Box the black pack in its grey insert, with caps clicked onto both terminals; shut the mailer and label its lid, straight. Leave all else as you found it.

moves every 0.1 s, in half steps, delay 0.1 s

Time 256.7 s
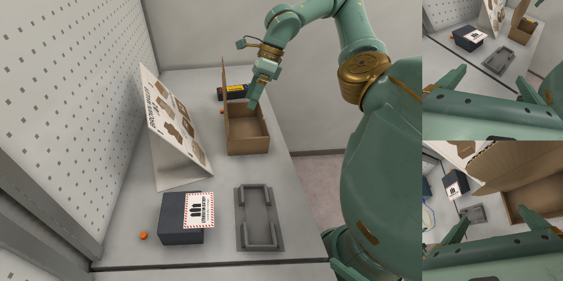C543 R520593391462588473508532594110e600545449 L531611279460549578590503545110e606613197

hold
E508500
E528501
E558503
E591505
E621506
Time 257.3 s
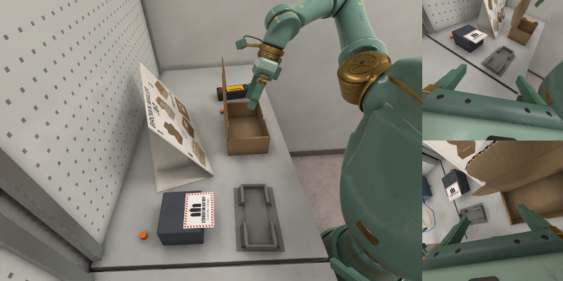C543 R520593391462588473508532594110e600545449 L531611279460549578590503544110e606613197

E644507
E657507
E660508
E653507
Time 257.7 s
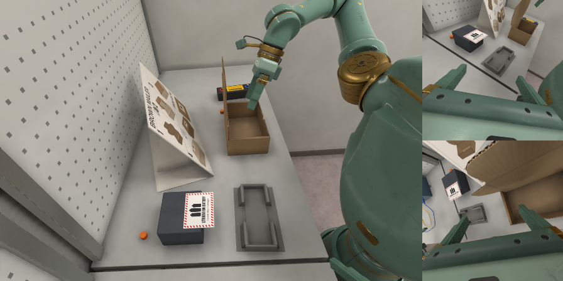C543 R520593391462588473508532594110e600545449 L531611279460549578590503544110e606613197

E636507
E610505
E577504
hold
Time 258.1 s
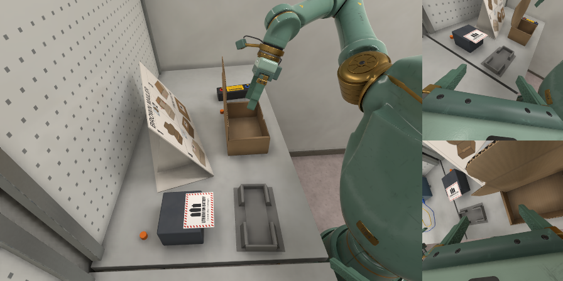C543 R520593391462588473508532594110e600545449 L531611279460549578590503544110e606613197

hold
hold
hold
hold
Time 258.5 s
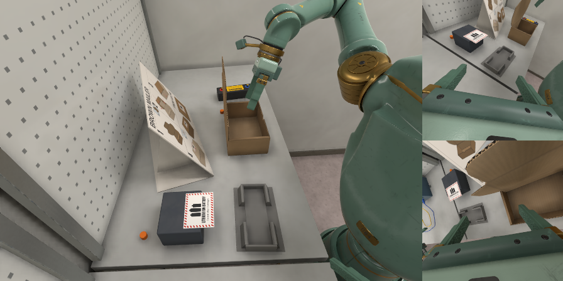C543 R520593391462588473508532594110e600545449 L531611279460549578590503544110e606613197

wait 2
L499508527492506498460
L500516556483512495460
L495524588473518493460
L496530607465522491465
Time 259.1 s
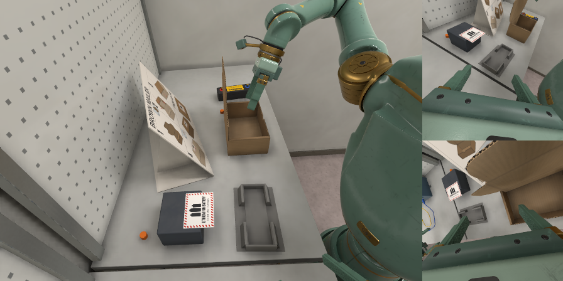C543 R520593391462589473508532594110e600545449 L530613287466556576592504539066e594613202

L496532615463524492500
L496532615463524492500
L496532615461524490500
L496530615461524490500
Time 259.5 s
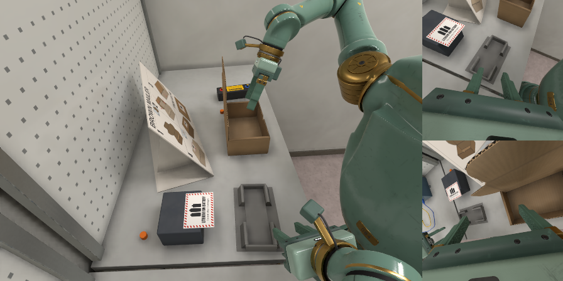C543 R520593391462589473508532594110e600545449 L529620311482576563598506521040e567605220

L496530615463524492500e405446632
R502498501 L497528611463524492500e426448640
L498524595469520492500
L499516574477514494500
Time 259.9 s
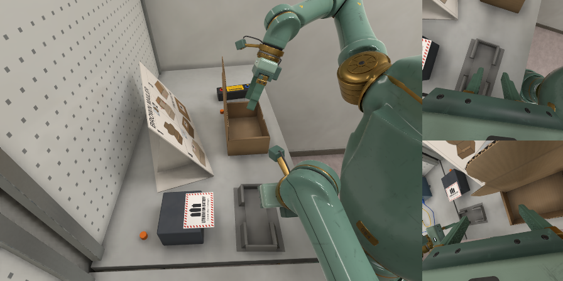C543 R520593391462589473508532594110e600545449 L529627334497591542600502502040e551594247

L499510541486508496500
L500502515
hold
hold
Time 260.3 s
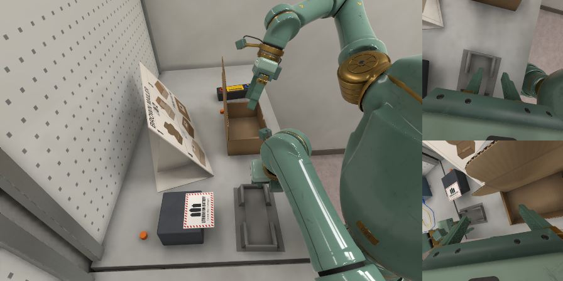C543 R520593391462589473508532594110e600545449 L528629342501594533600500497040e549590255

L502524501
L502550501
L502560501
L502554499
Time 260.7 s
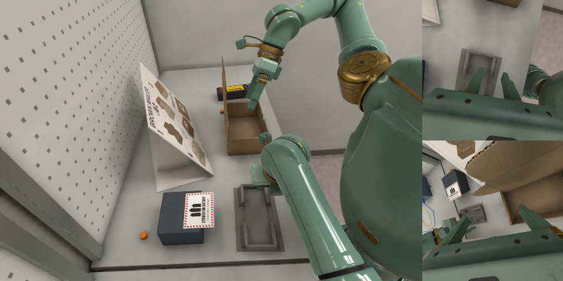C543 R520593391462588473508532594110e600545449 L529635342501594534600500497040e550595255

L500548500
L500542500
L502526501
hold
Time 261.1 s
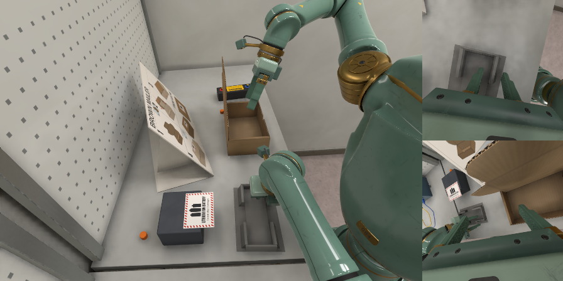C543 R520593391462588473508532594110e600545449 L529645342501594534600500497040e552600255

hold
hold
hold
L500498500500500500460
hold
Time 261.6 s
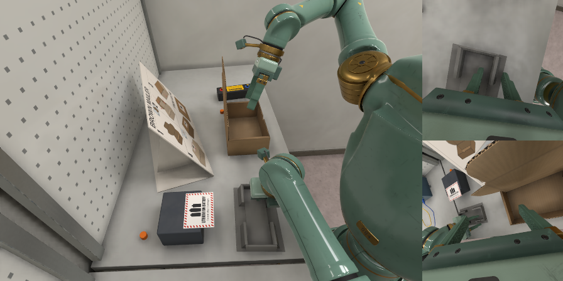C543 R520593391462588473508532594110e600545449 L529646341501594534600500497039e552600255

hold
hold
L501498498
L501486498
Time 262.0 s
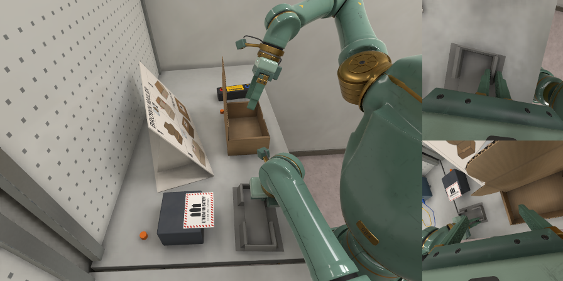C543 R520593391462588473508532594110e600545449 L529645341501594534600500497013e552599255

L501468498
L503446497e491478495
L507430489500498500500
L518422472500492500500
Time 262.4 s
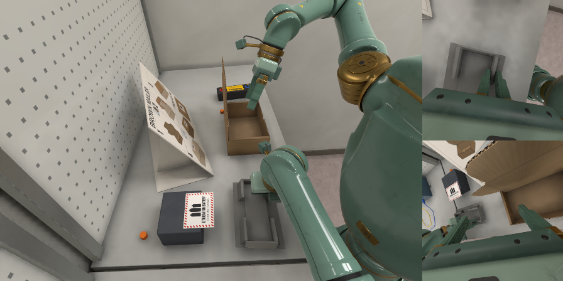C543 R520593391462589473508532594110e600545449 L529637341501594534600500498013e551597254

L529418454500488500500
L539416438500484500500
L543416431500480500500
L546416427498480499500e510464440
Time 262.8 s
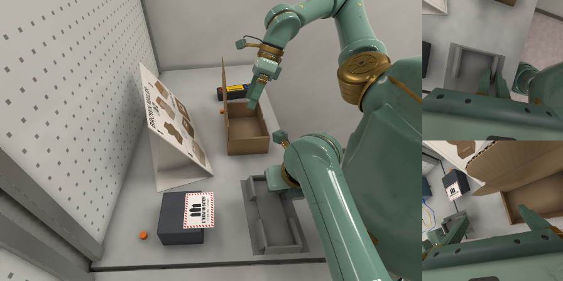C543 R520593391462588473508532594110e600545449 L536618329496594535600501510013e550587241

L546416427498480499500
L546414427499478498500
L544418429499480498500
L539428438498482499500
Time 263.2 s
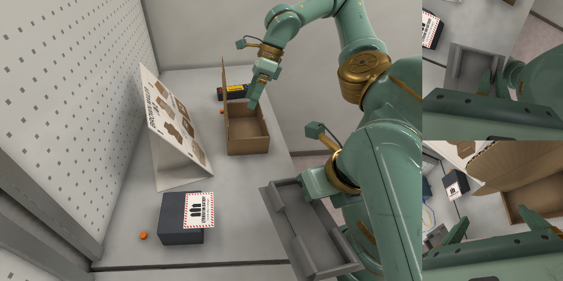C543 R520593391462588473508532594110e600545449 L546600314491594534597500525013e553578230

L531444452498486499500
L517468474
hold
R500500500
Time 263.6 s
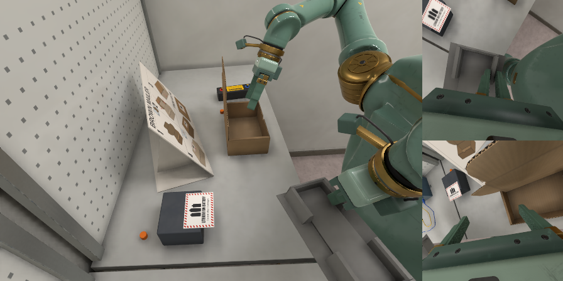C543 R521593391462588473508532594110e600545449 L550592308489594533595500530013e555573225

L500500500
hold
B500496494
B501489485
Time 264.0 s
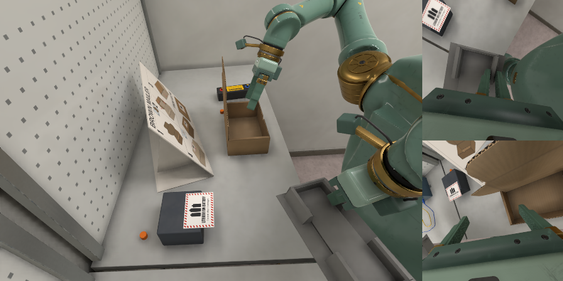C543 R521592392462589473508532594110e600545449 L549592308490594533595500530013e554573226

B501480474
B501472463
B501465453
B501460445
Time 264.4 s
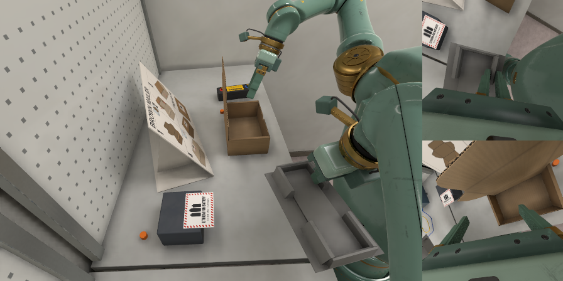C543 R525593412459589477518532593110e610545461 L545592326493594534598500520013e541573244

B501455438
B501451432
B500448429
B500446428
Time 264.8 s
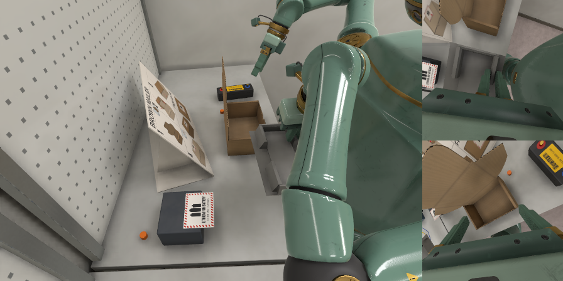C543 R537593448456589485535532588110e631545480 L541593360500594534600500501013e522573280

B500447429
B501449430
B501452435
B501456441
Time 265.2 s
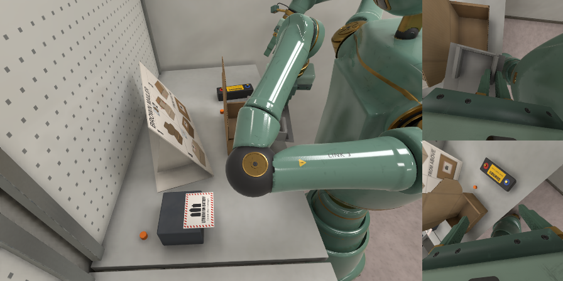C543 R559593483454588494552532579110e656545495 L544592396506594533598500481013e509573321

B501462449
B501469458
B501476468
B501484479
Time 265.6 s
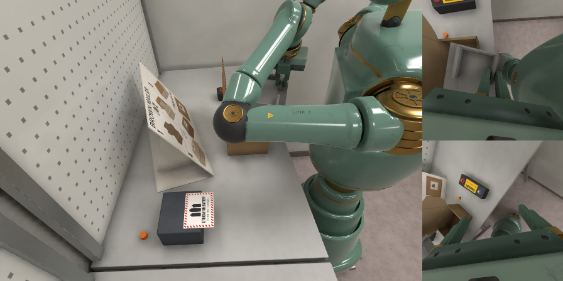C543 R575593503453588500562532572110e673545502 L550592418511594532595500469013e506573348

B500493490
hold
hold
hold
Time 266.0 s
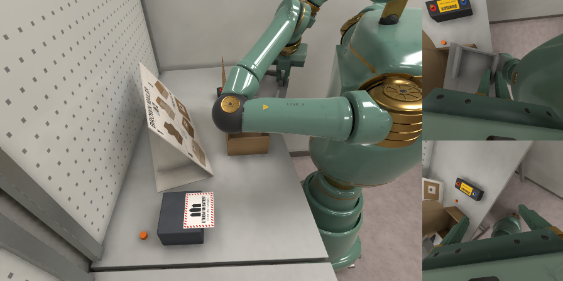C543 R578592505453588501563532571110e676545503 L551592420511594532594500467013e505573352

hold
hold
hold
L473546509500472500500
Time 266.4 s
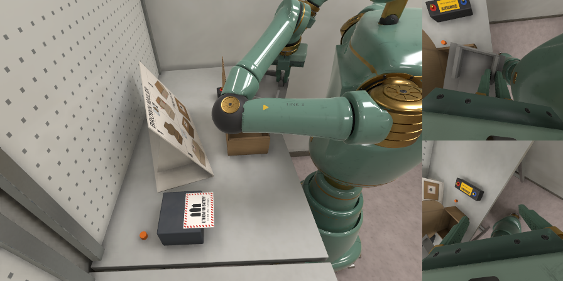C543 R578593505453588501563532571110e676545503 L551592421511594532594500467013e506573352

L445594520499446498500
L431616521502448499500
L431606517503464501500
L456568509501482502500e507546480
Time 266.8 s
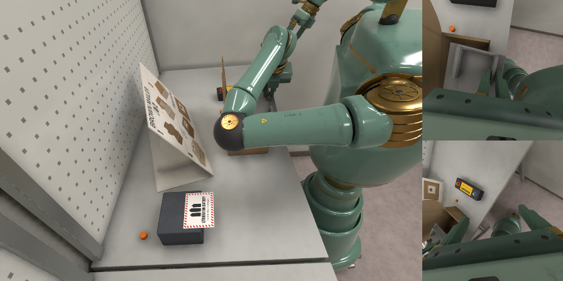C543 R578593505453589501563532571110e676545503 L538614425501594534600499499013e506586345

hold
L498502501
hold
L500500500
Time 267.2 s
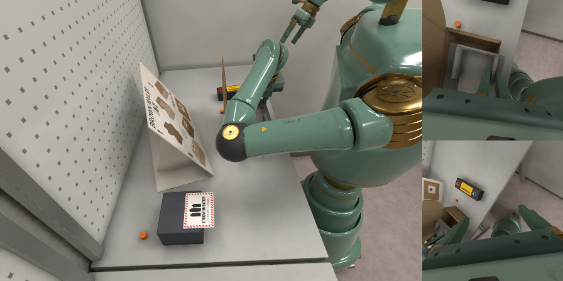C543 R578593505453588501563532571110e676545503 L536617425500594534600500501013e507589345

L493502505
L487506512499498496500
L482510520500498494500
L479512523499498492500
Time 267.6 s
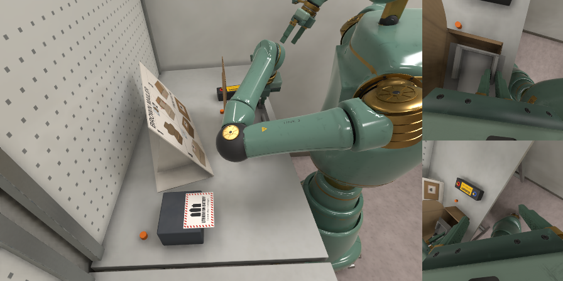C543 R578593505453588501563532571110e676545503 L534618427502594534600497502013e507590345

L479518522500500494500
L481528518500500494500
L491542510
L497554503
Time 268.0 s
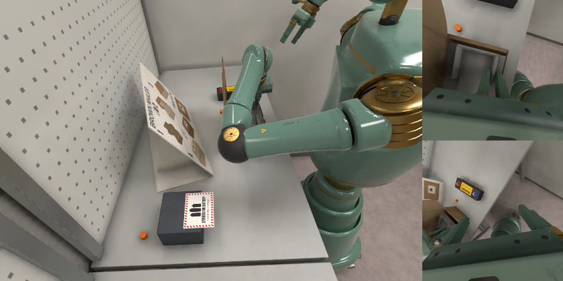C543 R578593505453588501563532571110e676545503 L530623431506594533600493502013e508592346

L500560500
L499560498
L499556498
L502550499
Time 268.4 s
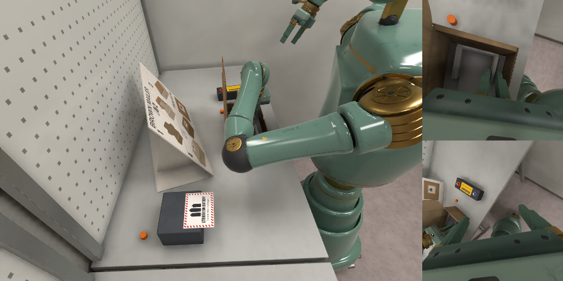C543 R578593505453588501563532571110e676545503 L530637431506594533600493502013e510601344

L502538499
L500524500e510520498
L500510500
hold
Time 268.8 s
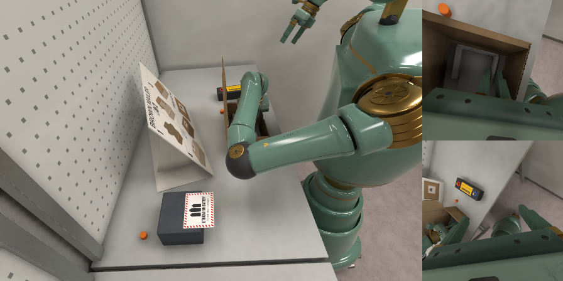C543 R578593505453588501563532571110e676545503 L530643431506594533600493502013e512605343

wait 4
L502498499
hold
hold
hold
R500500500
R494500502502496499500
R485502506506488500500e482508520
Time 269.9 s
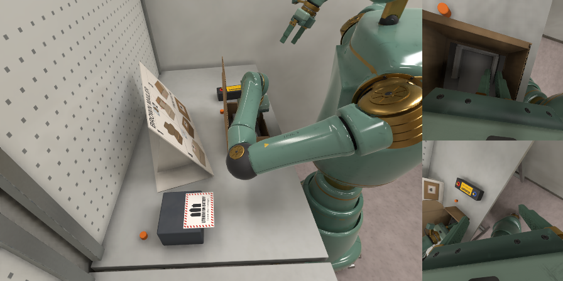C543 R577593505454589501562532572110e675545504 L530643431506594533600493502013e512605343

R472504511513480499500e469518536
R461506516516472498500e457526550
R448508517519466499500e442534558
R438510517520464501500e430544561
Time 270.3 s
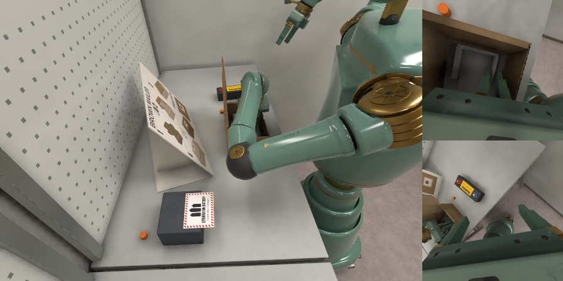C543 R570594508454589501548523585110e667550513 L530643431506594533600493502013e512604343

R427514517522462502500e419554561
R419518513522460502500e409564558
R412520507520460503500e400574551
R410524502517462506500
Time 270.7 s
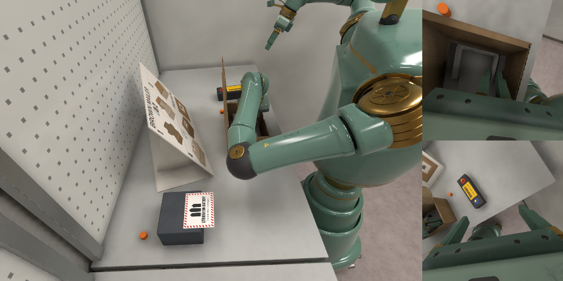C543 R553598511454589501521510597110e648563526 L530643431506594533600493502013e512604343

R412528495516466507500
R416528489513472506500
R425530485510476504500e411582504
R435530483506480504500e422576495
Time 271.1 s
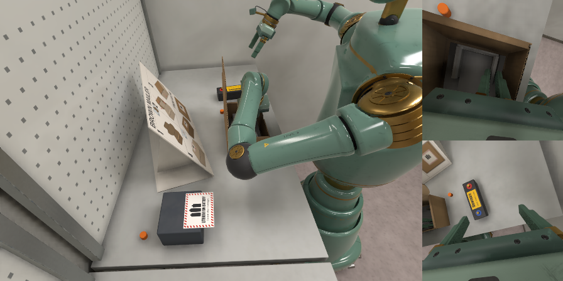C543 R538604510451587498501503600110e633576529 L530643431506594533600493502013e512605343

R445530481503484503500e435568489
R456524483503488501500e447554487
R471518486503490501500e462540487
R483512490e477522492
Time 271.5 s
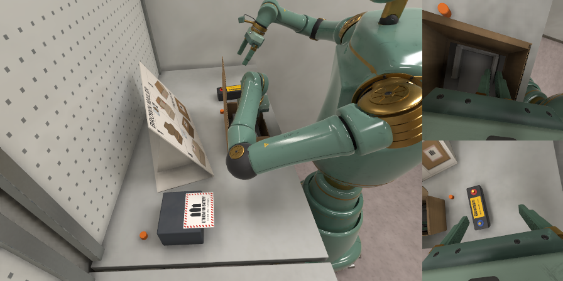C543 R527610507451587494489500599110e617592527 L530643431506594533600493502013e512604343

Re490514496
hold
hold
hold
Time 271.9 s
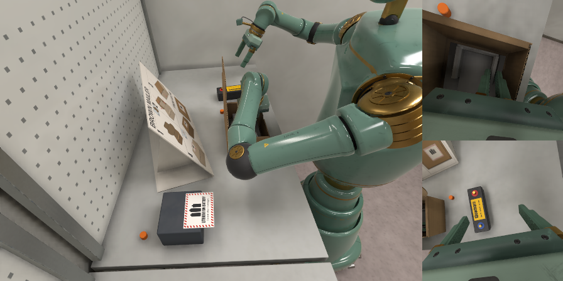C543 R526611506450587494489500599110e616593527 L530643431506594533600493502013e512605343

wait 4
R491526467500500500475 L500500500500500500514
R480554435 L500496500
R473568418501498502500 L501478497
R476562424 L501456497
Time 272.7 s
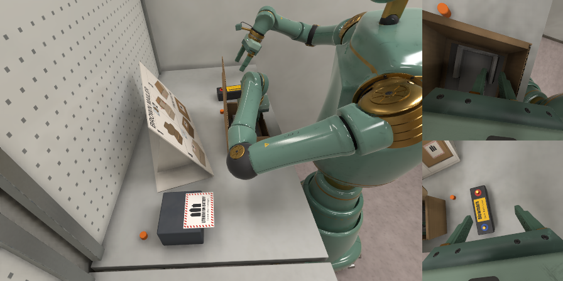C543 R523619498451587494489500599085e611599524 L530642431506594533600493502027e512604344

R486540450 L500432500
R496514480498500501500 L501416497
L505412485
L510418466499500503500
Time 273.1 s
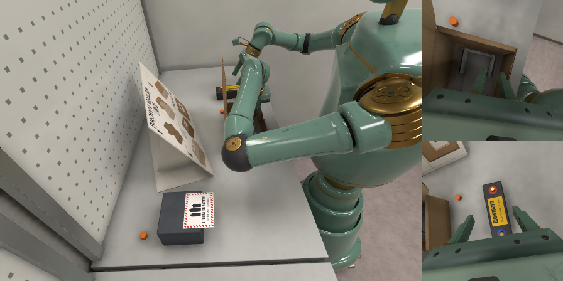C543 R520626490450587494488500599085e608603521 L530628431506594533600493502027e508594345

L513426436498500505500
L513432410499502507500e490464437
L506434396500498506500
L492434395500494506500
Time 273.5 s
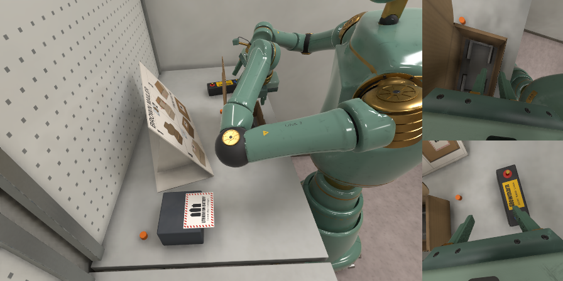C543 R520626490450586494488500599085e608603521 L533612416502594533600497502027e506586333

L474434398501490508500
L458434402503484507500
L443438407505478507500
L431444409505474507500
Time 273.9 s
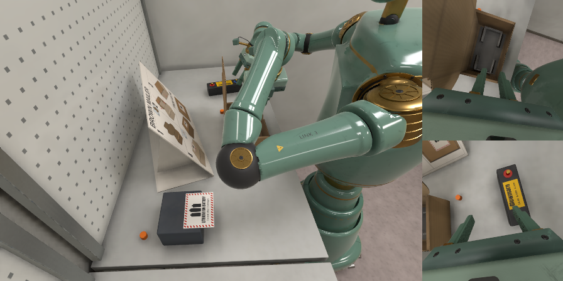C543 R520626490450586494488500599085e608603521 L526598396494593536599502511027e509577312

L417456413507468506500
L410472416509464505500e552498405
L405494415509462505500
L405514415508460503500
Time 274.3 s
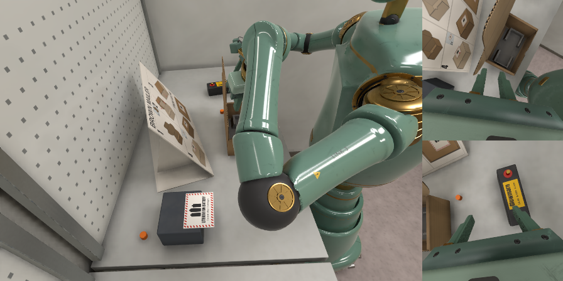C543 R520626490450586494488500599085e608603522 L509590378482590539594504534027e520576291

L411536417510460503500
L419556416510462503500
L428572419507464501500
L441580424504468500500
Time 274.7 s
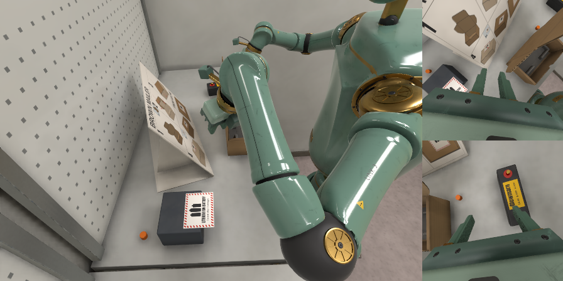C543 R520626490450586494488500599085e608603522 L491599361470587538581502558027e534578277

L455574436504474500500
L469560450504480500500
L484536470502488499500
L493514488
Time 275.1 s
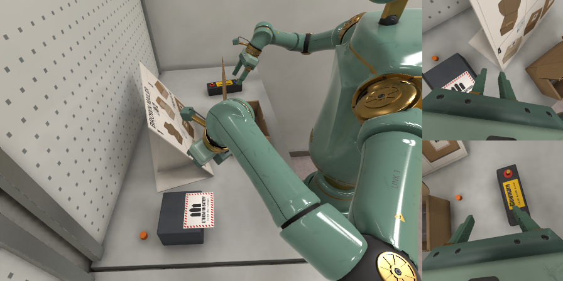C543 R520626490450586494488500599085e608603522 L482613349465586536570500571027e543577271

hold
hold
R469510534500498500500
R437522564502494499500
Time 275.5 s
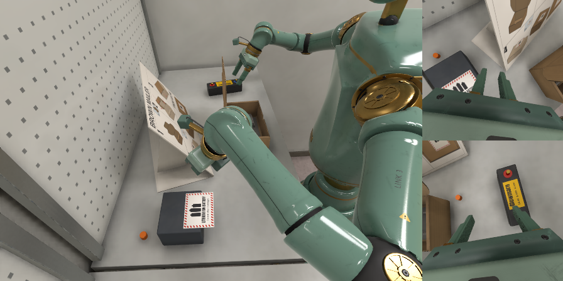C543 R520626490450586494488500599085e607603521 L482613348464587535570500572027e543577271

R432534571502494499500 L500500500
R445540557500496500500
R467546531
R484552509501498502500
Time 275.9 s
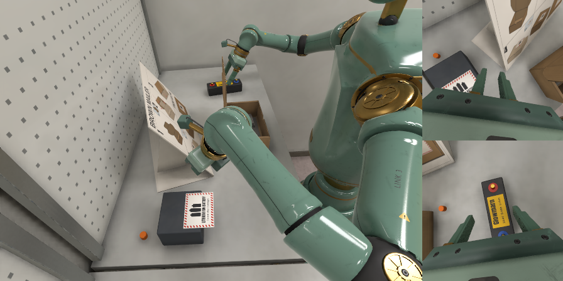C543 R507633503451587492484501599085e602605519 L482613348464587535570500572027e543577271

R491558499
R493554499
R496534500
hold
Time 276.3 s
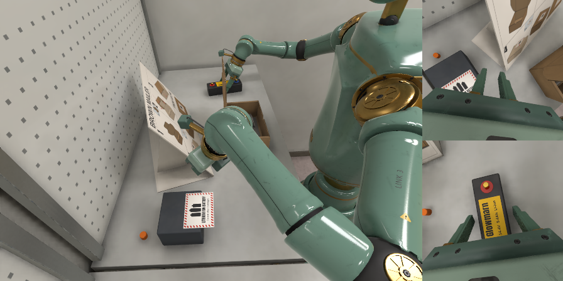C543 R505645504451587492484500599085e602610516 L482613348464587535570500572027e543577271

R502500499
hold
R502500499500500500460
R500498500500500500460
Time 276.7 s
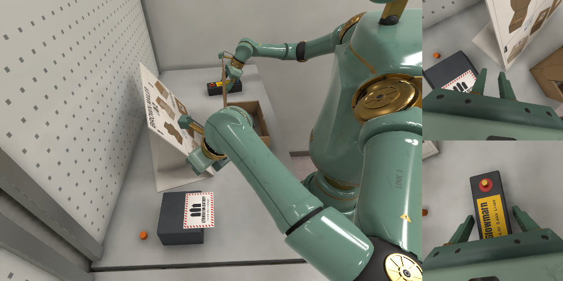C543 R505645504450586492484500599085e602610516 L482613348464587535570500572027e543577271

R500498500500500500460
R500498500500500500490
R500496500500500500490
R500482500500500500490
R502466499
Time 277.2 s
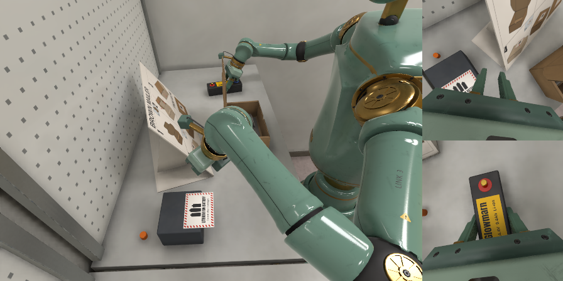C543 R505645504451587492484500599058e602610516 L482613348464587535570500572027e543577271

R508444493501496502500
R520430481501492502500e503478512
R539430458501484502500
R556438436503476501500
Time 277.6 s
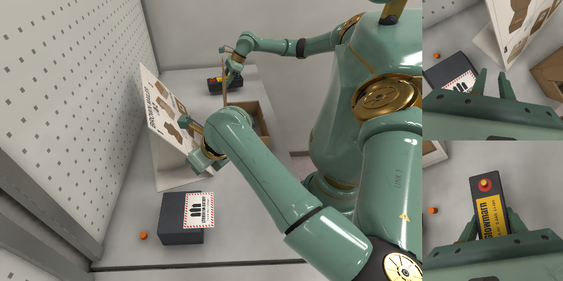C543 R507634501451586490480500598058e603605519 L482613348464587535570500572027e543576271

R568444423503470501500
R573444419503466501500
R571446415503464501500
R570448411502462499500
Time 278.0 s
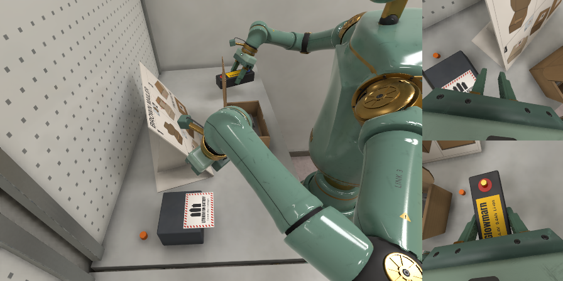C543 R521623485453586482459497591058e608600523 L482613348464587535570500572027e543576271

R568450408502458499500
R563454405503454501500
R555462396503448501500
R542472390502442499500
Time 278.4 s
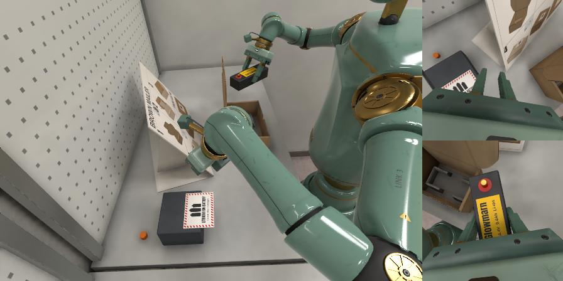C543 R533614466460587470433495574058e603597523 L482613348464587535570500572027e543576271

R519490387501436497500e412512464
R498508384500432496500
R484522386500430496500
R478524392499432496500
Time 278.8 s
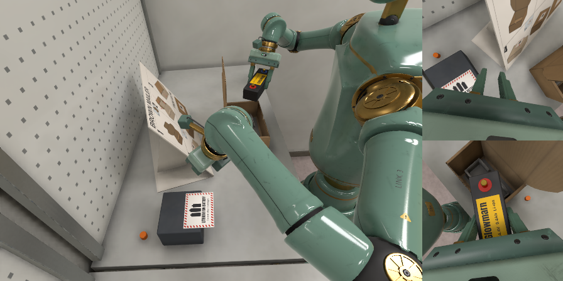C543 R536614442480588456407497536058e584599514 L482613348464587535570500572027e543577271

R484518407496442495500
R492508428497456497500
R499500460497476499500
R500496485
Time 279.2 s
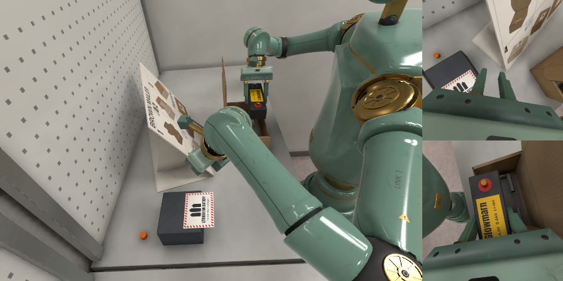C543 R532618424501587450400500499058e571599504 L482613348464587535570500572027e543577271

hold
hold
R481496486
R462498470501502502500
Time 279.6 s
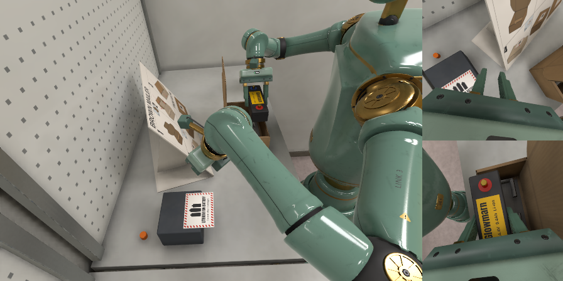C543 R532618423501587450400500498058e571599503 L482613348464587535570500572027e543577271

R456502466503502501500e466500460
R463510472e475506465
R475526482500502500500
R488542492
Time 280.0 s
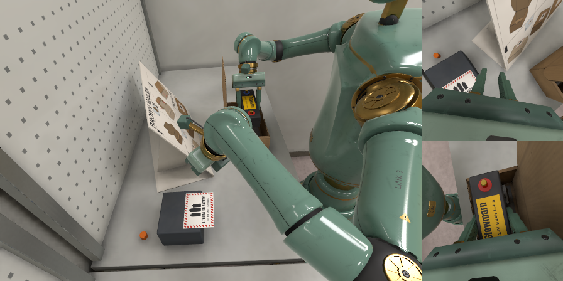C543 R523621417501587451400500499058e564600495 L482613348464587535570500572027e543577271

R497554497
R502556499
R503534501
hold
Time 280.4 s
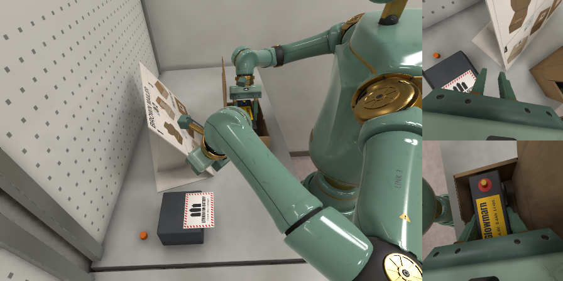C543 R522633416501587451400500500058e567606495 L482613348464587535570500572027e543577271

hold
R502496499
hold
R501504502
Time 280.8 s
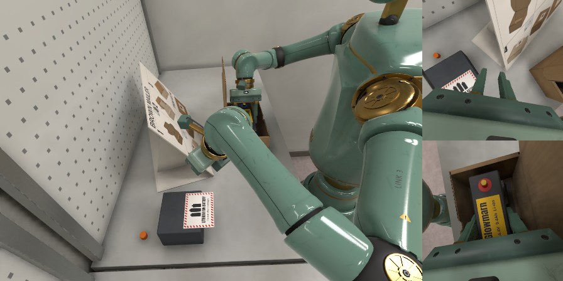C543 R522633416500587451400500500058e567606495 L482613348464587535570500572027e543577271

R501512502
R503518501
R503520501
R501522502
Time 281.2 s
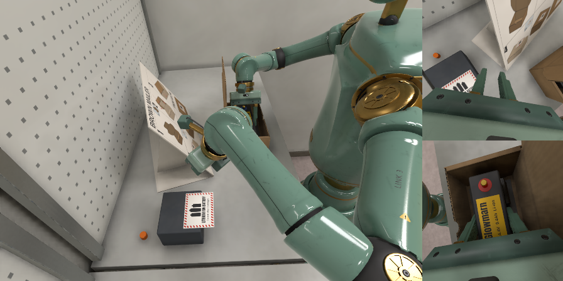C543 R522638416500587451400500500058e568607495 L482613348464587535570500572027e543577271

R500522500
R502512499
hold
hold
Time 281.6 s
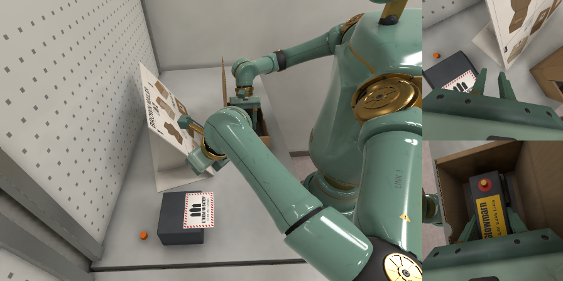C543 R522641416500587451400500500058e569609494 L482613348464587535570500572027e543577271

R501498502
R500506500500500500516
hold
hold
R503500501
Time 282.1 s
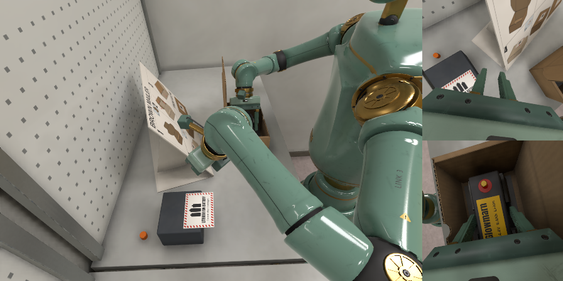C543 R522642416500587451400500500074e569609494 L482613348464587535570500572027e543577271

R503498501
R503482501
R500460500
R500436500e484474502
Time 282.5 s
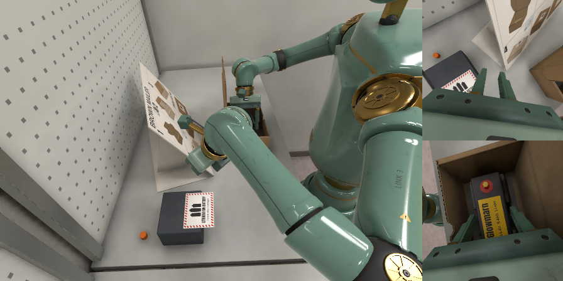C543 R522638416500587451400500500074e568608495 L482613348464587535570500572027e543577271

R503420501498500501500e482468503
R512414504496500500500e489468509
R524418512491502499500
R542434539488502498500
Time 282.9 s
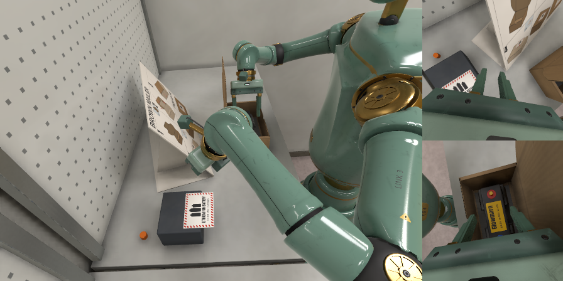C543 R525621417500585448400500500074e567601497 L482613348464587535570500572027e543576271

R553450573487502499468
R556466596488502498500
R551474605491502499500e588496574
R540482609493500499500e591490565
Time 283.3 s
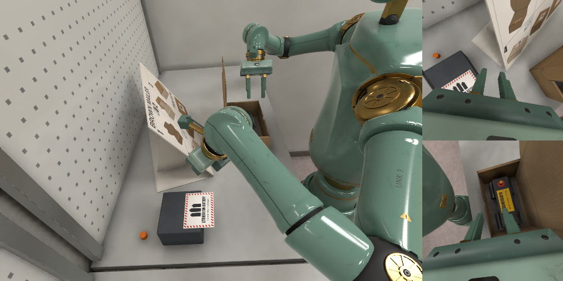C543 R535613435498581442400499502042e582600512 L482613349464587535570500572027e543577271

R528492612495500498500e590484557
R504508611495500498500
R480524605495500498500
R448540584495500498500
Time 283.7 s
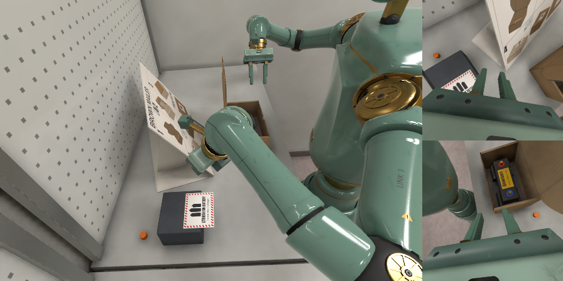C543 R537613458498578438400499503042e597597521 L482613348464587535570500572027e543576271

R424552557
R408560529
R400564510500500500500
R399566496
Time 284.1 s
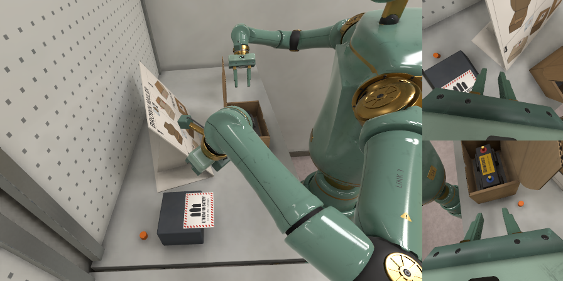C543 R519625466499577436400501502042e588598516 L482613348464587535570500572027e543576271

R400562488
R414552485
R434542486
R462526492
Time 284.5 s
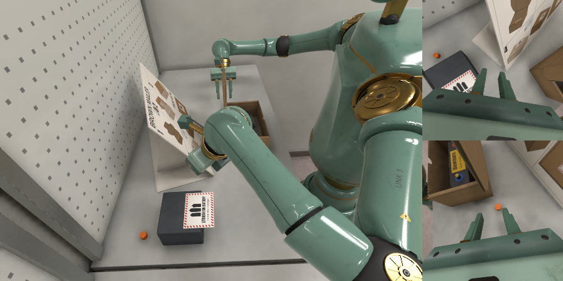C543 R502636463499576435400501502042e574599506 L482613348464587535570500572027e543576271

hold
hold
hold
hold
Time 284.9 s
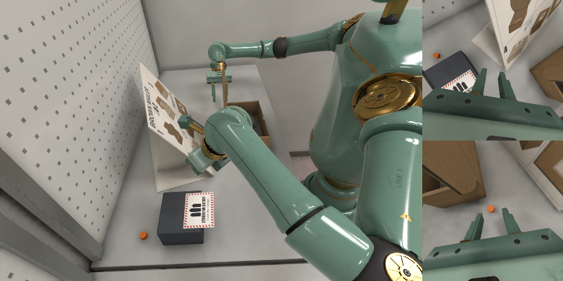C543 R500637463498577436400500503042e572599505 L482613348464587535570500572027e543576271

hold
R498500501
hold
hold
hold
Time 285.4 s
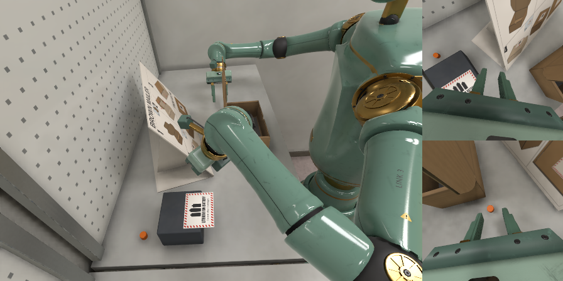C543 R500637463498577436400500503042e572599504 L482613348464587535570500572027e543576271

R507512484
R511524470e508530493
R511530468498500501500
R507528474
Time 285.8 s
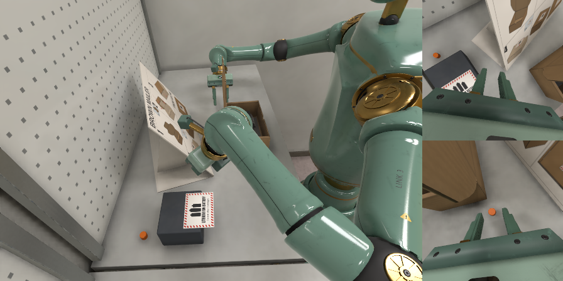C543 R501642458498577436400500503042e573603503 L482613348465587535570500572027e543577271

R503526480
R500524485
R501514491
hold
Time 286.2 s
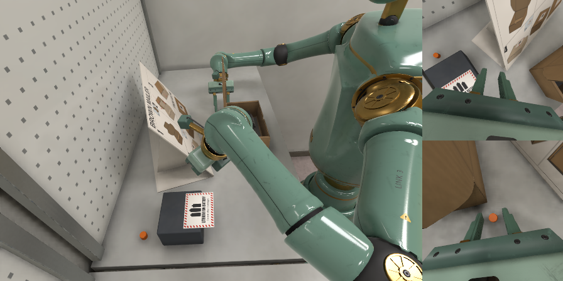C543 R501647455498576435400500503042e573606501 L482613348464587535570500572027e543577271

hold
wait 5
R501494502
R501492504500500500460
R501494504500500500460
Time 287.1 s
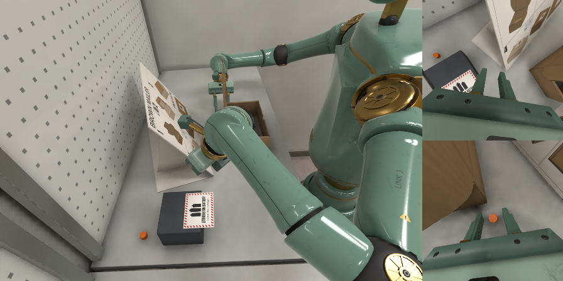C543 R501646455498576435400500503041e573606502 L482613348464587535570500572027e543577271

R501498502500500500472
hold
R502496499
R502488506
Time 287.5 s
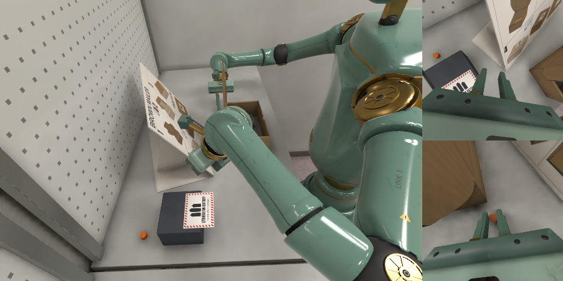C543 R501645456498576435400500503018e573605502 L482613348464587535570500572027e543577271

R501478519
R501464540
R506454558
R523448551501502497500
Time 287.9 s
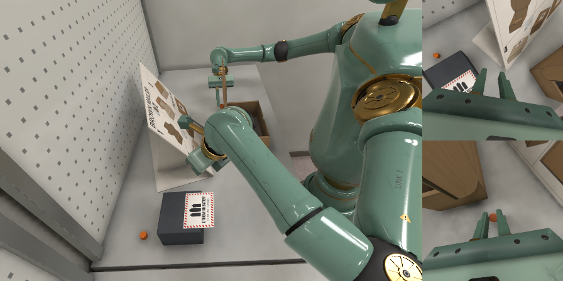C543 R502639463498576435400500503018e574601506 L482613348464587535570500572027e543577271

R544446530500506496500
R568440496501512493500
R585432470501518493500
R586426450500524494500e557512529
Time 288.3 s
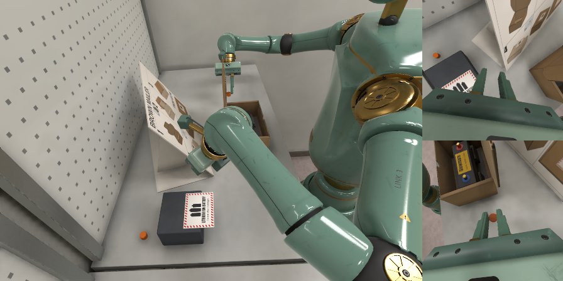C543 R514626464495578437401503512018e585599515 L482613348464587535570500572027e543577271

R573426436499528496500
R547446414499528503500
R525474395497524510500
R507510406496516510500
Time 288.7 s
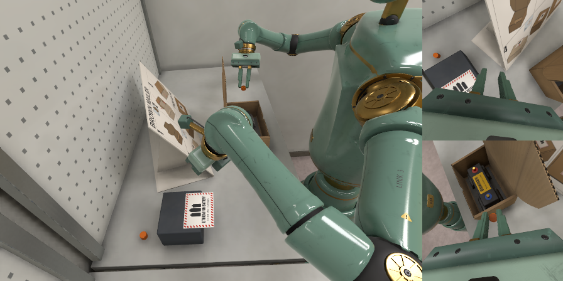C543 R525615447483578440405502530018e589603515 L482613348464587535570500572027e543577271

R500538435
R496548463
R495542478498500501500
R498524490
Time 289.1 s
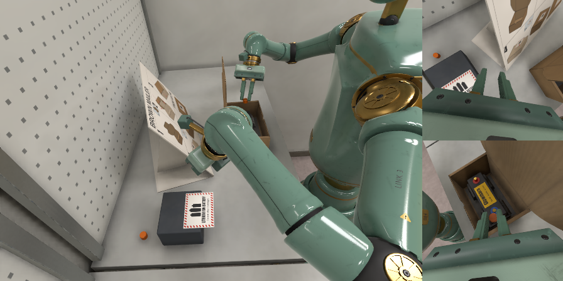C543 R524624438479577439406501533018e588610510 L482613348464587535570500572027e543577271

hold
hold
R500500500
R499500498
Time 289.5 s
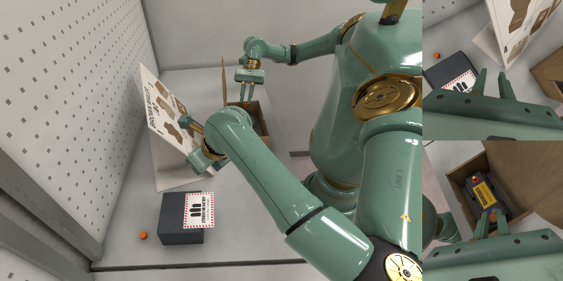C543 R524625438479576439406500534018e588611510 L482613348464587535570500572027e543577271

R496504489
R494508479
R492510475e488514481
R492510480
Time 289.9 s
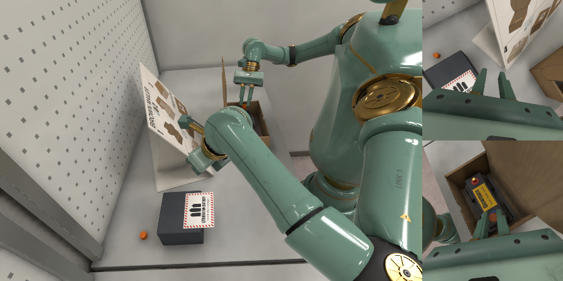C543 R522626434479576439406501533018e586612507 L482613348464587535570500572027e543577271

R496512489
R500516496
R502516499
R500516500
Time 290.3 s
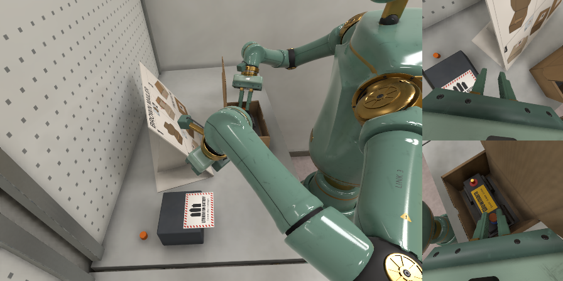C543 R522629433479576439406500534018e586614506 L482613348464587535570500572027e543576271

R499520498
R500522496
R501512497
R501510497500500500500
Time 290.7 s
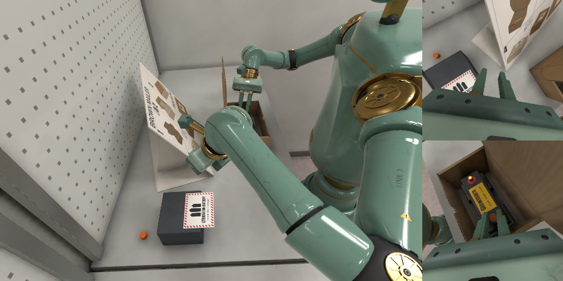C543 R521632433478576439406500534018e587615506 L482613348464587535570500572027e543576271

hold
hold
R501502497
R501494497
R502486499
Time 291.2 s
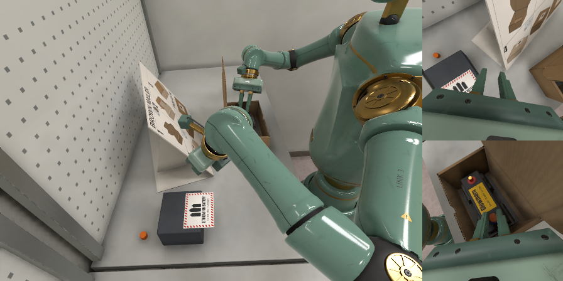C543 R521632433478576439406500534018e587615506 L482613348464587535570500572027e543577271

R502480499
R503482501
hold
hold
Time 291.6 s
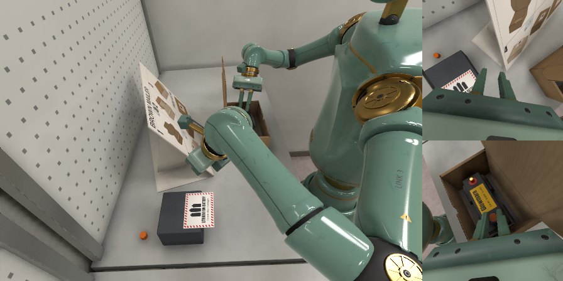C543 R522629432479576439406500533018e586613506 L482613348464587535570500572027e543576271

hold
R500506500 L482508483498500501515
R500512500500500500514 L462516464497502499500
R502510499 L437522446497504497500
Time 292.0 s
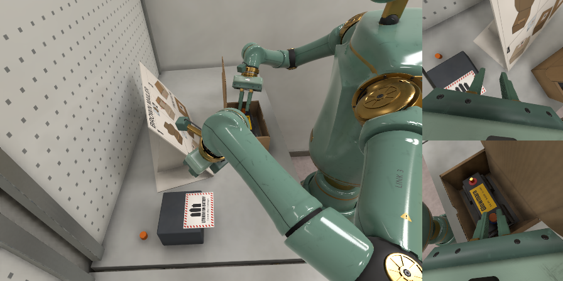C543 R522631433478576439406500533025e587614506 L478615345465587534570500571042e543577271

R502500499 L418520436497506497500
R502482499 L404512438494506496500
R501460502 L398500444491506495500
R501440508500504500500 L394490452489510494500
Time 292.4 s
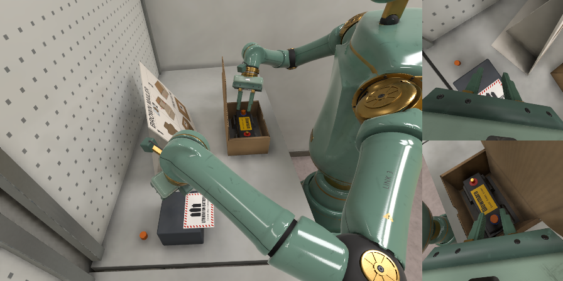C543 R522627433478576439406500534032e585612507 L459618332470590533573500568042e536581276

R504432520499508498500e487472512 L393488459488512492500
R509446548501520497500e512478525 L399496463485514489500
R514466576503534497500e542482539 L410510463480518489500
R519484600504544494500e567482548 L448542463480518489500
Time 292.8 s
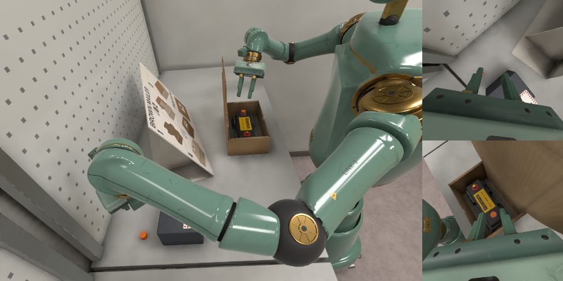C543 R523616442471577444412501547032e588607512 L439618324481595527581499559042e519580294

R521492617503552492500e582480549 L492574458483516490500
R523496622505556491500e590478546 L518586458487510494500
R525496626506556493500e592472541 L523574467490508497500
R526496628506556493500e590466535 L517542482
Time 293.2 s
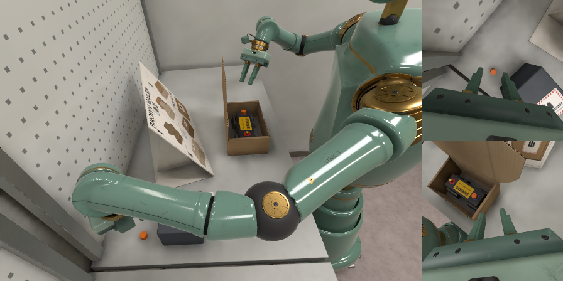C543 R528614467457581461436503577032e607603521 L440634316489598519586500552042e518584296

R526498630506556493500e585462528 L509516494
R526496630505556491500e579458524
R526496630505556491500e572456518
R524498613506550493500
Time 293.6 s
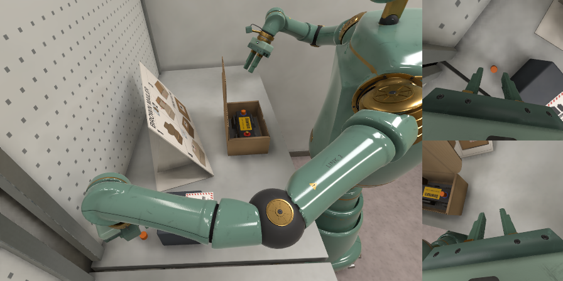C543 R534613493450585483471503596032e624594526 L441636315489598518586500551042e518585295

R520498593507540495500
R514500557505524496500
R505500524
hold
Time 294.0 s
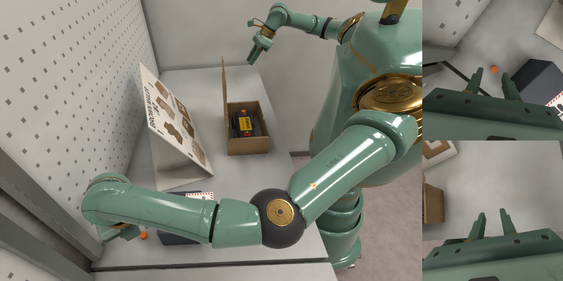C543 R537613506450586495490500599032e630589528 L441636315489598518586500551042e518585295

hold
L504518505
L506536509
L503542507
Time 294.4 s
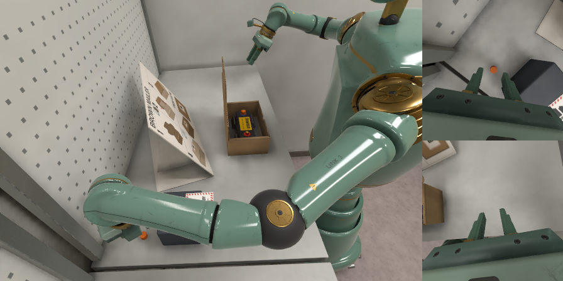C543 R537613506450587495490500599032e630589528 L441640316489598518586500551042e519586295

L500534506
L500530504
L499526503
L499516503
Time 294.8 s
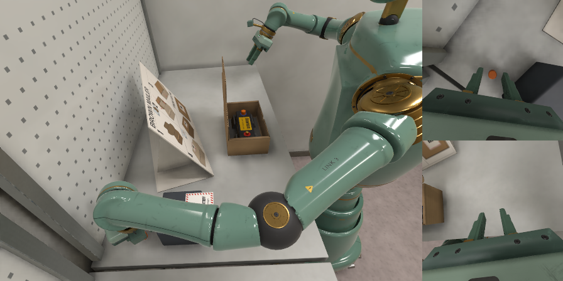C543 R537613506450587495489500599032e630589528 L441646317489598518586500551042e519589296

L501506502
hold
hold
L499496498
L499494498500500500460
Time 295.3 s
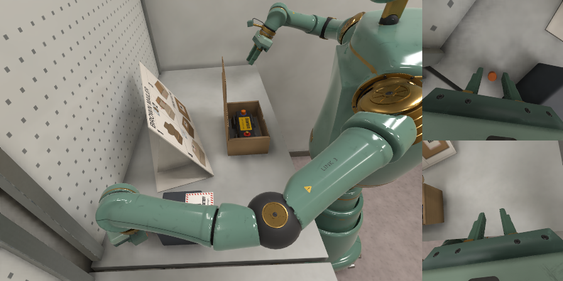C543 R537613506450587495489500599032e630589528 L441648317489598518586500551042e519590297

L502494499500500500460
L502496499500500500472
hold
L500494500
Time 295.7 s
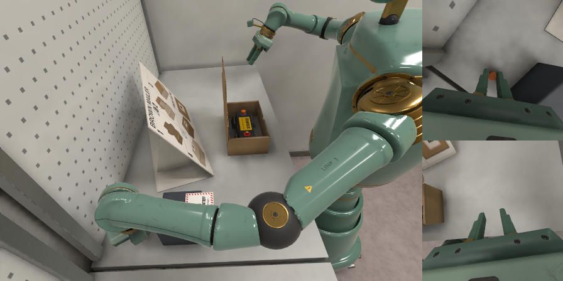C543 R537613506450587495489500599032e630589528 L441647317489598518586500551018e519589297

L502464499
L502430499
L502412499
L504414500
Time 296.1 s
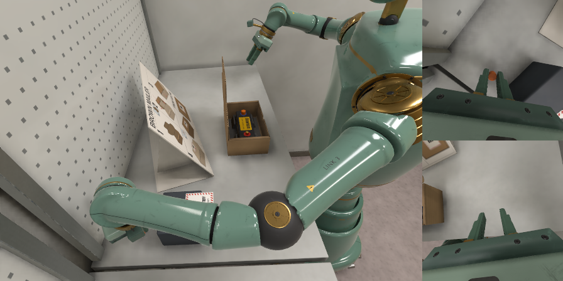C543 R537613506450587495489500599032e630589528 L441640317489598518586501551018e519586295

L513420506499502498500
L526428511499504498500
L546442522500508500500
L564454530500510500500
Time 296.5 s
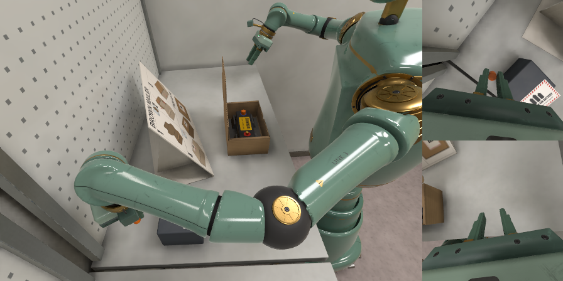C543 R537613506450587495489500599032e630589528 L444621319489598518587501550018e521578290

L578464538501512497500
L580472539501512497500
L555484525501508497500
hold
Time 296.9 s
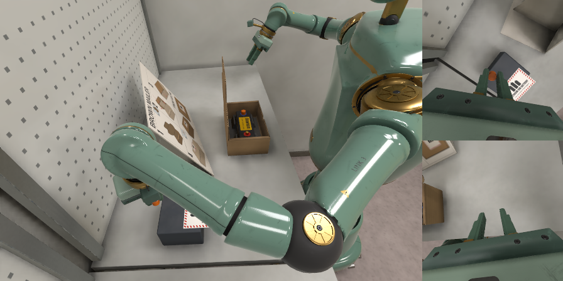C543 R537613506450587495489500599032e630589528 L459614326490598518590501543018e527577283

L503500503
hold
B499499501
B493496509
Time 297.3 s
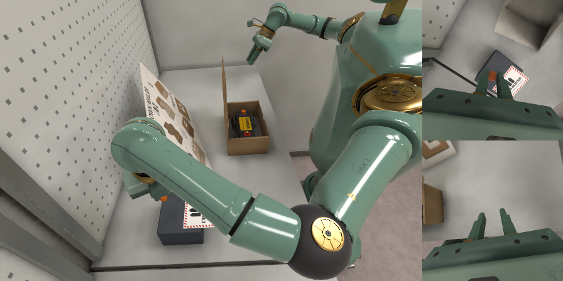C543 R537613506450587495489500599032e630589528 L460614327491598519591500542018e527577283

B482490524
B471484539
B463478551
B458475558
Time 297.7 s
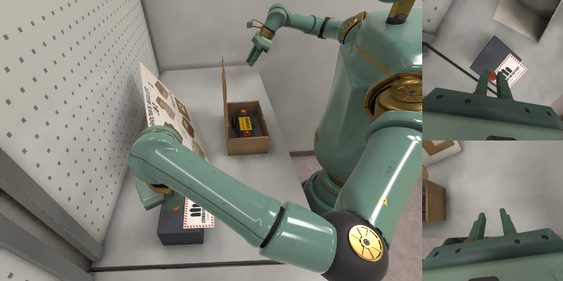C543 R537613501451587491481500598032e628589531 L475614316490598518587500549018e551577277

B458475558
B463478551
B471484539
B483491523
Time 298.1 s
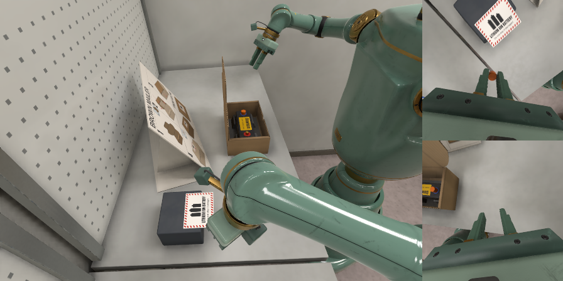C543 R540613492453586483466500594032e624589534 L508614299486598517578500562018e585577272

hold
hold
hold
hold
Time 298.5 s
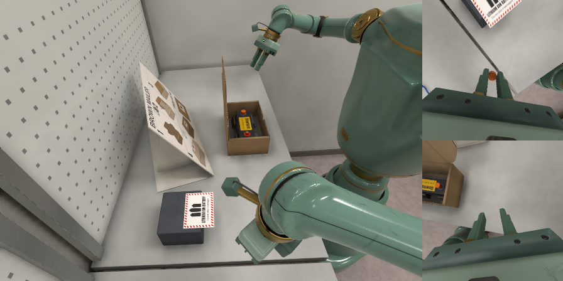C543 R540613490453587482464500593032e624589535 L512614297487598516577500564018e589577272

hold
hold
hold
L505498528500504504500
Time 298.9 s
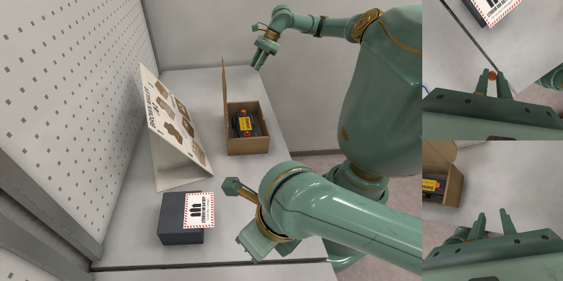C543 R540613490453587482464500593032e624589535 L513614297486598516577500564018e589577272

L513498557499508508500
L519498588497512512500
L521498608498516514500
L527498620500520514500
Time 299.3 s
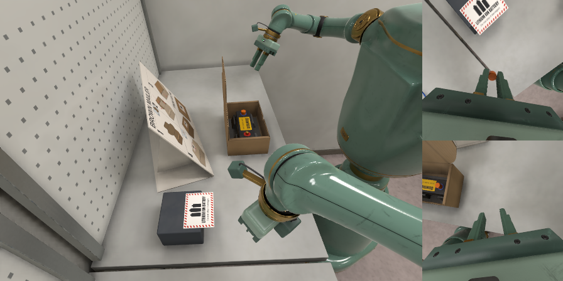C543 R540613490453587482464500593032e624589535 L515614310481597516580506559018e589578272

L529498621500522514500
L531498619497524510500
L531500619497526508500
L529500619497526504500
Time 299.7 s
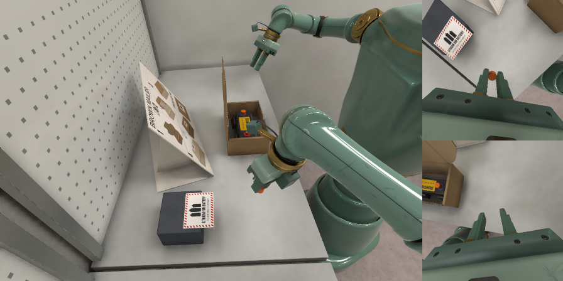C543 R540613490453587482464500593032e624589535 L521614335475595517588515545018e582581277

L527500622496526502500
L523500622498526496500
L517502623497526494500
L507504622499522490500
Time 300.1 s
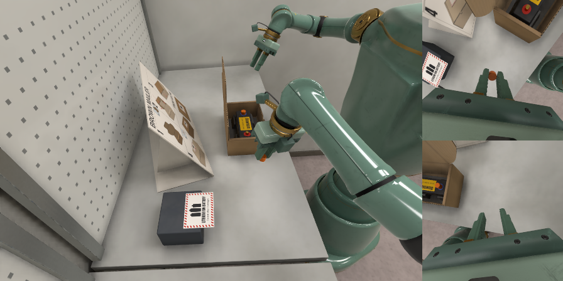C543 R540613490453587482464500593032e624589535 L526614358477596519594516530018e571582286

L499506621498516486500
L488508618500512482500e441504610
L481514611502508482500e453508610
L480530587502504486500e472518586
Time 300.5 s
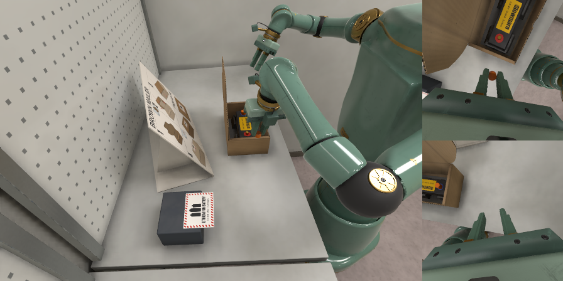C543 R540613490453587482464500593032e624589535 L525616386492598520599505516018e555582314

L485544560
L492548535502500498500
L496540519
L499524506
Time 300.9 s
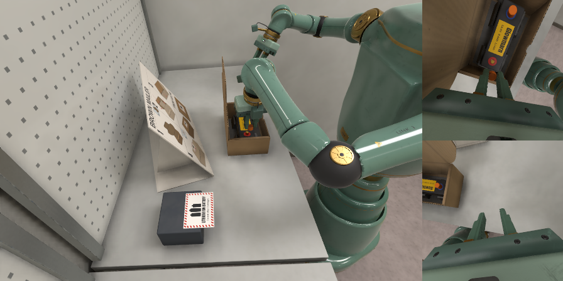C543 R540613490453587482464500593032e624589535 L523624398497598520599500515018e553587323

L498510502
hold
hold
L502498498
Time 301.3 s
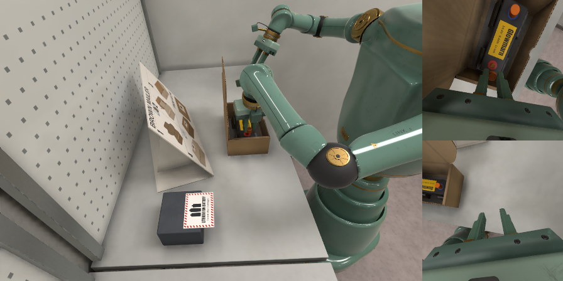C543 R540613490453587482464500593032e624589535 L522627399497598520599500515018e553588323

hold
L498502504
L496510515
L495514523
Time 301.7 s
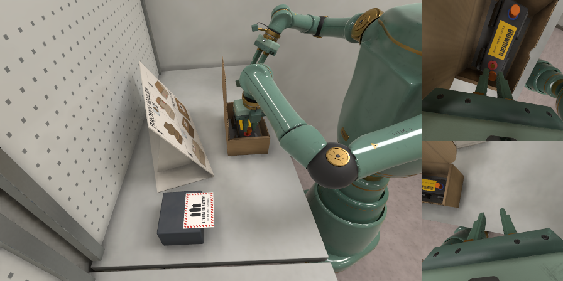C543 R540613490453587482464500593032e624589535 L522628400497598520599500515018e553588324

L494516521
L496514515
L499514506
L500516502
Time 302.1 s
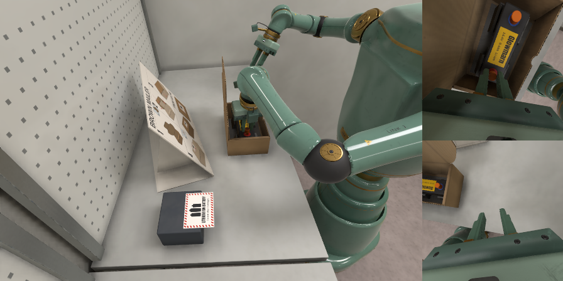C543 R540613490453587482464500593032e624589535 L521631403497598520599500515018e553590328

L500518500
L500524500
L500522500
L500520500
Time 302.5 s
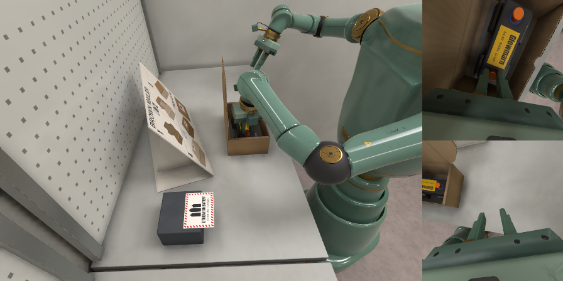C543 R540613490453586482464500593032e624589535 L521633403497598520599500515018e553591327

hold
hold
hold
hold
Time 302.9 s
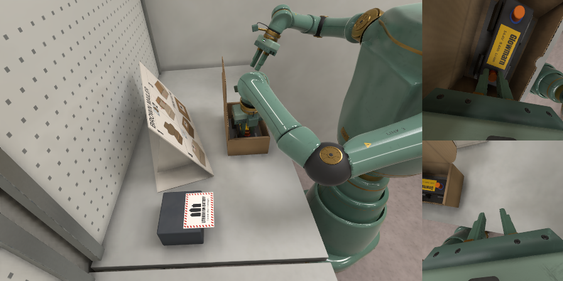C543 R540613490453586482464500593032e624589535 L521634403497598520599500515018e554592327

hold
L498502500
L500496500
L500488500
L500482498
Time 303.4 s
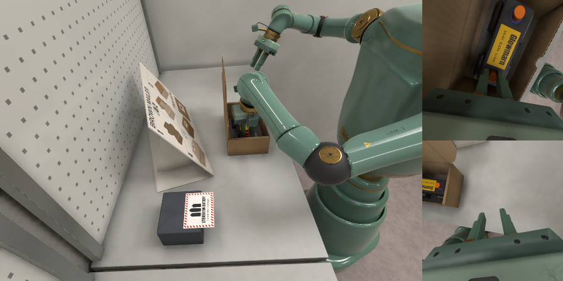C543 R540613490453587482464500593032e624589535 L521634403497598520599500515018e553591327

L500482498
hold
L502494500
hold
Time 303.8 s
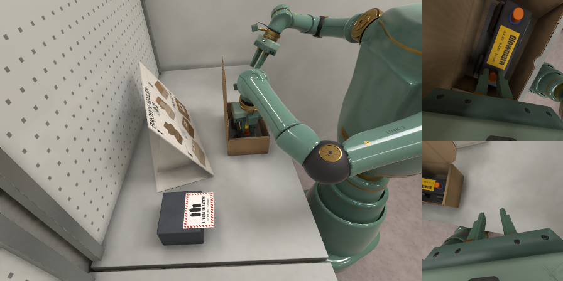C543 R540613490453587482464500593032e624589535 L521632403497598520599500515018e553590327

R498496496502496500503 L502496500
R477484477507478495500 L502502500
R456470453513458490500 L502510500502500500514
R438458435519446490500 L500512500
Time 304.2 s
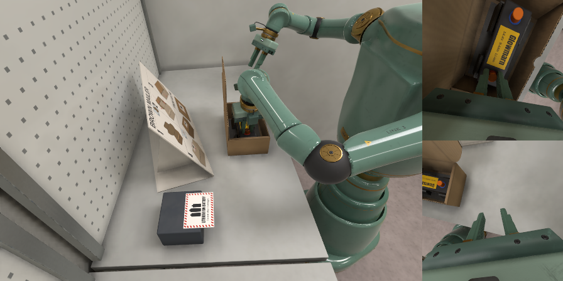C543 R535610486459589479450498587035e613591532 L521633403497598520599500515019e553591327

R433452430523440487500
R433448430523436487500 L502490498
R433448432523434487500 L502470498
R433448432523436487500 L502446498
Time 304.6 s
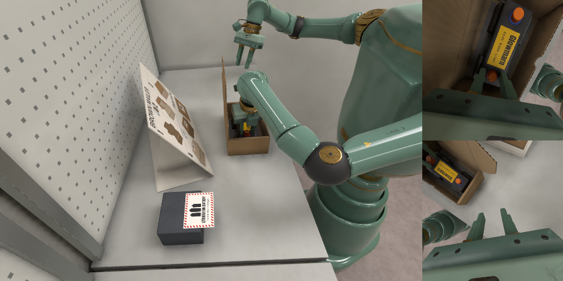C543 R521601471479595478417494555035e586580519 L521631403497598521599500515032e553590327

R431448434523436487500 L502426498e490462503
R432448436523436487500 L508416485e493458491
R432448436523436487500 L516414466502498502500e500460466
R448458452517452492500 L524412449502500502500
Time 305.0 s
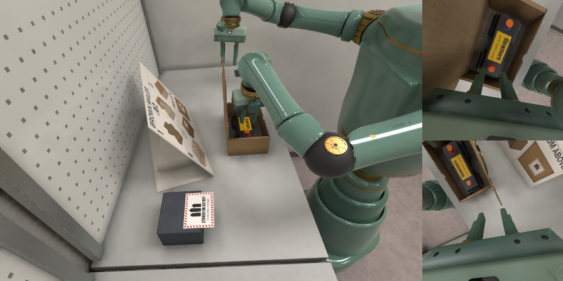C543 R506591457498599487401499510035e568560496 L522615400496598521599501515032e552581324

R475476475 L529408442500504502503
L511410444494510501500
R501500506498500502500 L482414448488514497500
L444432452485516496500
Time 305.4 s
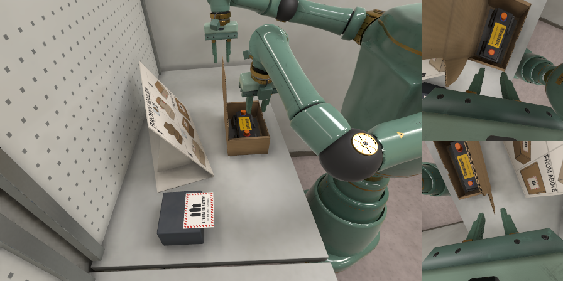C543 R503588454500599489400500500035e565555488 L524597388497598518600502509035e553568316

L415454460487514495500
L410472471490512497500
L419484482492508499500
L446492490
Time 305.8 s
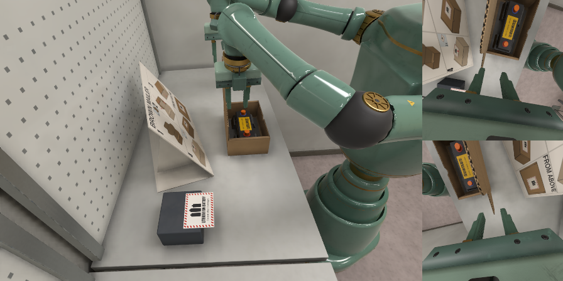C543 R503588454500599489400500500035e565555489 L506589382501599511600499501035e552555324

L475498495498502502500
hold
hold
hold
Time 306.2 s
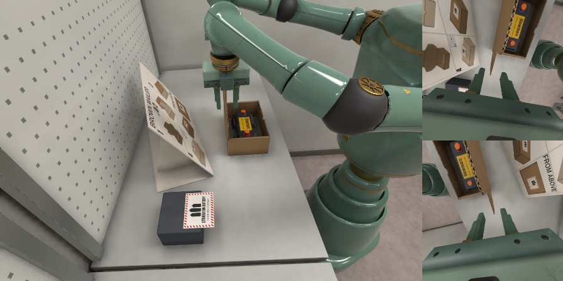C543 R503588454500599489400500500035e565555489 L503589381501599511600500500035e552554326

hold
hold
L502500500
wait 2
R502504500500498500500 L502504500
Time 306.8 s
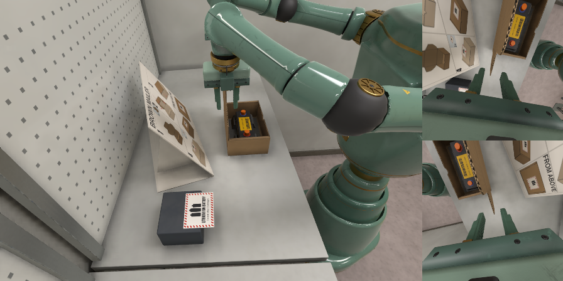C543 R503588454500599489400500500035e565555489 L503589381500599510600500500035e552555326

R501530494500492500500 L500526500500502502500e495528495
R501558488500486500500 L498550502500504504500e495542491
R500572486500488500500 L497564504e495546493
R501564490500494500465 L499558506500500500465
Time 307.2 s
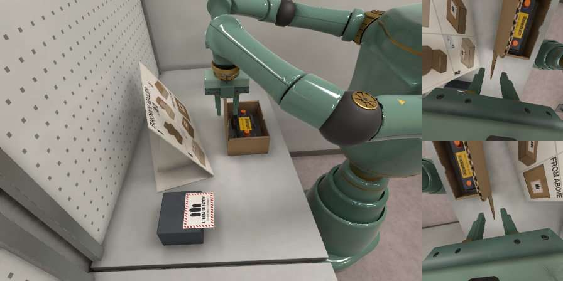C543 R503598452501599489400500493035e565562490 L502598381499599511600501498035e551561324

R503540496 L502538504500500500500
hold
hold
R502500498500502500500 L500504500500498500500
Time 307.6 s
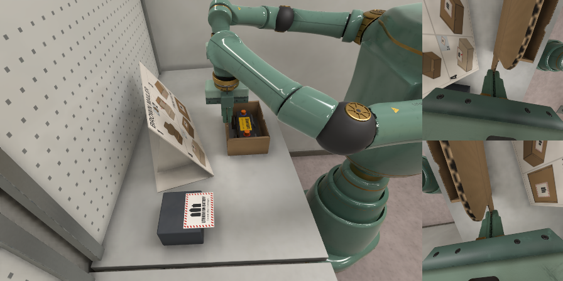C543 R503603452501599489400500493002e565565490 L503603382499599511600501498002e551564324

R506500497500514500500 L504504500500484500500
R510500497500530502500 L508504501500470500500
R516500496498548502500 L515504504500452500500
R521500493498560502500 L519504506500440500500
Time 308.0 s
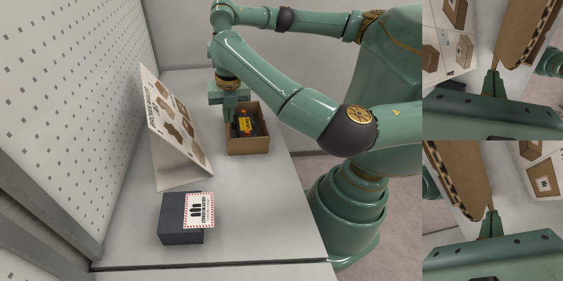C543 R505603452498599490401500513002e566567492 L505603382497599510598501518002e551566323

R523500489498564502500 L519504508502432500500
R523500487498566502500e508510517 L519504510502432500500
R522500483496566502500e508508515 L518504514502432500500
R522502483497566504500e508510515 L518504516502432502500
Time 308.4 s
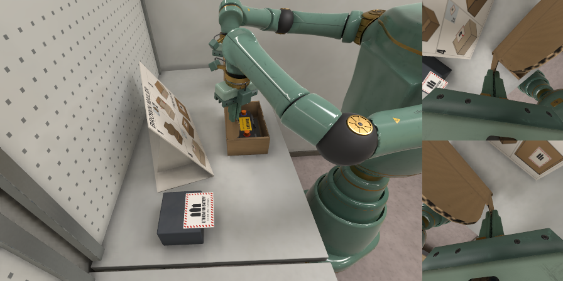C543 R509603450493599492418499557002e567569496 L509603384491599508579502561002e552569321

R524502479495566509500e508512517 L518506518503432506500e500508504
R524504479494566513500e510510519 L521506520503434508500e500498500
R525506477492564515500e510512519 L521508520505436509500e500494500
R525508475490562519500e510514519 L521510520508436513500e500496502
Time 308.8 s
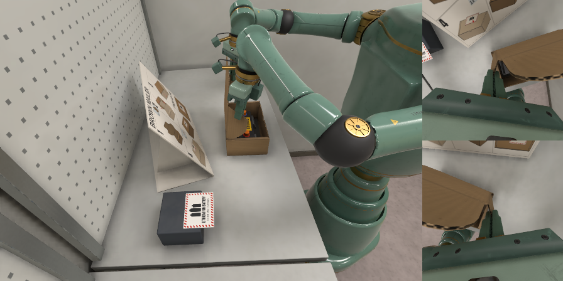C543 R514604447484599495454497589002e569571500 L513603387482598504542504591002e552569321

R527510475489558522500e512508519 L521512522508438519500e500494502
R527514477487554526500e515502524 L525514521511442523500e502486500
R534522480486542538500e524504535 L530522516510454535500e501482494
R538530485488530548500e532506545 L536530512508470545500e503476494
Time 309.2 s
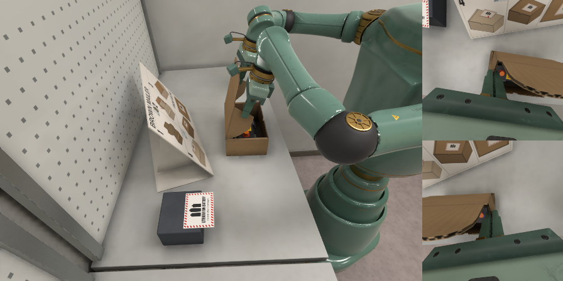C543 R519607444462593499493498600002e573572505 L518606391462593500502501600002e552566321

R539532489489514546500e531504543 L535532508506484546500e503472496
R532530494492502535500e526498533 L529530507503496538500e503468506
R520520496496498519500e514498518 L517518504500500520500e501478508
R509510495497498504500e505500505
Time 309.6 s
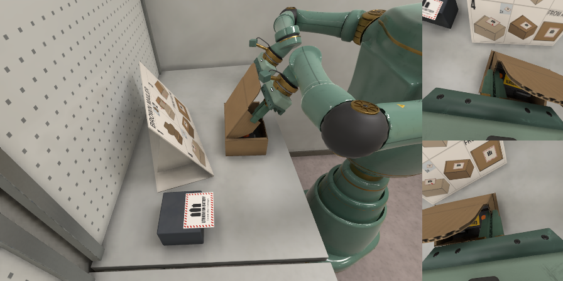C543 R525612443438578500501501600002e578572512 L524612392438578499494497600002e552561321

R505504495 L502502504
L502502504498502498500
hold
R503504496500496496520
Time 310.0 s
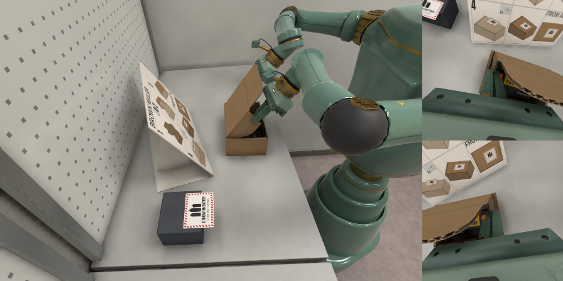C543 R525612443437578500502501600002e578572512 L524612392438578499494497600002e552561321

hold
hold
hold
R504496502
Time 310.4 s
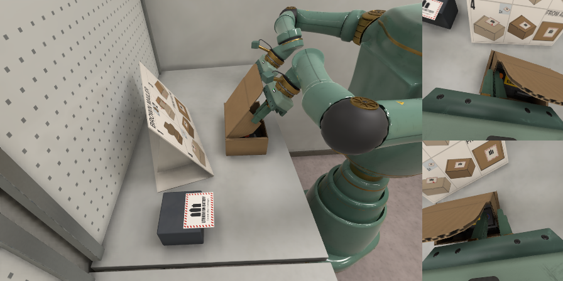C543 R525612442439579499500501600022e578572512 L524612392438578499495498600002e552561321

R514484502e505480505
R525470505498502498500e509462511
R531460510489502491500
R532458516476504481500
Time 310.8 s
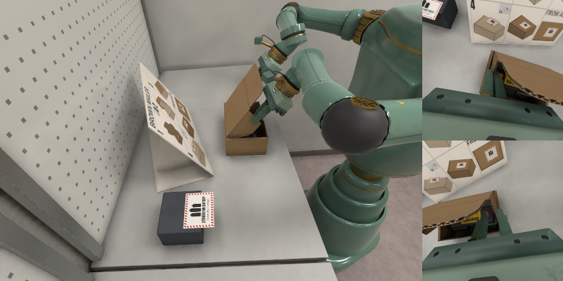C543 R530607443440580497501505600022e581567514 L524612392438579499495498600002e552560321

R523468527457508465500
R516480536442512451508
R511484539433512444500
R506482535431510444500
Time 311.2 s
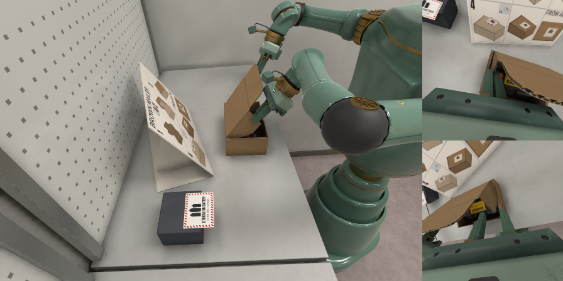C543 R534601449465588468514539591030e592572524 L524612392438579499495498600002e552560321

R503482524429510446500
R499484512429510446500
R496484500431508444500
R491484493429508444500
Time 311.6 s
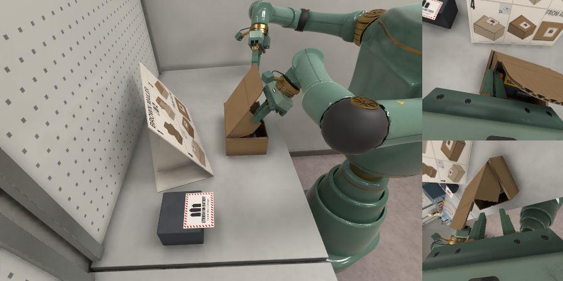C543 R534597453492569428541568560030e597580527 L524612392438579499495498600002e552560321

R488486487429508446500
R486486486429506448500
R486486482431506450500
R483484480436506451500
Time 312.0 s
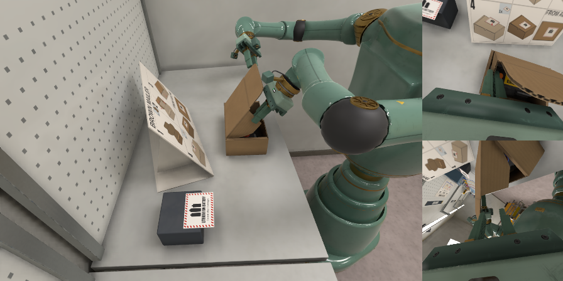C543 R531594450505524403569569521030e596592523 L524612392438579499495498600002e552560321

R485484476444506456500
R488486469453504465500
R495490458469502480500
R500492450487500492500
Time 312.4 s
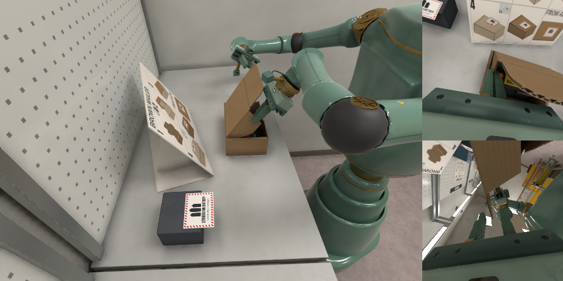C543 R528591446504492400584555499030e595600519 L524612392438579499495498600002e552560321

R504492451496500497500
R503496461498502498470
R503498477500502500500
hold
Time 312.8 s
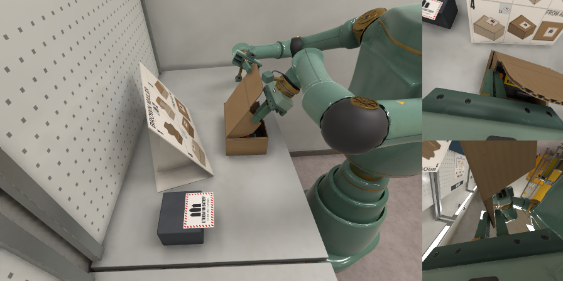C543 R528590437503488401585552496003e593604515 L524612392438579499495498600002e552561321

hold
L498500500500500500520
hold
hold
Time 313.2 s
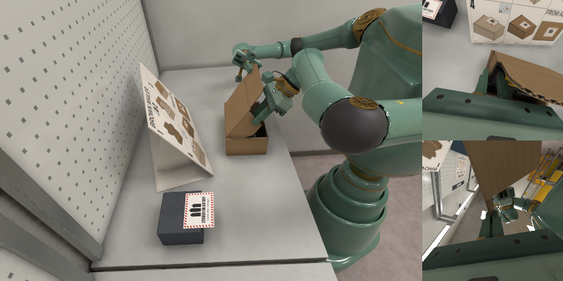C543 R528590437503488401585553496002e593604515 L524612392438579499495497600022e552561321

hold
L504496500
L514482498e503478506
L526466497498504500500e508454499
L535458492498518498500e517442478
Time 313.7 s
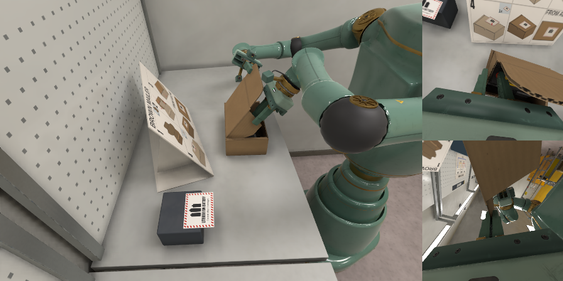C543 R528590437502488401585553496002e593604515 L525611392438579499495498600022e552559321

R504502498500496502500 L536458483498536498500e525458445
R510506497502496516500 L529472470498562496500e538496401
R518514496502498534500 L522482463497580494500
R528524497503496554500 L522488463497586494500
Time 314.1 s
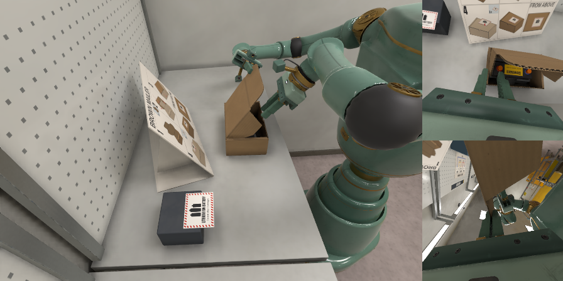C543 R528590437503488401582556496002e593604515 L531603389441579513520500598022e558551310

R534532496502496568500 L526488469498582496500e560546396
R532536498501496576500 L534488480500570498500e551532425
R528536499501498578500 L539490493500556498500e535518455
R524538499501498578500 L542492515500538500500
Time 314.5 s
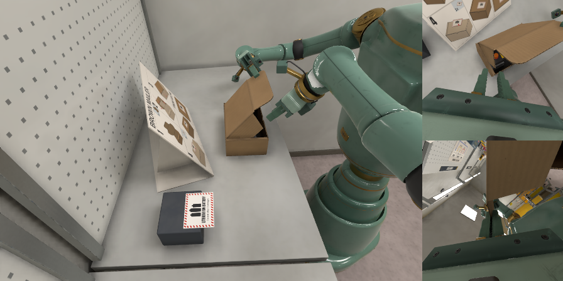C543 R535597436508493401544590498002e597609516 L538600383460581543573500568022e570559287

R518540500501498578500 L538496534502522500478
R514542498503498578500 L526504551
R510542499503498578500 L509510561500500500500
R504542500503498578500 L496516567500494500500
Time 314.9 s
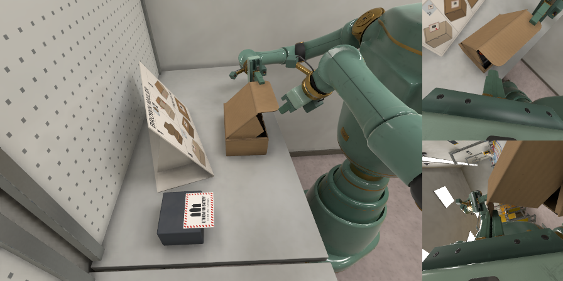C543 R538605436509500400490600500002e600611515 L544600391467581548582500557000e565559294

R500540500503498576500 L490518570502492500500
R498534498504498566500 L488520570502492500500
R498526498502500550500 L488520568500490502500
R498516498503500528500 L491516560500492502500
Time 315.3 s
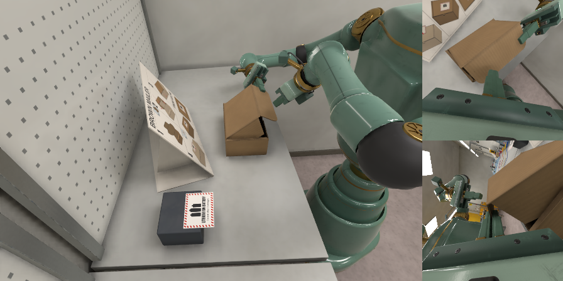C543 R538613436508507401444583501002e601614514 L542604405464581546579499562000e556560310

R500506498503500510500 L493510545500494502500
R500502498 L495506523
hold
hold
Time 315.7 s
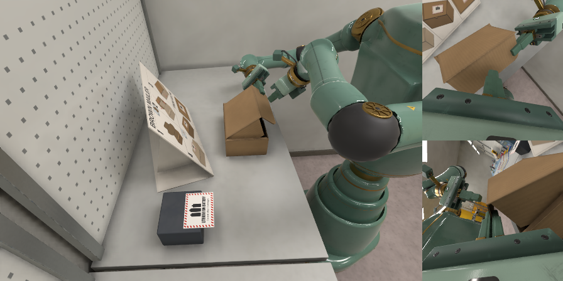C543 R538614436507508401437578502002e602614514 L541606413462581545577500564000e553560317

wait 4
L500498498
hold
hold
hold
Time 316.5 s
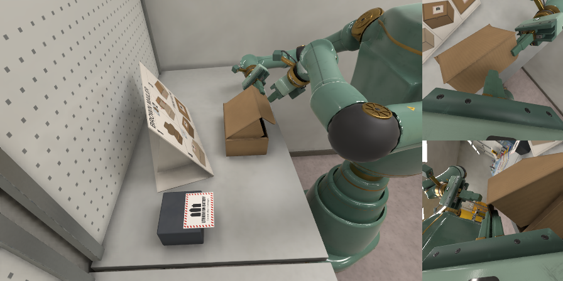C543 R538614436507508401438578502002e602614514 L541606413462581545577500564000e554560316

L495514511500498500500
R500500498502500502511 L493528523500496500500
R502500500 L492534531500494498500e488512536
R502496502 L493530529
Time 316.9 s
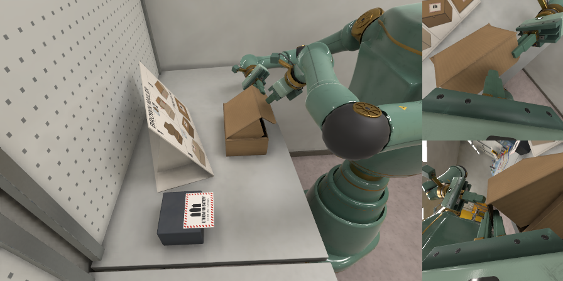C543 R538614436507508401437578502014e602614514 L540611417461581544575500566000e552562321

R500496518 L496518519
R497494539502500502500 L499508506
R488494552506498513500
R478492553510496529500
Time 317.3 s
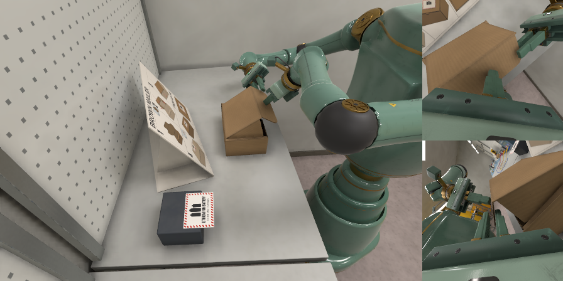C543 R538613441507510401436577503013e602613516 L539613419461581544575500567000e551563324

R465492541516494548500
R455494526522492564500
R449494514527492571500
R445496513527492571500
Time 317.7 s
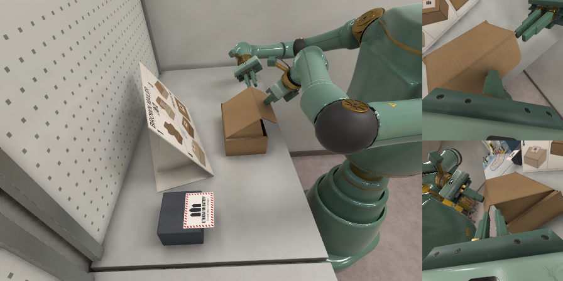C543 R530612449505525403412547508013e598607517 L539613419461581544575500567000e551563324

R441502509530492563500
R434512506534494550500
R423524497538498532500
R414536492542502517487
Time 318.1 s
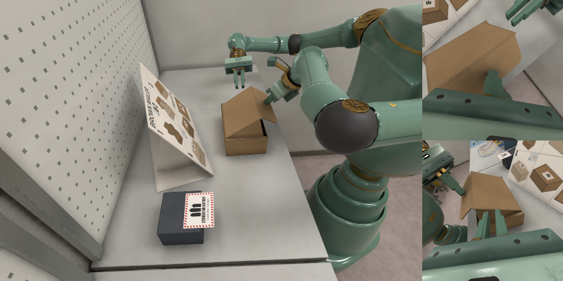C543 R516614450494550413400504509013e587599514 L539613419461581544575500567000e551563324

R410544487545504505500
R415548482544506499500
R438550469532506498500
R463552458520504500500
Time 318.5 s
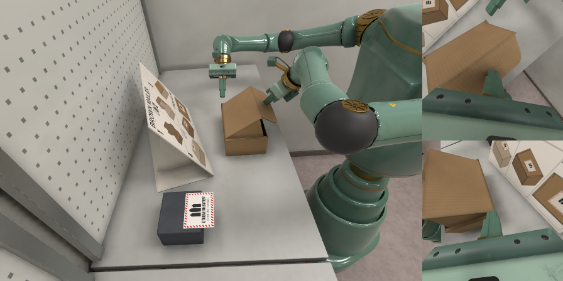C543 R499624446493571430401500511000e573591500 L539613419461581544575500567000e551563324

R486554451
R500548452 L498502500
R512532466 L494504499
R518514484 L488510499
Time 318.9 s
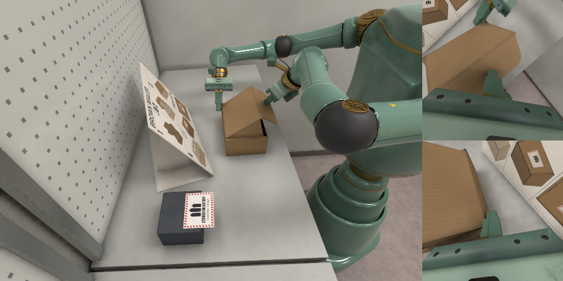C543 R497633438492574433401500512000e571594495 L539614419461581543575500567000e551564324

R519514490 L480514500
L476518501
L476520503
L480524502502498502500
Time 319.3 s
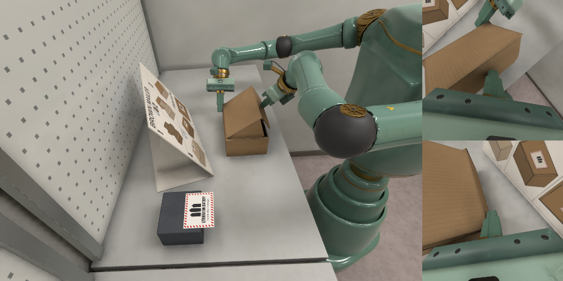C543 R499633437491574434401499512000e571595496 L536616419461581543575500567000e551565323

L490526503
L500528502
L506528503
L506528501
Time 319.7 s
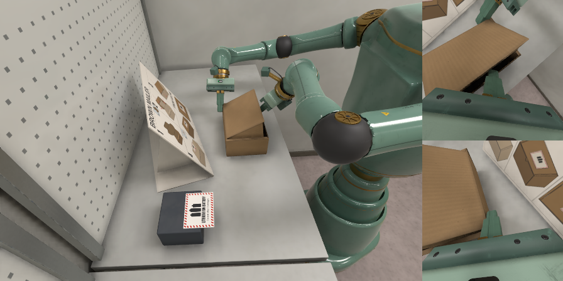C543 R499633437491574434401499512000e571595496 L536622419461581544574500567000e551570323

L504524502
L502520500
L500512500
hold
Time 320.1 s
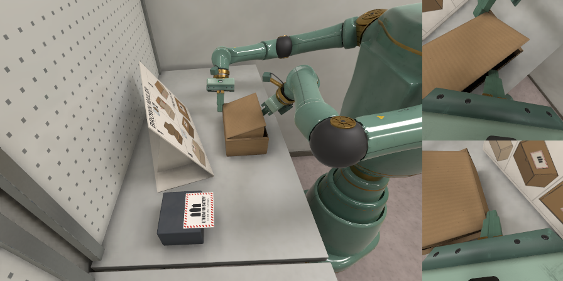C543 R499633437491574434401499512000e572595496 L537626419461581544574500567000e551572324

hold
hold
L510496499
R507508493 L523490493
R504492498 L534486478
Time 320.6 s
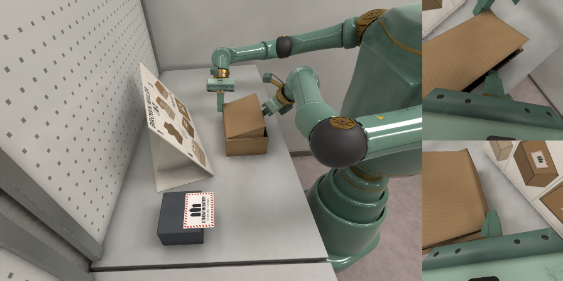C543 R499633437492574434401500512000e572595496 L538626419461581544574500567000e551572323

R500472504500502500500 L535482459
R507446507502506500500 L521474439
R523432507504512500500 L501468423e528476416
R554440497508520499500 L479462412504500502500e544476398
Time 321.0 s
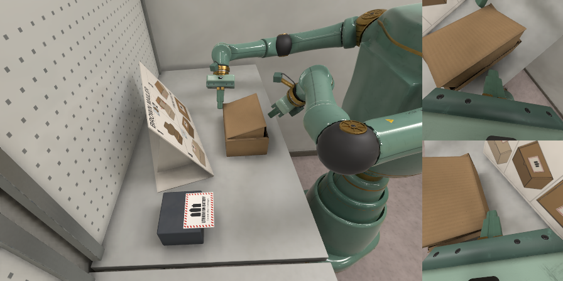C543 R500625438490575435401500515000e573591500 L543622409460581544574500567000e555568311

R583450490512526497500 L462456406506498501536
R599456486514530496500 L454456403510494499500
R597464486514528496500e531494541 L452462403513492494500
R579488488511522495500 L452474401519488490500
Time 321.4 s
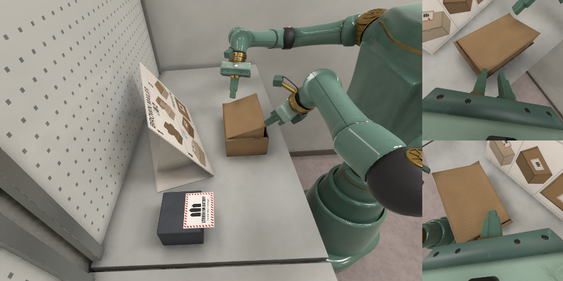C543 R516615436480581445406499533000e581589511 L535613390459578547572496569036e568567289

R559514491507514495500 L451484399525486487500
R540534495 L451494399530482482500
R526544497504502498500 L452502401534478478500
R516546496504500498500 L452510401535476476500
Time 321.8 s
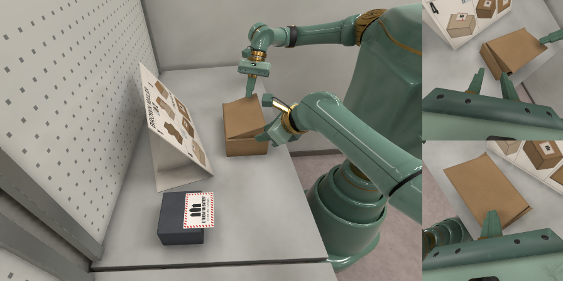C543 R527618434477584451409499541000e584592514 L525610368462573557562474574036e585571274

R511544495503498496500 L452518401539476473500
R509536495503498496500 L450522401541474471500
R505530495504500498500 L450520403541474469500
R503524496 L448520404539474469500
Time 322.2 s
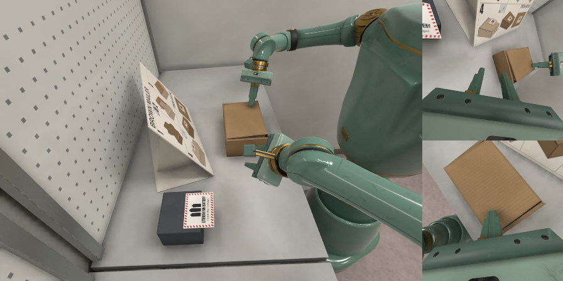C543 R529626434479586454409500541000e585595513 L514614347464562569540443572036e595576268

R502516498 L446520404537474469500
R502510500 L444516404535474470500
L444512406531476472500e477508511
R502510498502500498500 L450508417525480477500e472510516
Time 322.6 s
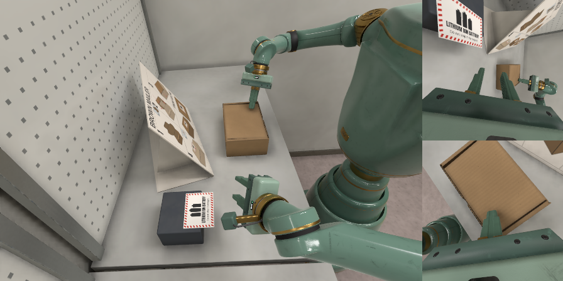C543 R530628433479586454409499541000e585596513 L503618327463551578513420559036e593579270

L458502437518486484500e472512518
L478502464509492491500e483506510
L492502487
hold
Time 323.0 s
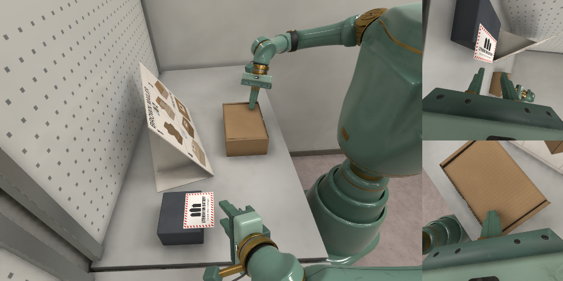C543 R530628433479587455409499541000e585595513 L496619315461546580499413550036e589580272

hold
hold
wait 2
L500500502
hold
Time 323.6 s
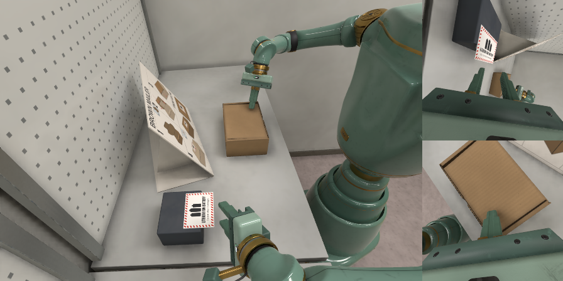C543 R530628433479587455409499541000e585595513 L496619315461546580499413550036e589580272

hold
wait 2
Le502518502
Le504530503
Le504534503
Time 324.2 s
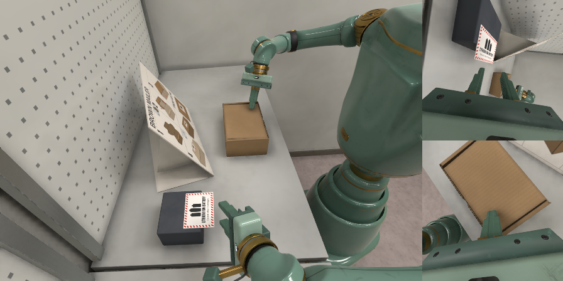C543 R530628433479587455409499541000e585595513 L496619316461546580499414550036e590583272

Le503534506
L498500500e503534508
Le501530508
Le501534510
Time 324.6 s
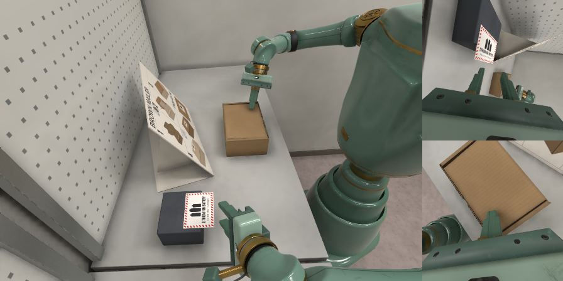C543 R530628433479587455409499541000e585595513 L496619316461546580499413550036e590590274

L500498500e499536512
Le500538514
Le498538516
L498500500e496540521
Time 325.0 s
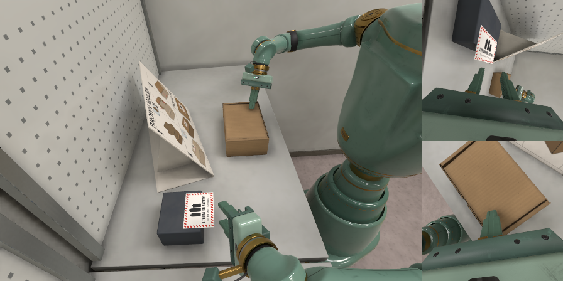C543 R530628433479587455409499541000e585596513 L497619316461546580499413550036e590598276

Le495536523
hold
L500500500
hold
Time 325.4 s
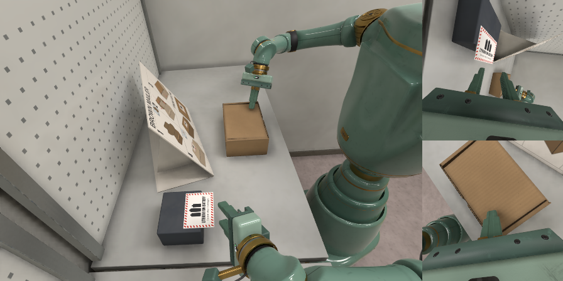C543 R530628433479587455409499541000e585595513 L496619316461546580499413550036e589602279

hold
R498482500500496498500 L495524505514498500500
R490456503500492498500 L489548509526496501500
R467442510496480500500 L485556508522498501500
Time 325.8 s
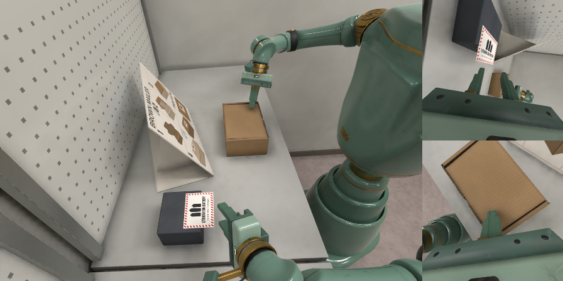C543 R529624434481587454408500539000e584593513 L495624317460539583498409542036e589606282

R450446518492466501500 L480544504510500501500
R437452526490456501500 L470526504
R437458526490456501500 L462512505500498500500
R460472515492470503500 L472504503
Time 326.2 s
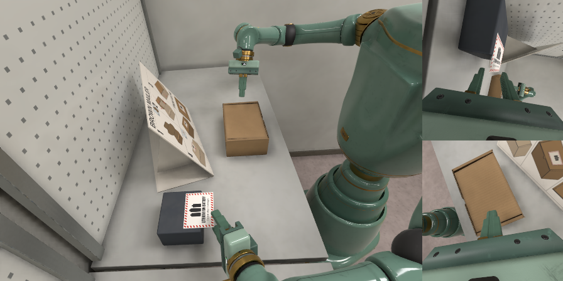C543 R517614438494583444401501512000e577585508 L489630317460535585499407537036e582607288

hold
hold
hold
R500500500
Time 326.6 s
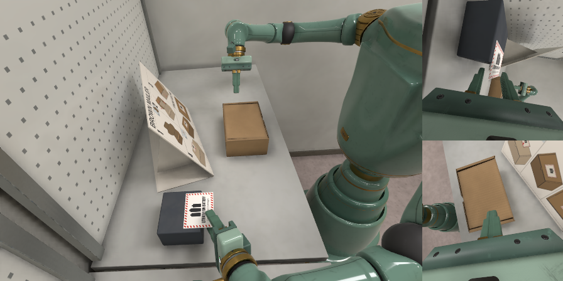C543 R515612439496582442400500507000e576584507 L488631318460535585499407537036e581607289

hold
R500500500
R500502500
hold
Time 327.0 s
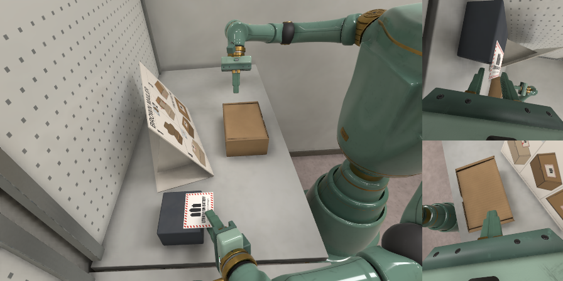C543 R515613439496582443400499507000e576584507 L488631318460535585499407538036e581607289

hold
hold
L502496500500500500464
L500494500
L500492500
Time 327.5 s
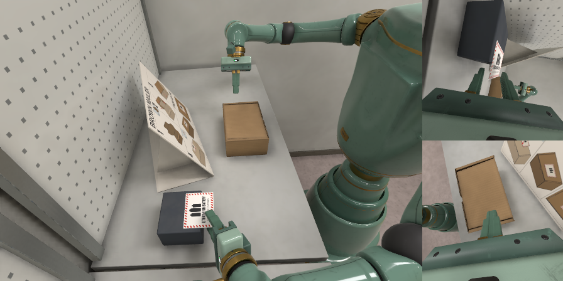C543 R515613439496582443400499507000e576585507 L488630317460535584498407538011e581606288

L500496502
L500498502
L500496502
L502492502492500501500
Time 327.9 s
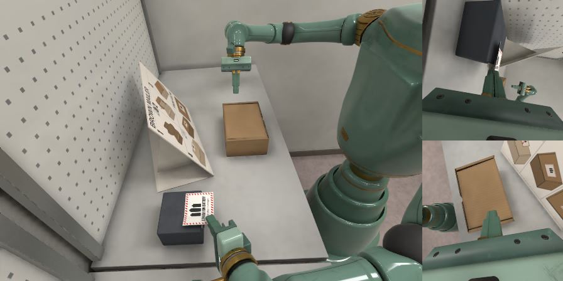C543 R515613439496582443400500507000e576585507 L488629318460535585498407537000e581606288

L504486503484500500500
L506480503482500500500
L506476503484500502500
R504496502500500500500 L506478503492502503500
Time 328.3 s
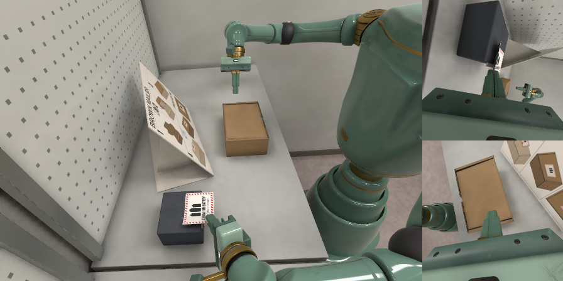C543 R514613438496582443400500507000e576585507 L488629318460544580497412547000e582605286

L508480501
hold
hold
L502484500
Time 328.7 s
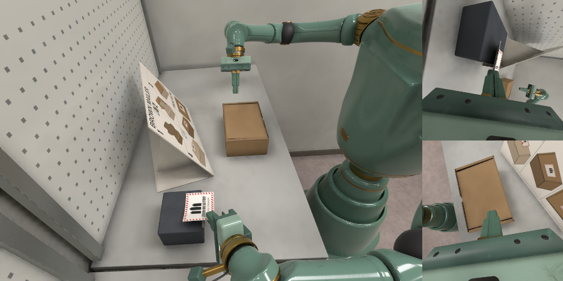C543 R515612439496582443400500507000e576584507 L489626318460547579498414551000e583604284

L498472500
L500462500
L502462500
L502474500
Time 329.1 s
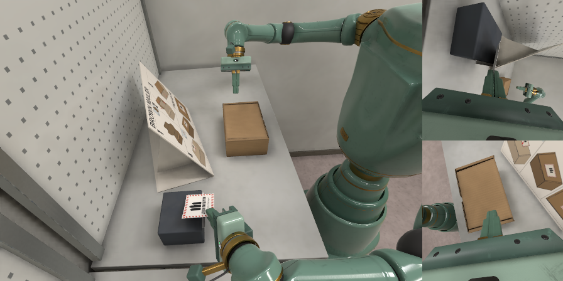C543 R515613439496582443400500507000e576584507 L489620318460546579499413550000e583601283

R500500500
hold
hold
hold
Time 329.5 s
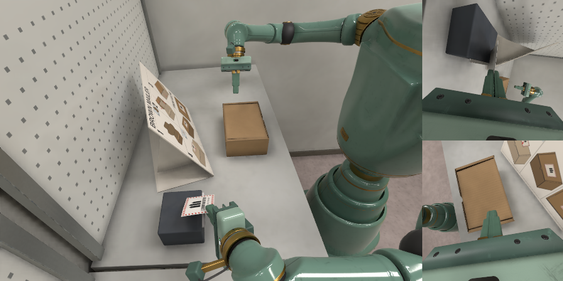C543 R515613439496582443400500507000e576584507 L489618318460546579499413550000e583601283

hold
L502498500
hold
hold
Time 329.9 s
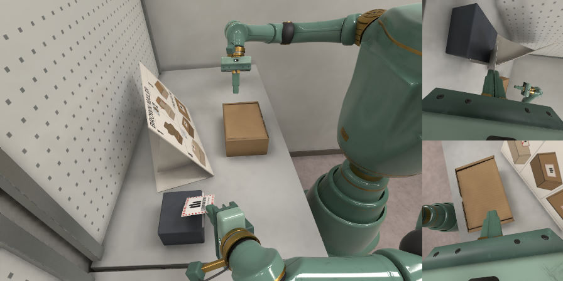C543 R515613439496582443400500507000e576584507 L489618318460546579499413550000e583601283

hold
L511488505
L524480513e519508490
L536482546506500501500
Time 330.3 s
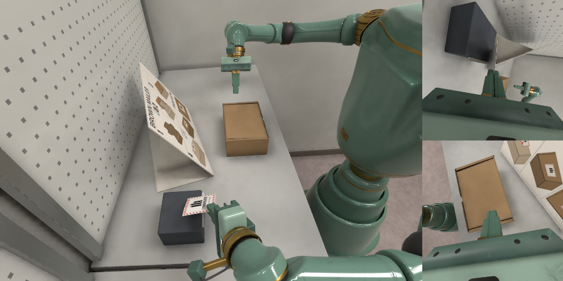C543 R515613439496582443400500507000e576584507 L491616319460546579499413550000e585601282

L542490582512500503500
L545490603515500504500
L545482607513500505500
L546478609508500503500
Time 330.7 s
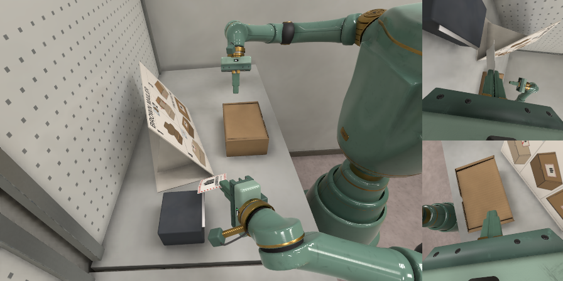C543 R515613439496582443400500507000e576584507 L500613338458538582500409542000e592609282

L544476610506500501500
L542480610e496526521
L542484610502502500500e487526528
L540488610
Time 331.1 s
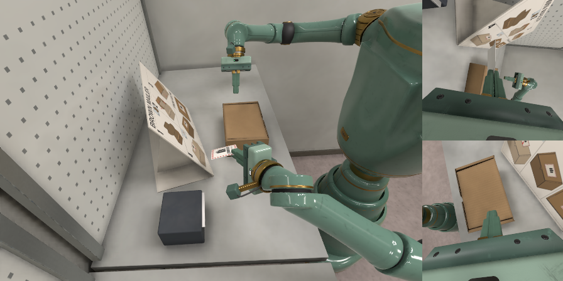C543 R515613439496582443400500507000e576585507 L508610361458536583501408540000e592615286

L538492610500502498500
L538498610498502498500
L538504610
L536508611496500498500
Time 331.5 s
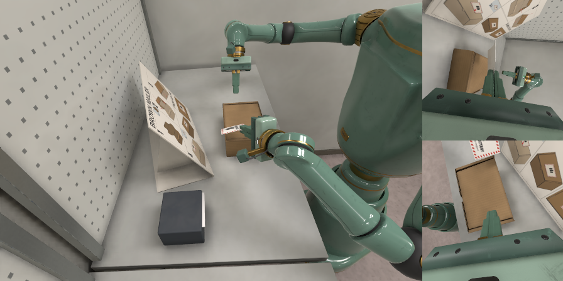C543 R515613439496582443400500507000e576584507 L516609385459537583501409541000e586619294

L536512611
L534516611496500498500
L533518607496502498500
L529518591496502498500
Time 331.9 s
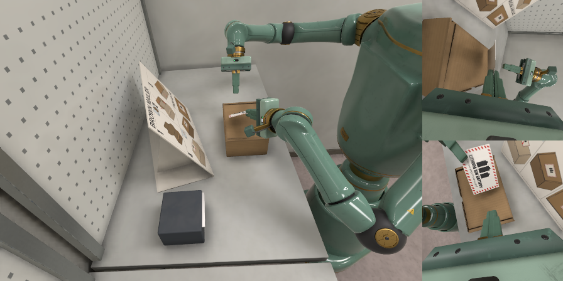C543 R515613439496582443400500507000e576584507 L523613408460540582500410544000e580624309

L523514570
L513508539
hold
L502500500
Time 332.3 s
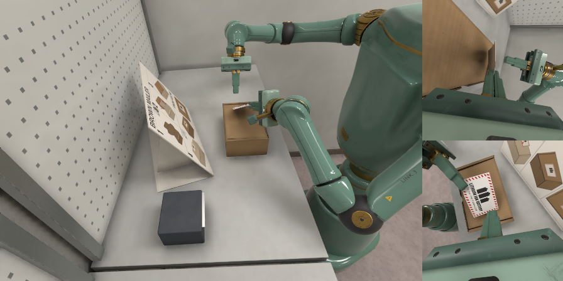C543 R515613439496582443400500507000e576584507 L526615418461542582500411545000e578626316

hold
R502502498 L502500500498500500500
R500512486 L502510496494498499500
R499524472 L501520492488496499500
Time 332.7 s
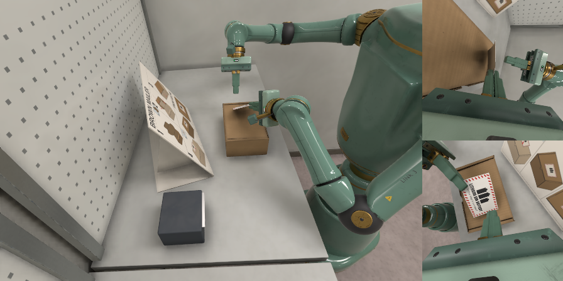C543 R515614438496582443400500507000e576585507 L526616418461543581499412547000e578626316

R500532464500502500500 L501526490484496500500
R500534464 L503526490484496500500
R498532468 L503526490482498498500
R499530472 L501526490480500498500
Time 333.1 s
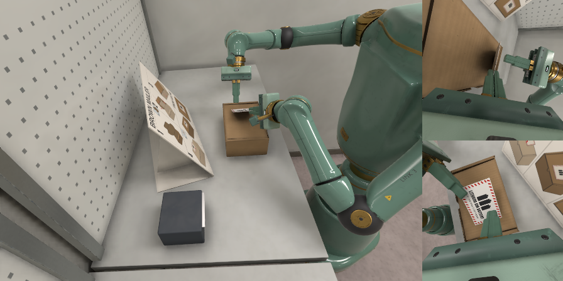C543 R514621430496582443400500508000e574589503 L527621416459553575497418557000e576624315

R500526482 L499526492480500498500
R501526492 L501526494482500498500
R502524496 L502516498488500499500
R502522496
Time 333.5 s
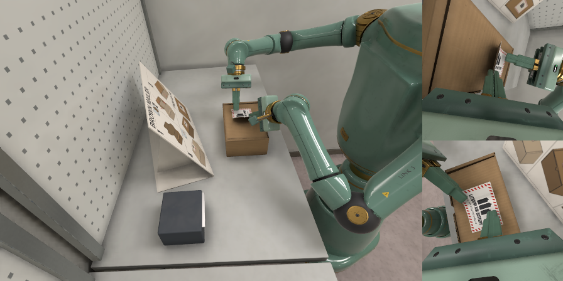C543 R514627428495582443400500508000e574592501 L526626414459562567497425566000e573621315

R502512498
R502512498
hold
hold
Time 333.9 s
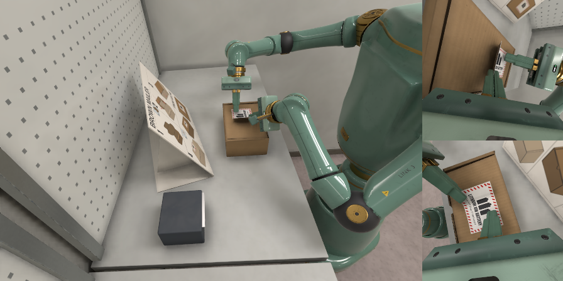C543 R514627428495582443400499508000e574592501 L526626414459562567497426567000e573621316

L502500500500500500513
hold
hold
hold
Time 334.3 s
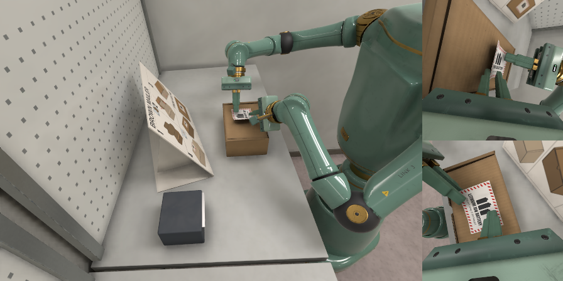C543 R514627428495582442400499508000e574592501 L526626414459562567497426567013e573621316

L500498500
L500494500
L500488498
L508480485
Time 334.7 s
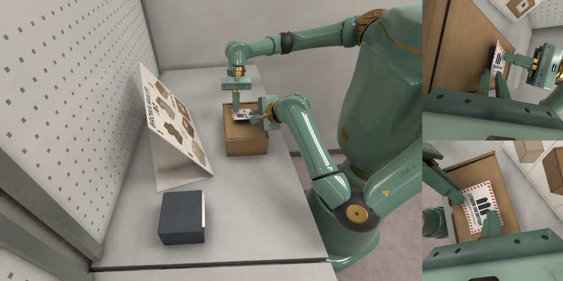C543 R514627428495582442400499508000e574592501 L527626414459562567497426567013e573621316

L515472472
L517466458
R502508498 L514464448
R510498499 L511464438
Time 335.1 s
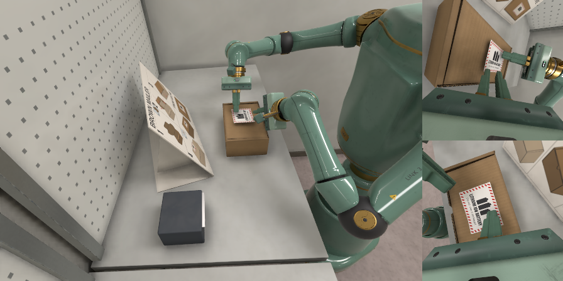C543 R514627428495582443400499508000e574592501 L530618406459562567497425567013e574617308

R520488500 L508462431500502500537
R528494499 L507460427
R530508500 L509460426
R522516499 L509460426498500498500
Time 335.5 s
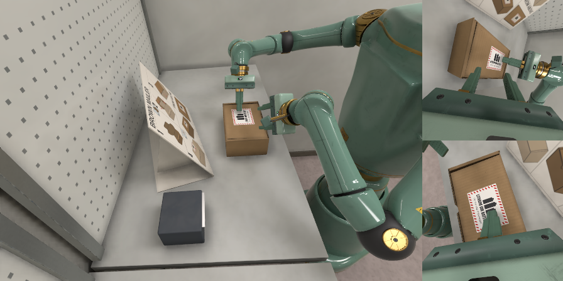C543 R519627427495582443400500508000e576593504 L531610391459561568497425566050e578612296

R510508501 L508464433
R514498500 L505476457
R522488501e507504509 L502490484
R530494500
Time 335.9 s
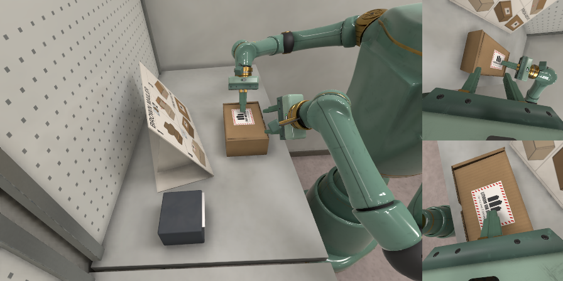C543 R521627427495582443400500508000e577593505 L532605382460562567497426567050e581607289

R532508500
R522514499 L500500500
R508508499
R505496487500500498500
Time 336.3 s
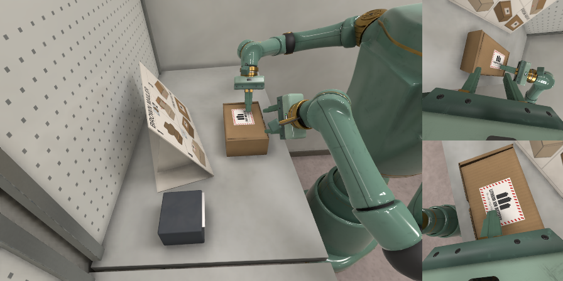C543 R526627428495582443400499508000e580595507 L532605382460562567497426567050e581607289

R503486473
R501492460
R501508458
R500514470
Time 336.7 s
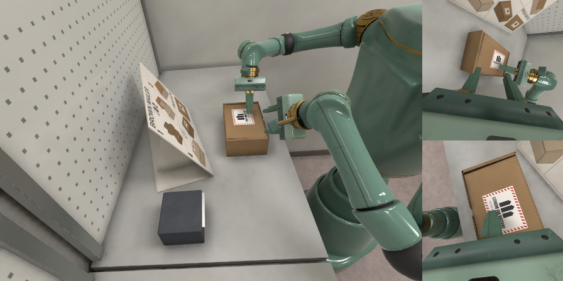C543 R526627420496582443400500508000e576596503 L532605382460562567497426567050e581607289

R499508490
R492496499
R482486498
R472492499
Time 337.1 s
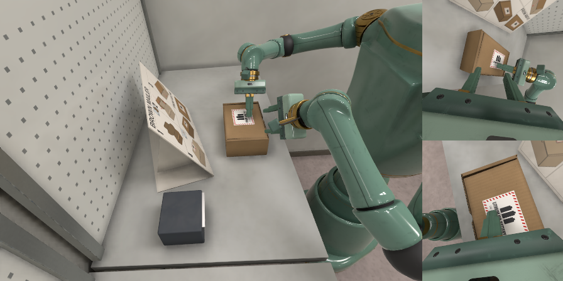C543 R524626419496582443400500508000e575595501 L532605382460562567497426567050e581607289

R470508500
R480516500
R490508501
R488496501
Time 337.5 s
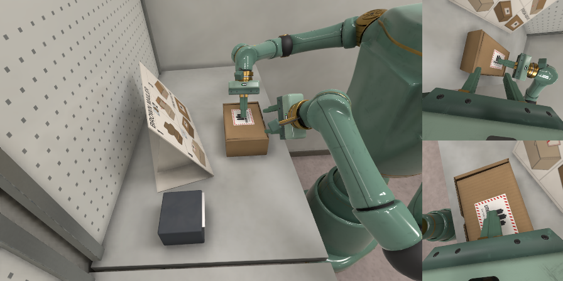C543 R520627419496582442400500508000e573595499 L532605382460562567497426567050e581607289

R478488501
R470494500
R472506499
R482514500
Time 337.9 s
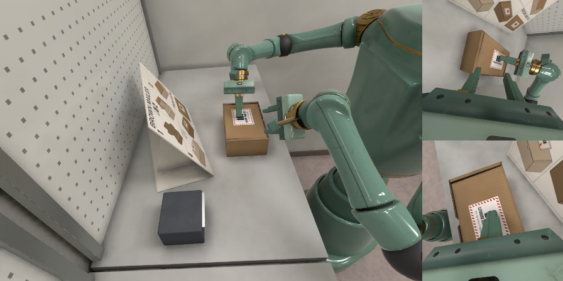C543 R515627419496582443400501508000e571593496 L532605382460562567497426567050e581607289

R492508497
R496498486
R497488472
R497494458500500502500
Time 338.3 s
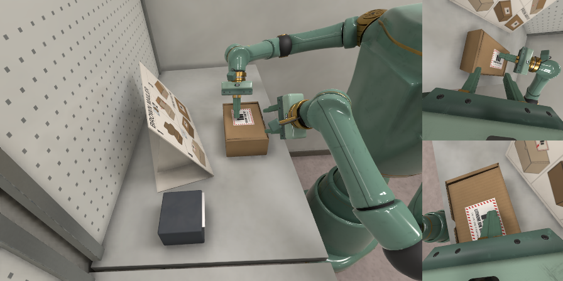C543 R513626416496582443400501508000e570593493 L532605382460562567497426567050e581607289

R501506456
R503514471
R503510492
R512498499
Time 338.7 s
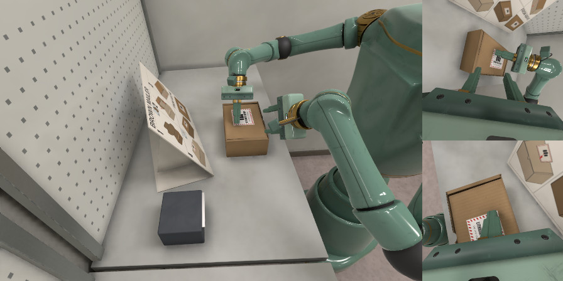C543 R513627411495582443400499508000e568593490 L532605382460562567497426567050e581607289

R522488499
R532494500
R536508502
R526516501
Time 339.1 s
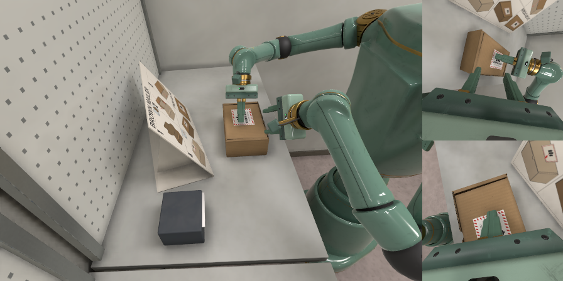C543 R519627410495582443400500508000e570594493 L532605382460562567497426567050e581607289

R510510501
R514496500
R524488501
R532492500
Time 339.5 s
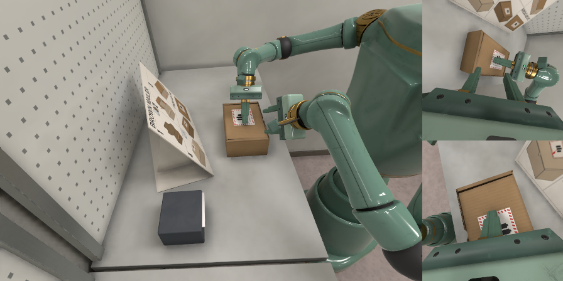C543 R521627410495582443400500508000e571595494 L532605382460562567497426567050e581607289

R534508500e514518512
R524516501
R510512501
hold
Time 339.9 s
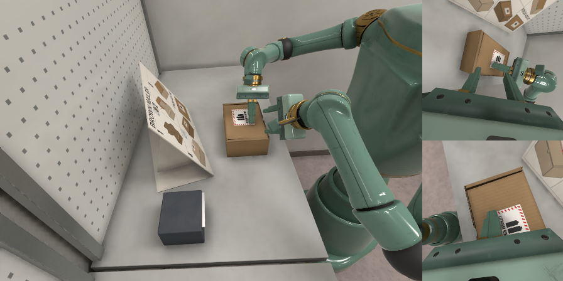C543 R526627410494582443400499508000e573597497 L532605382460562567497426567050e581607289

hold
R503484508
R502460520
R497444539
R497450557
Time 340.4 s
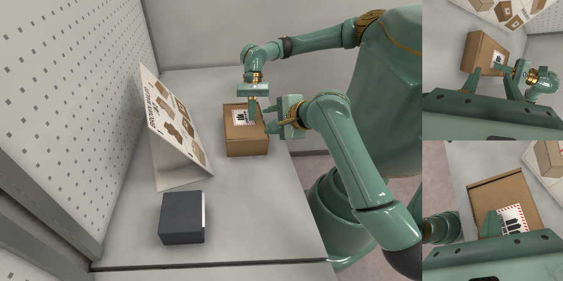C543 R527622413495582443400500508000e573593500 L532605382460562567497426567050e581607289

R495458575
R492462586500500498540
R491464590500500498540
R491464590500500498539
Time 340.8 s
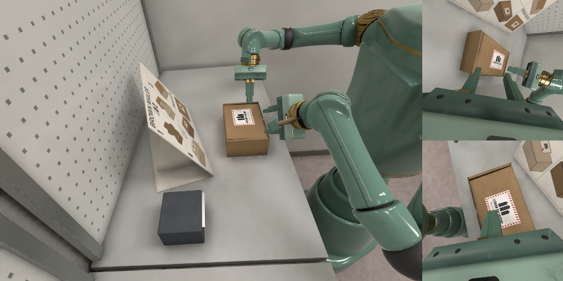C543 R525614429495582443400500508027e578587509 L532605382460562567497426567050e581607289

R493464592
R494466585
R496478553502500500500
R498492520
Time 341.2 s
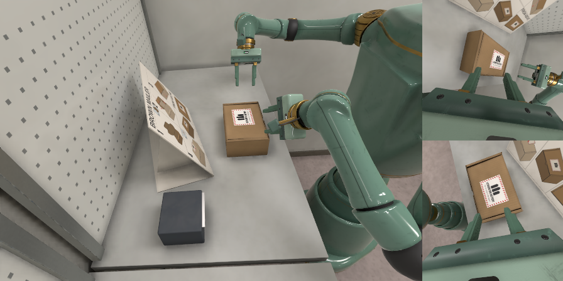C543 R524606447495581442400500508050e584582517 L532605382460562567497426567050e581607289

R500500500
hold
hold
hold
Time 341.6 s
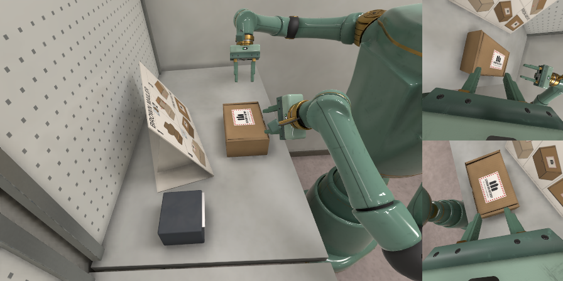C543 R524606448495582443400500508050e584582517 L532605382460562567497426567050e581607289

hold
R504498500
hold
hold
R500500500
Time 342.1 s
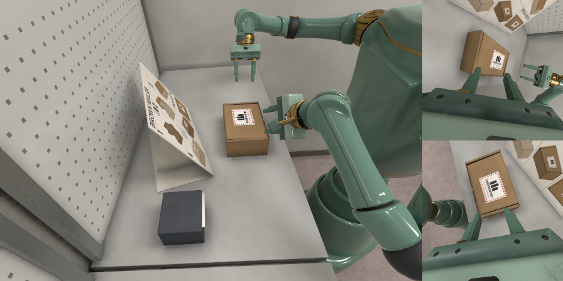C543 R524606448495582443400500508050e584582517 L532605382460562567497426567050e581607289

hold
hold
hold
hold
hold
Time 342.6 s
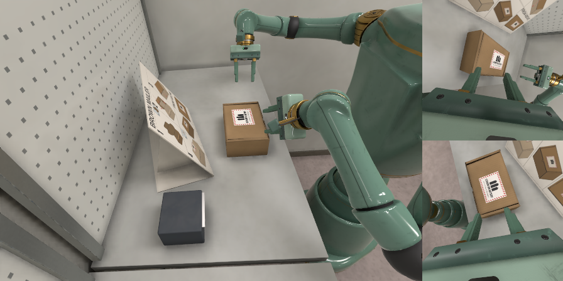C543 R524606448495582443400500508050e584582517 L532605382460562567497426567050e581607289

hold
hold
hold
hold
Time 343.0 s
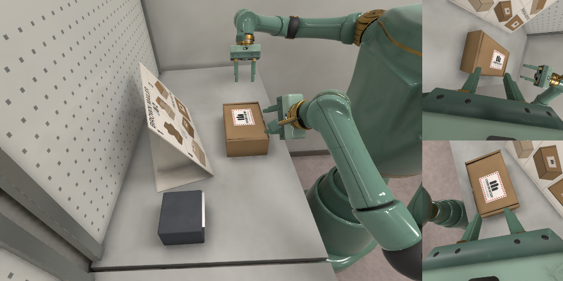C543 R524606448495582443400500508050e584582517 L532605382460562567497426567050e581607289

done
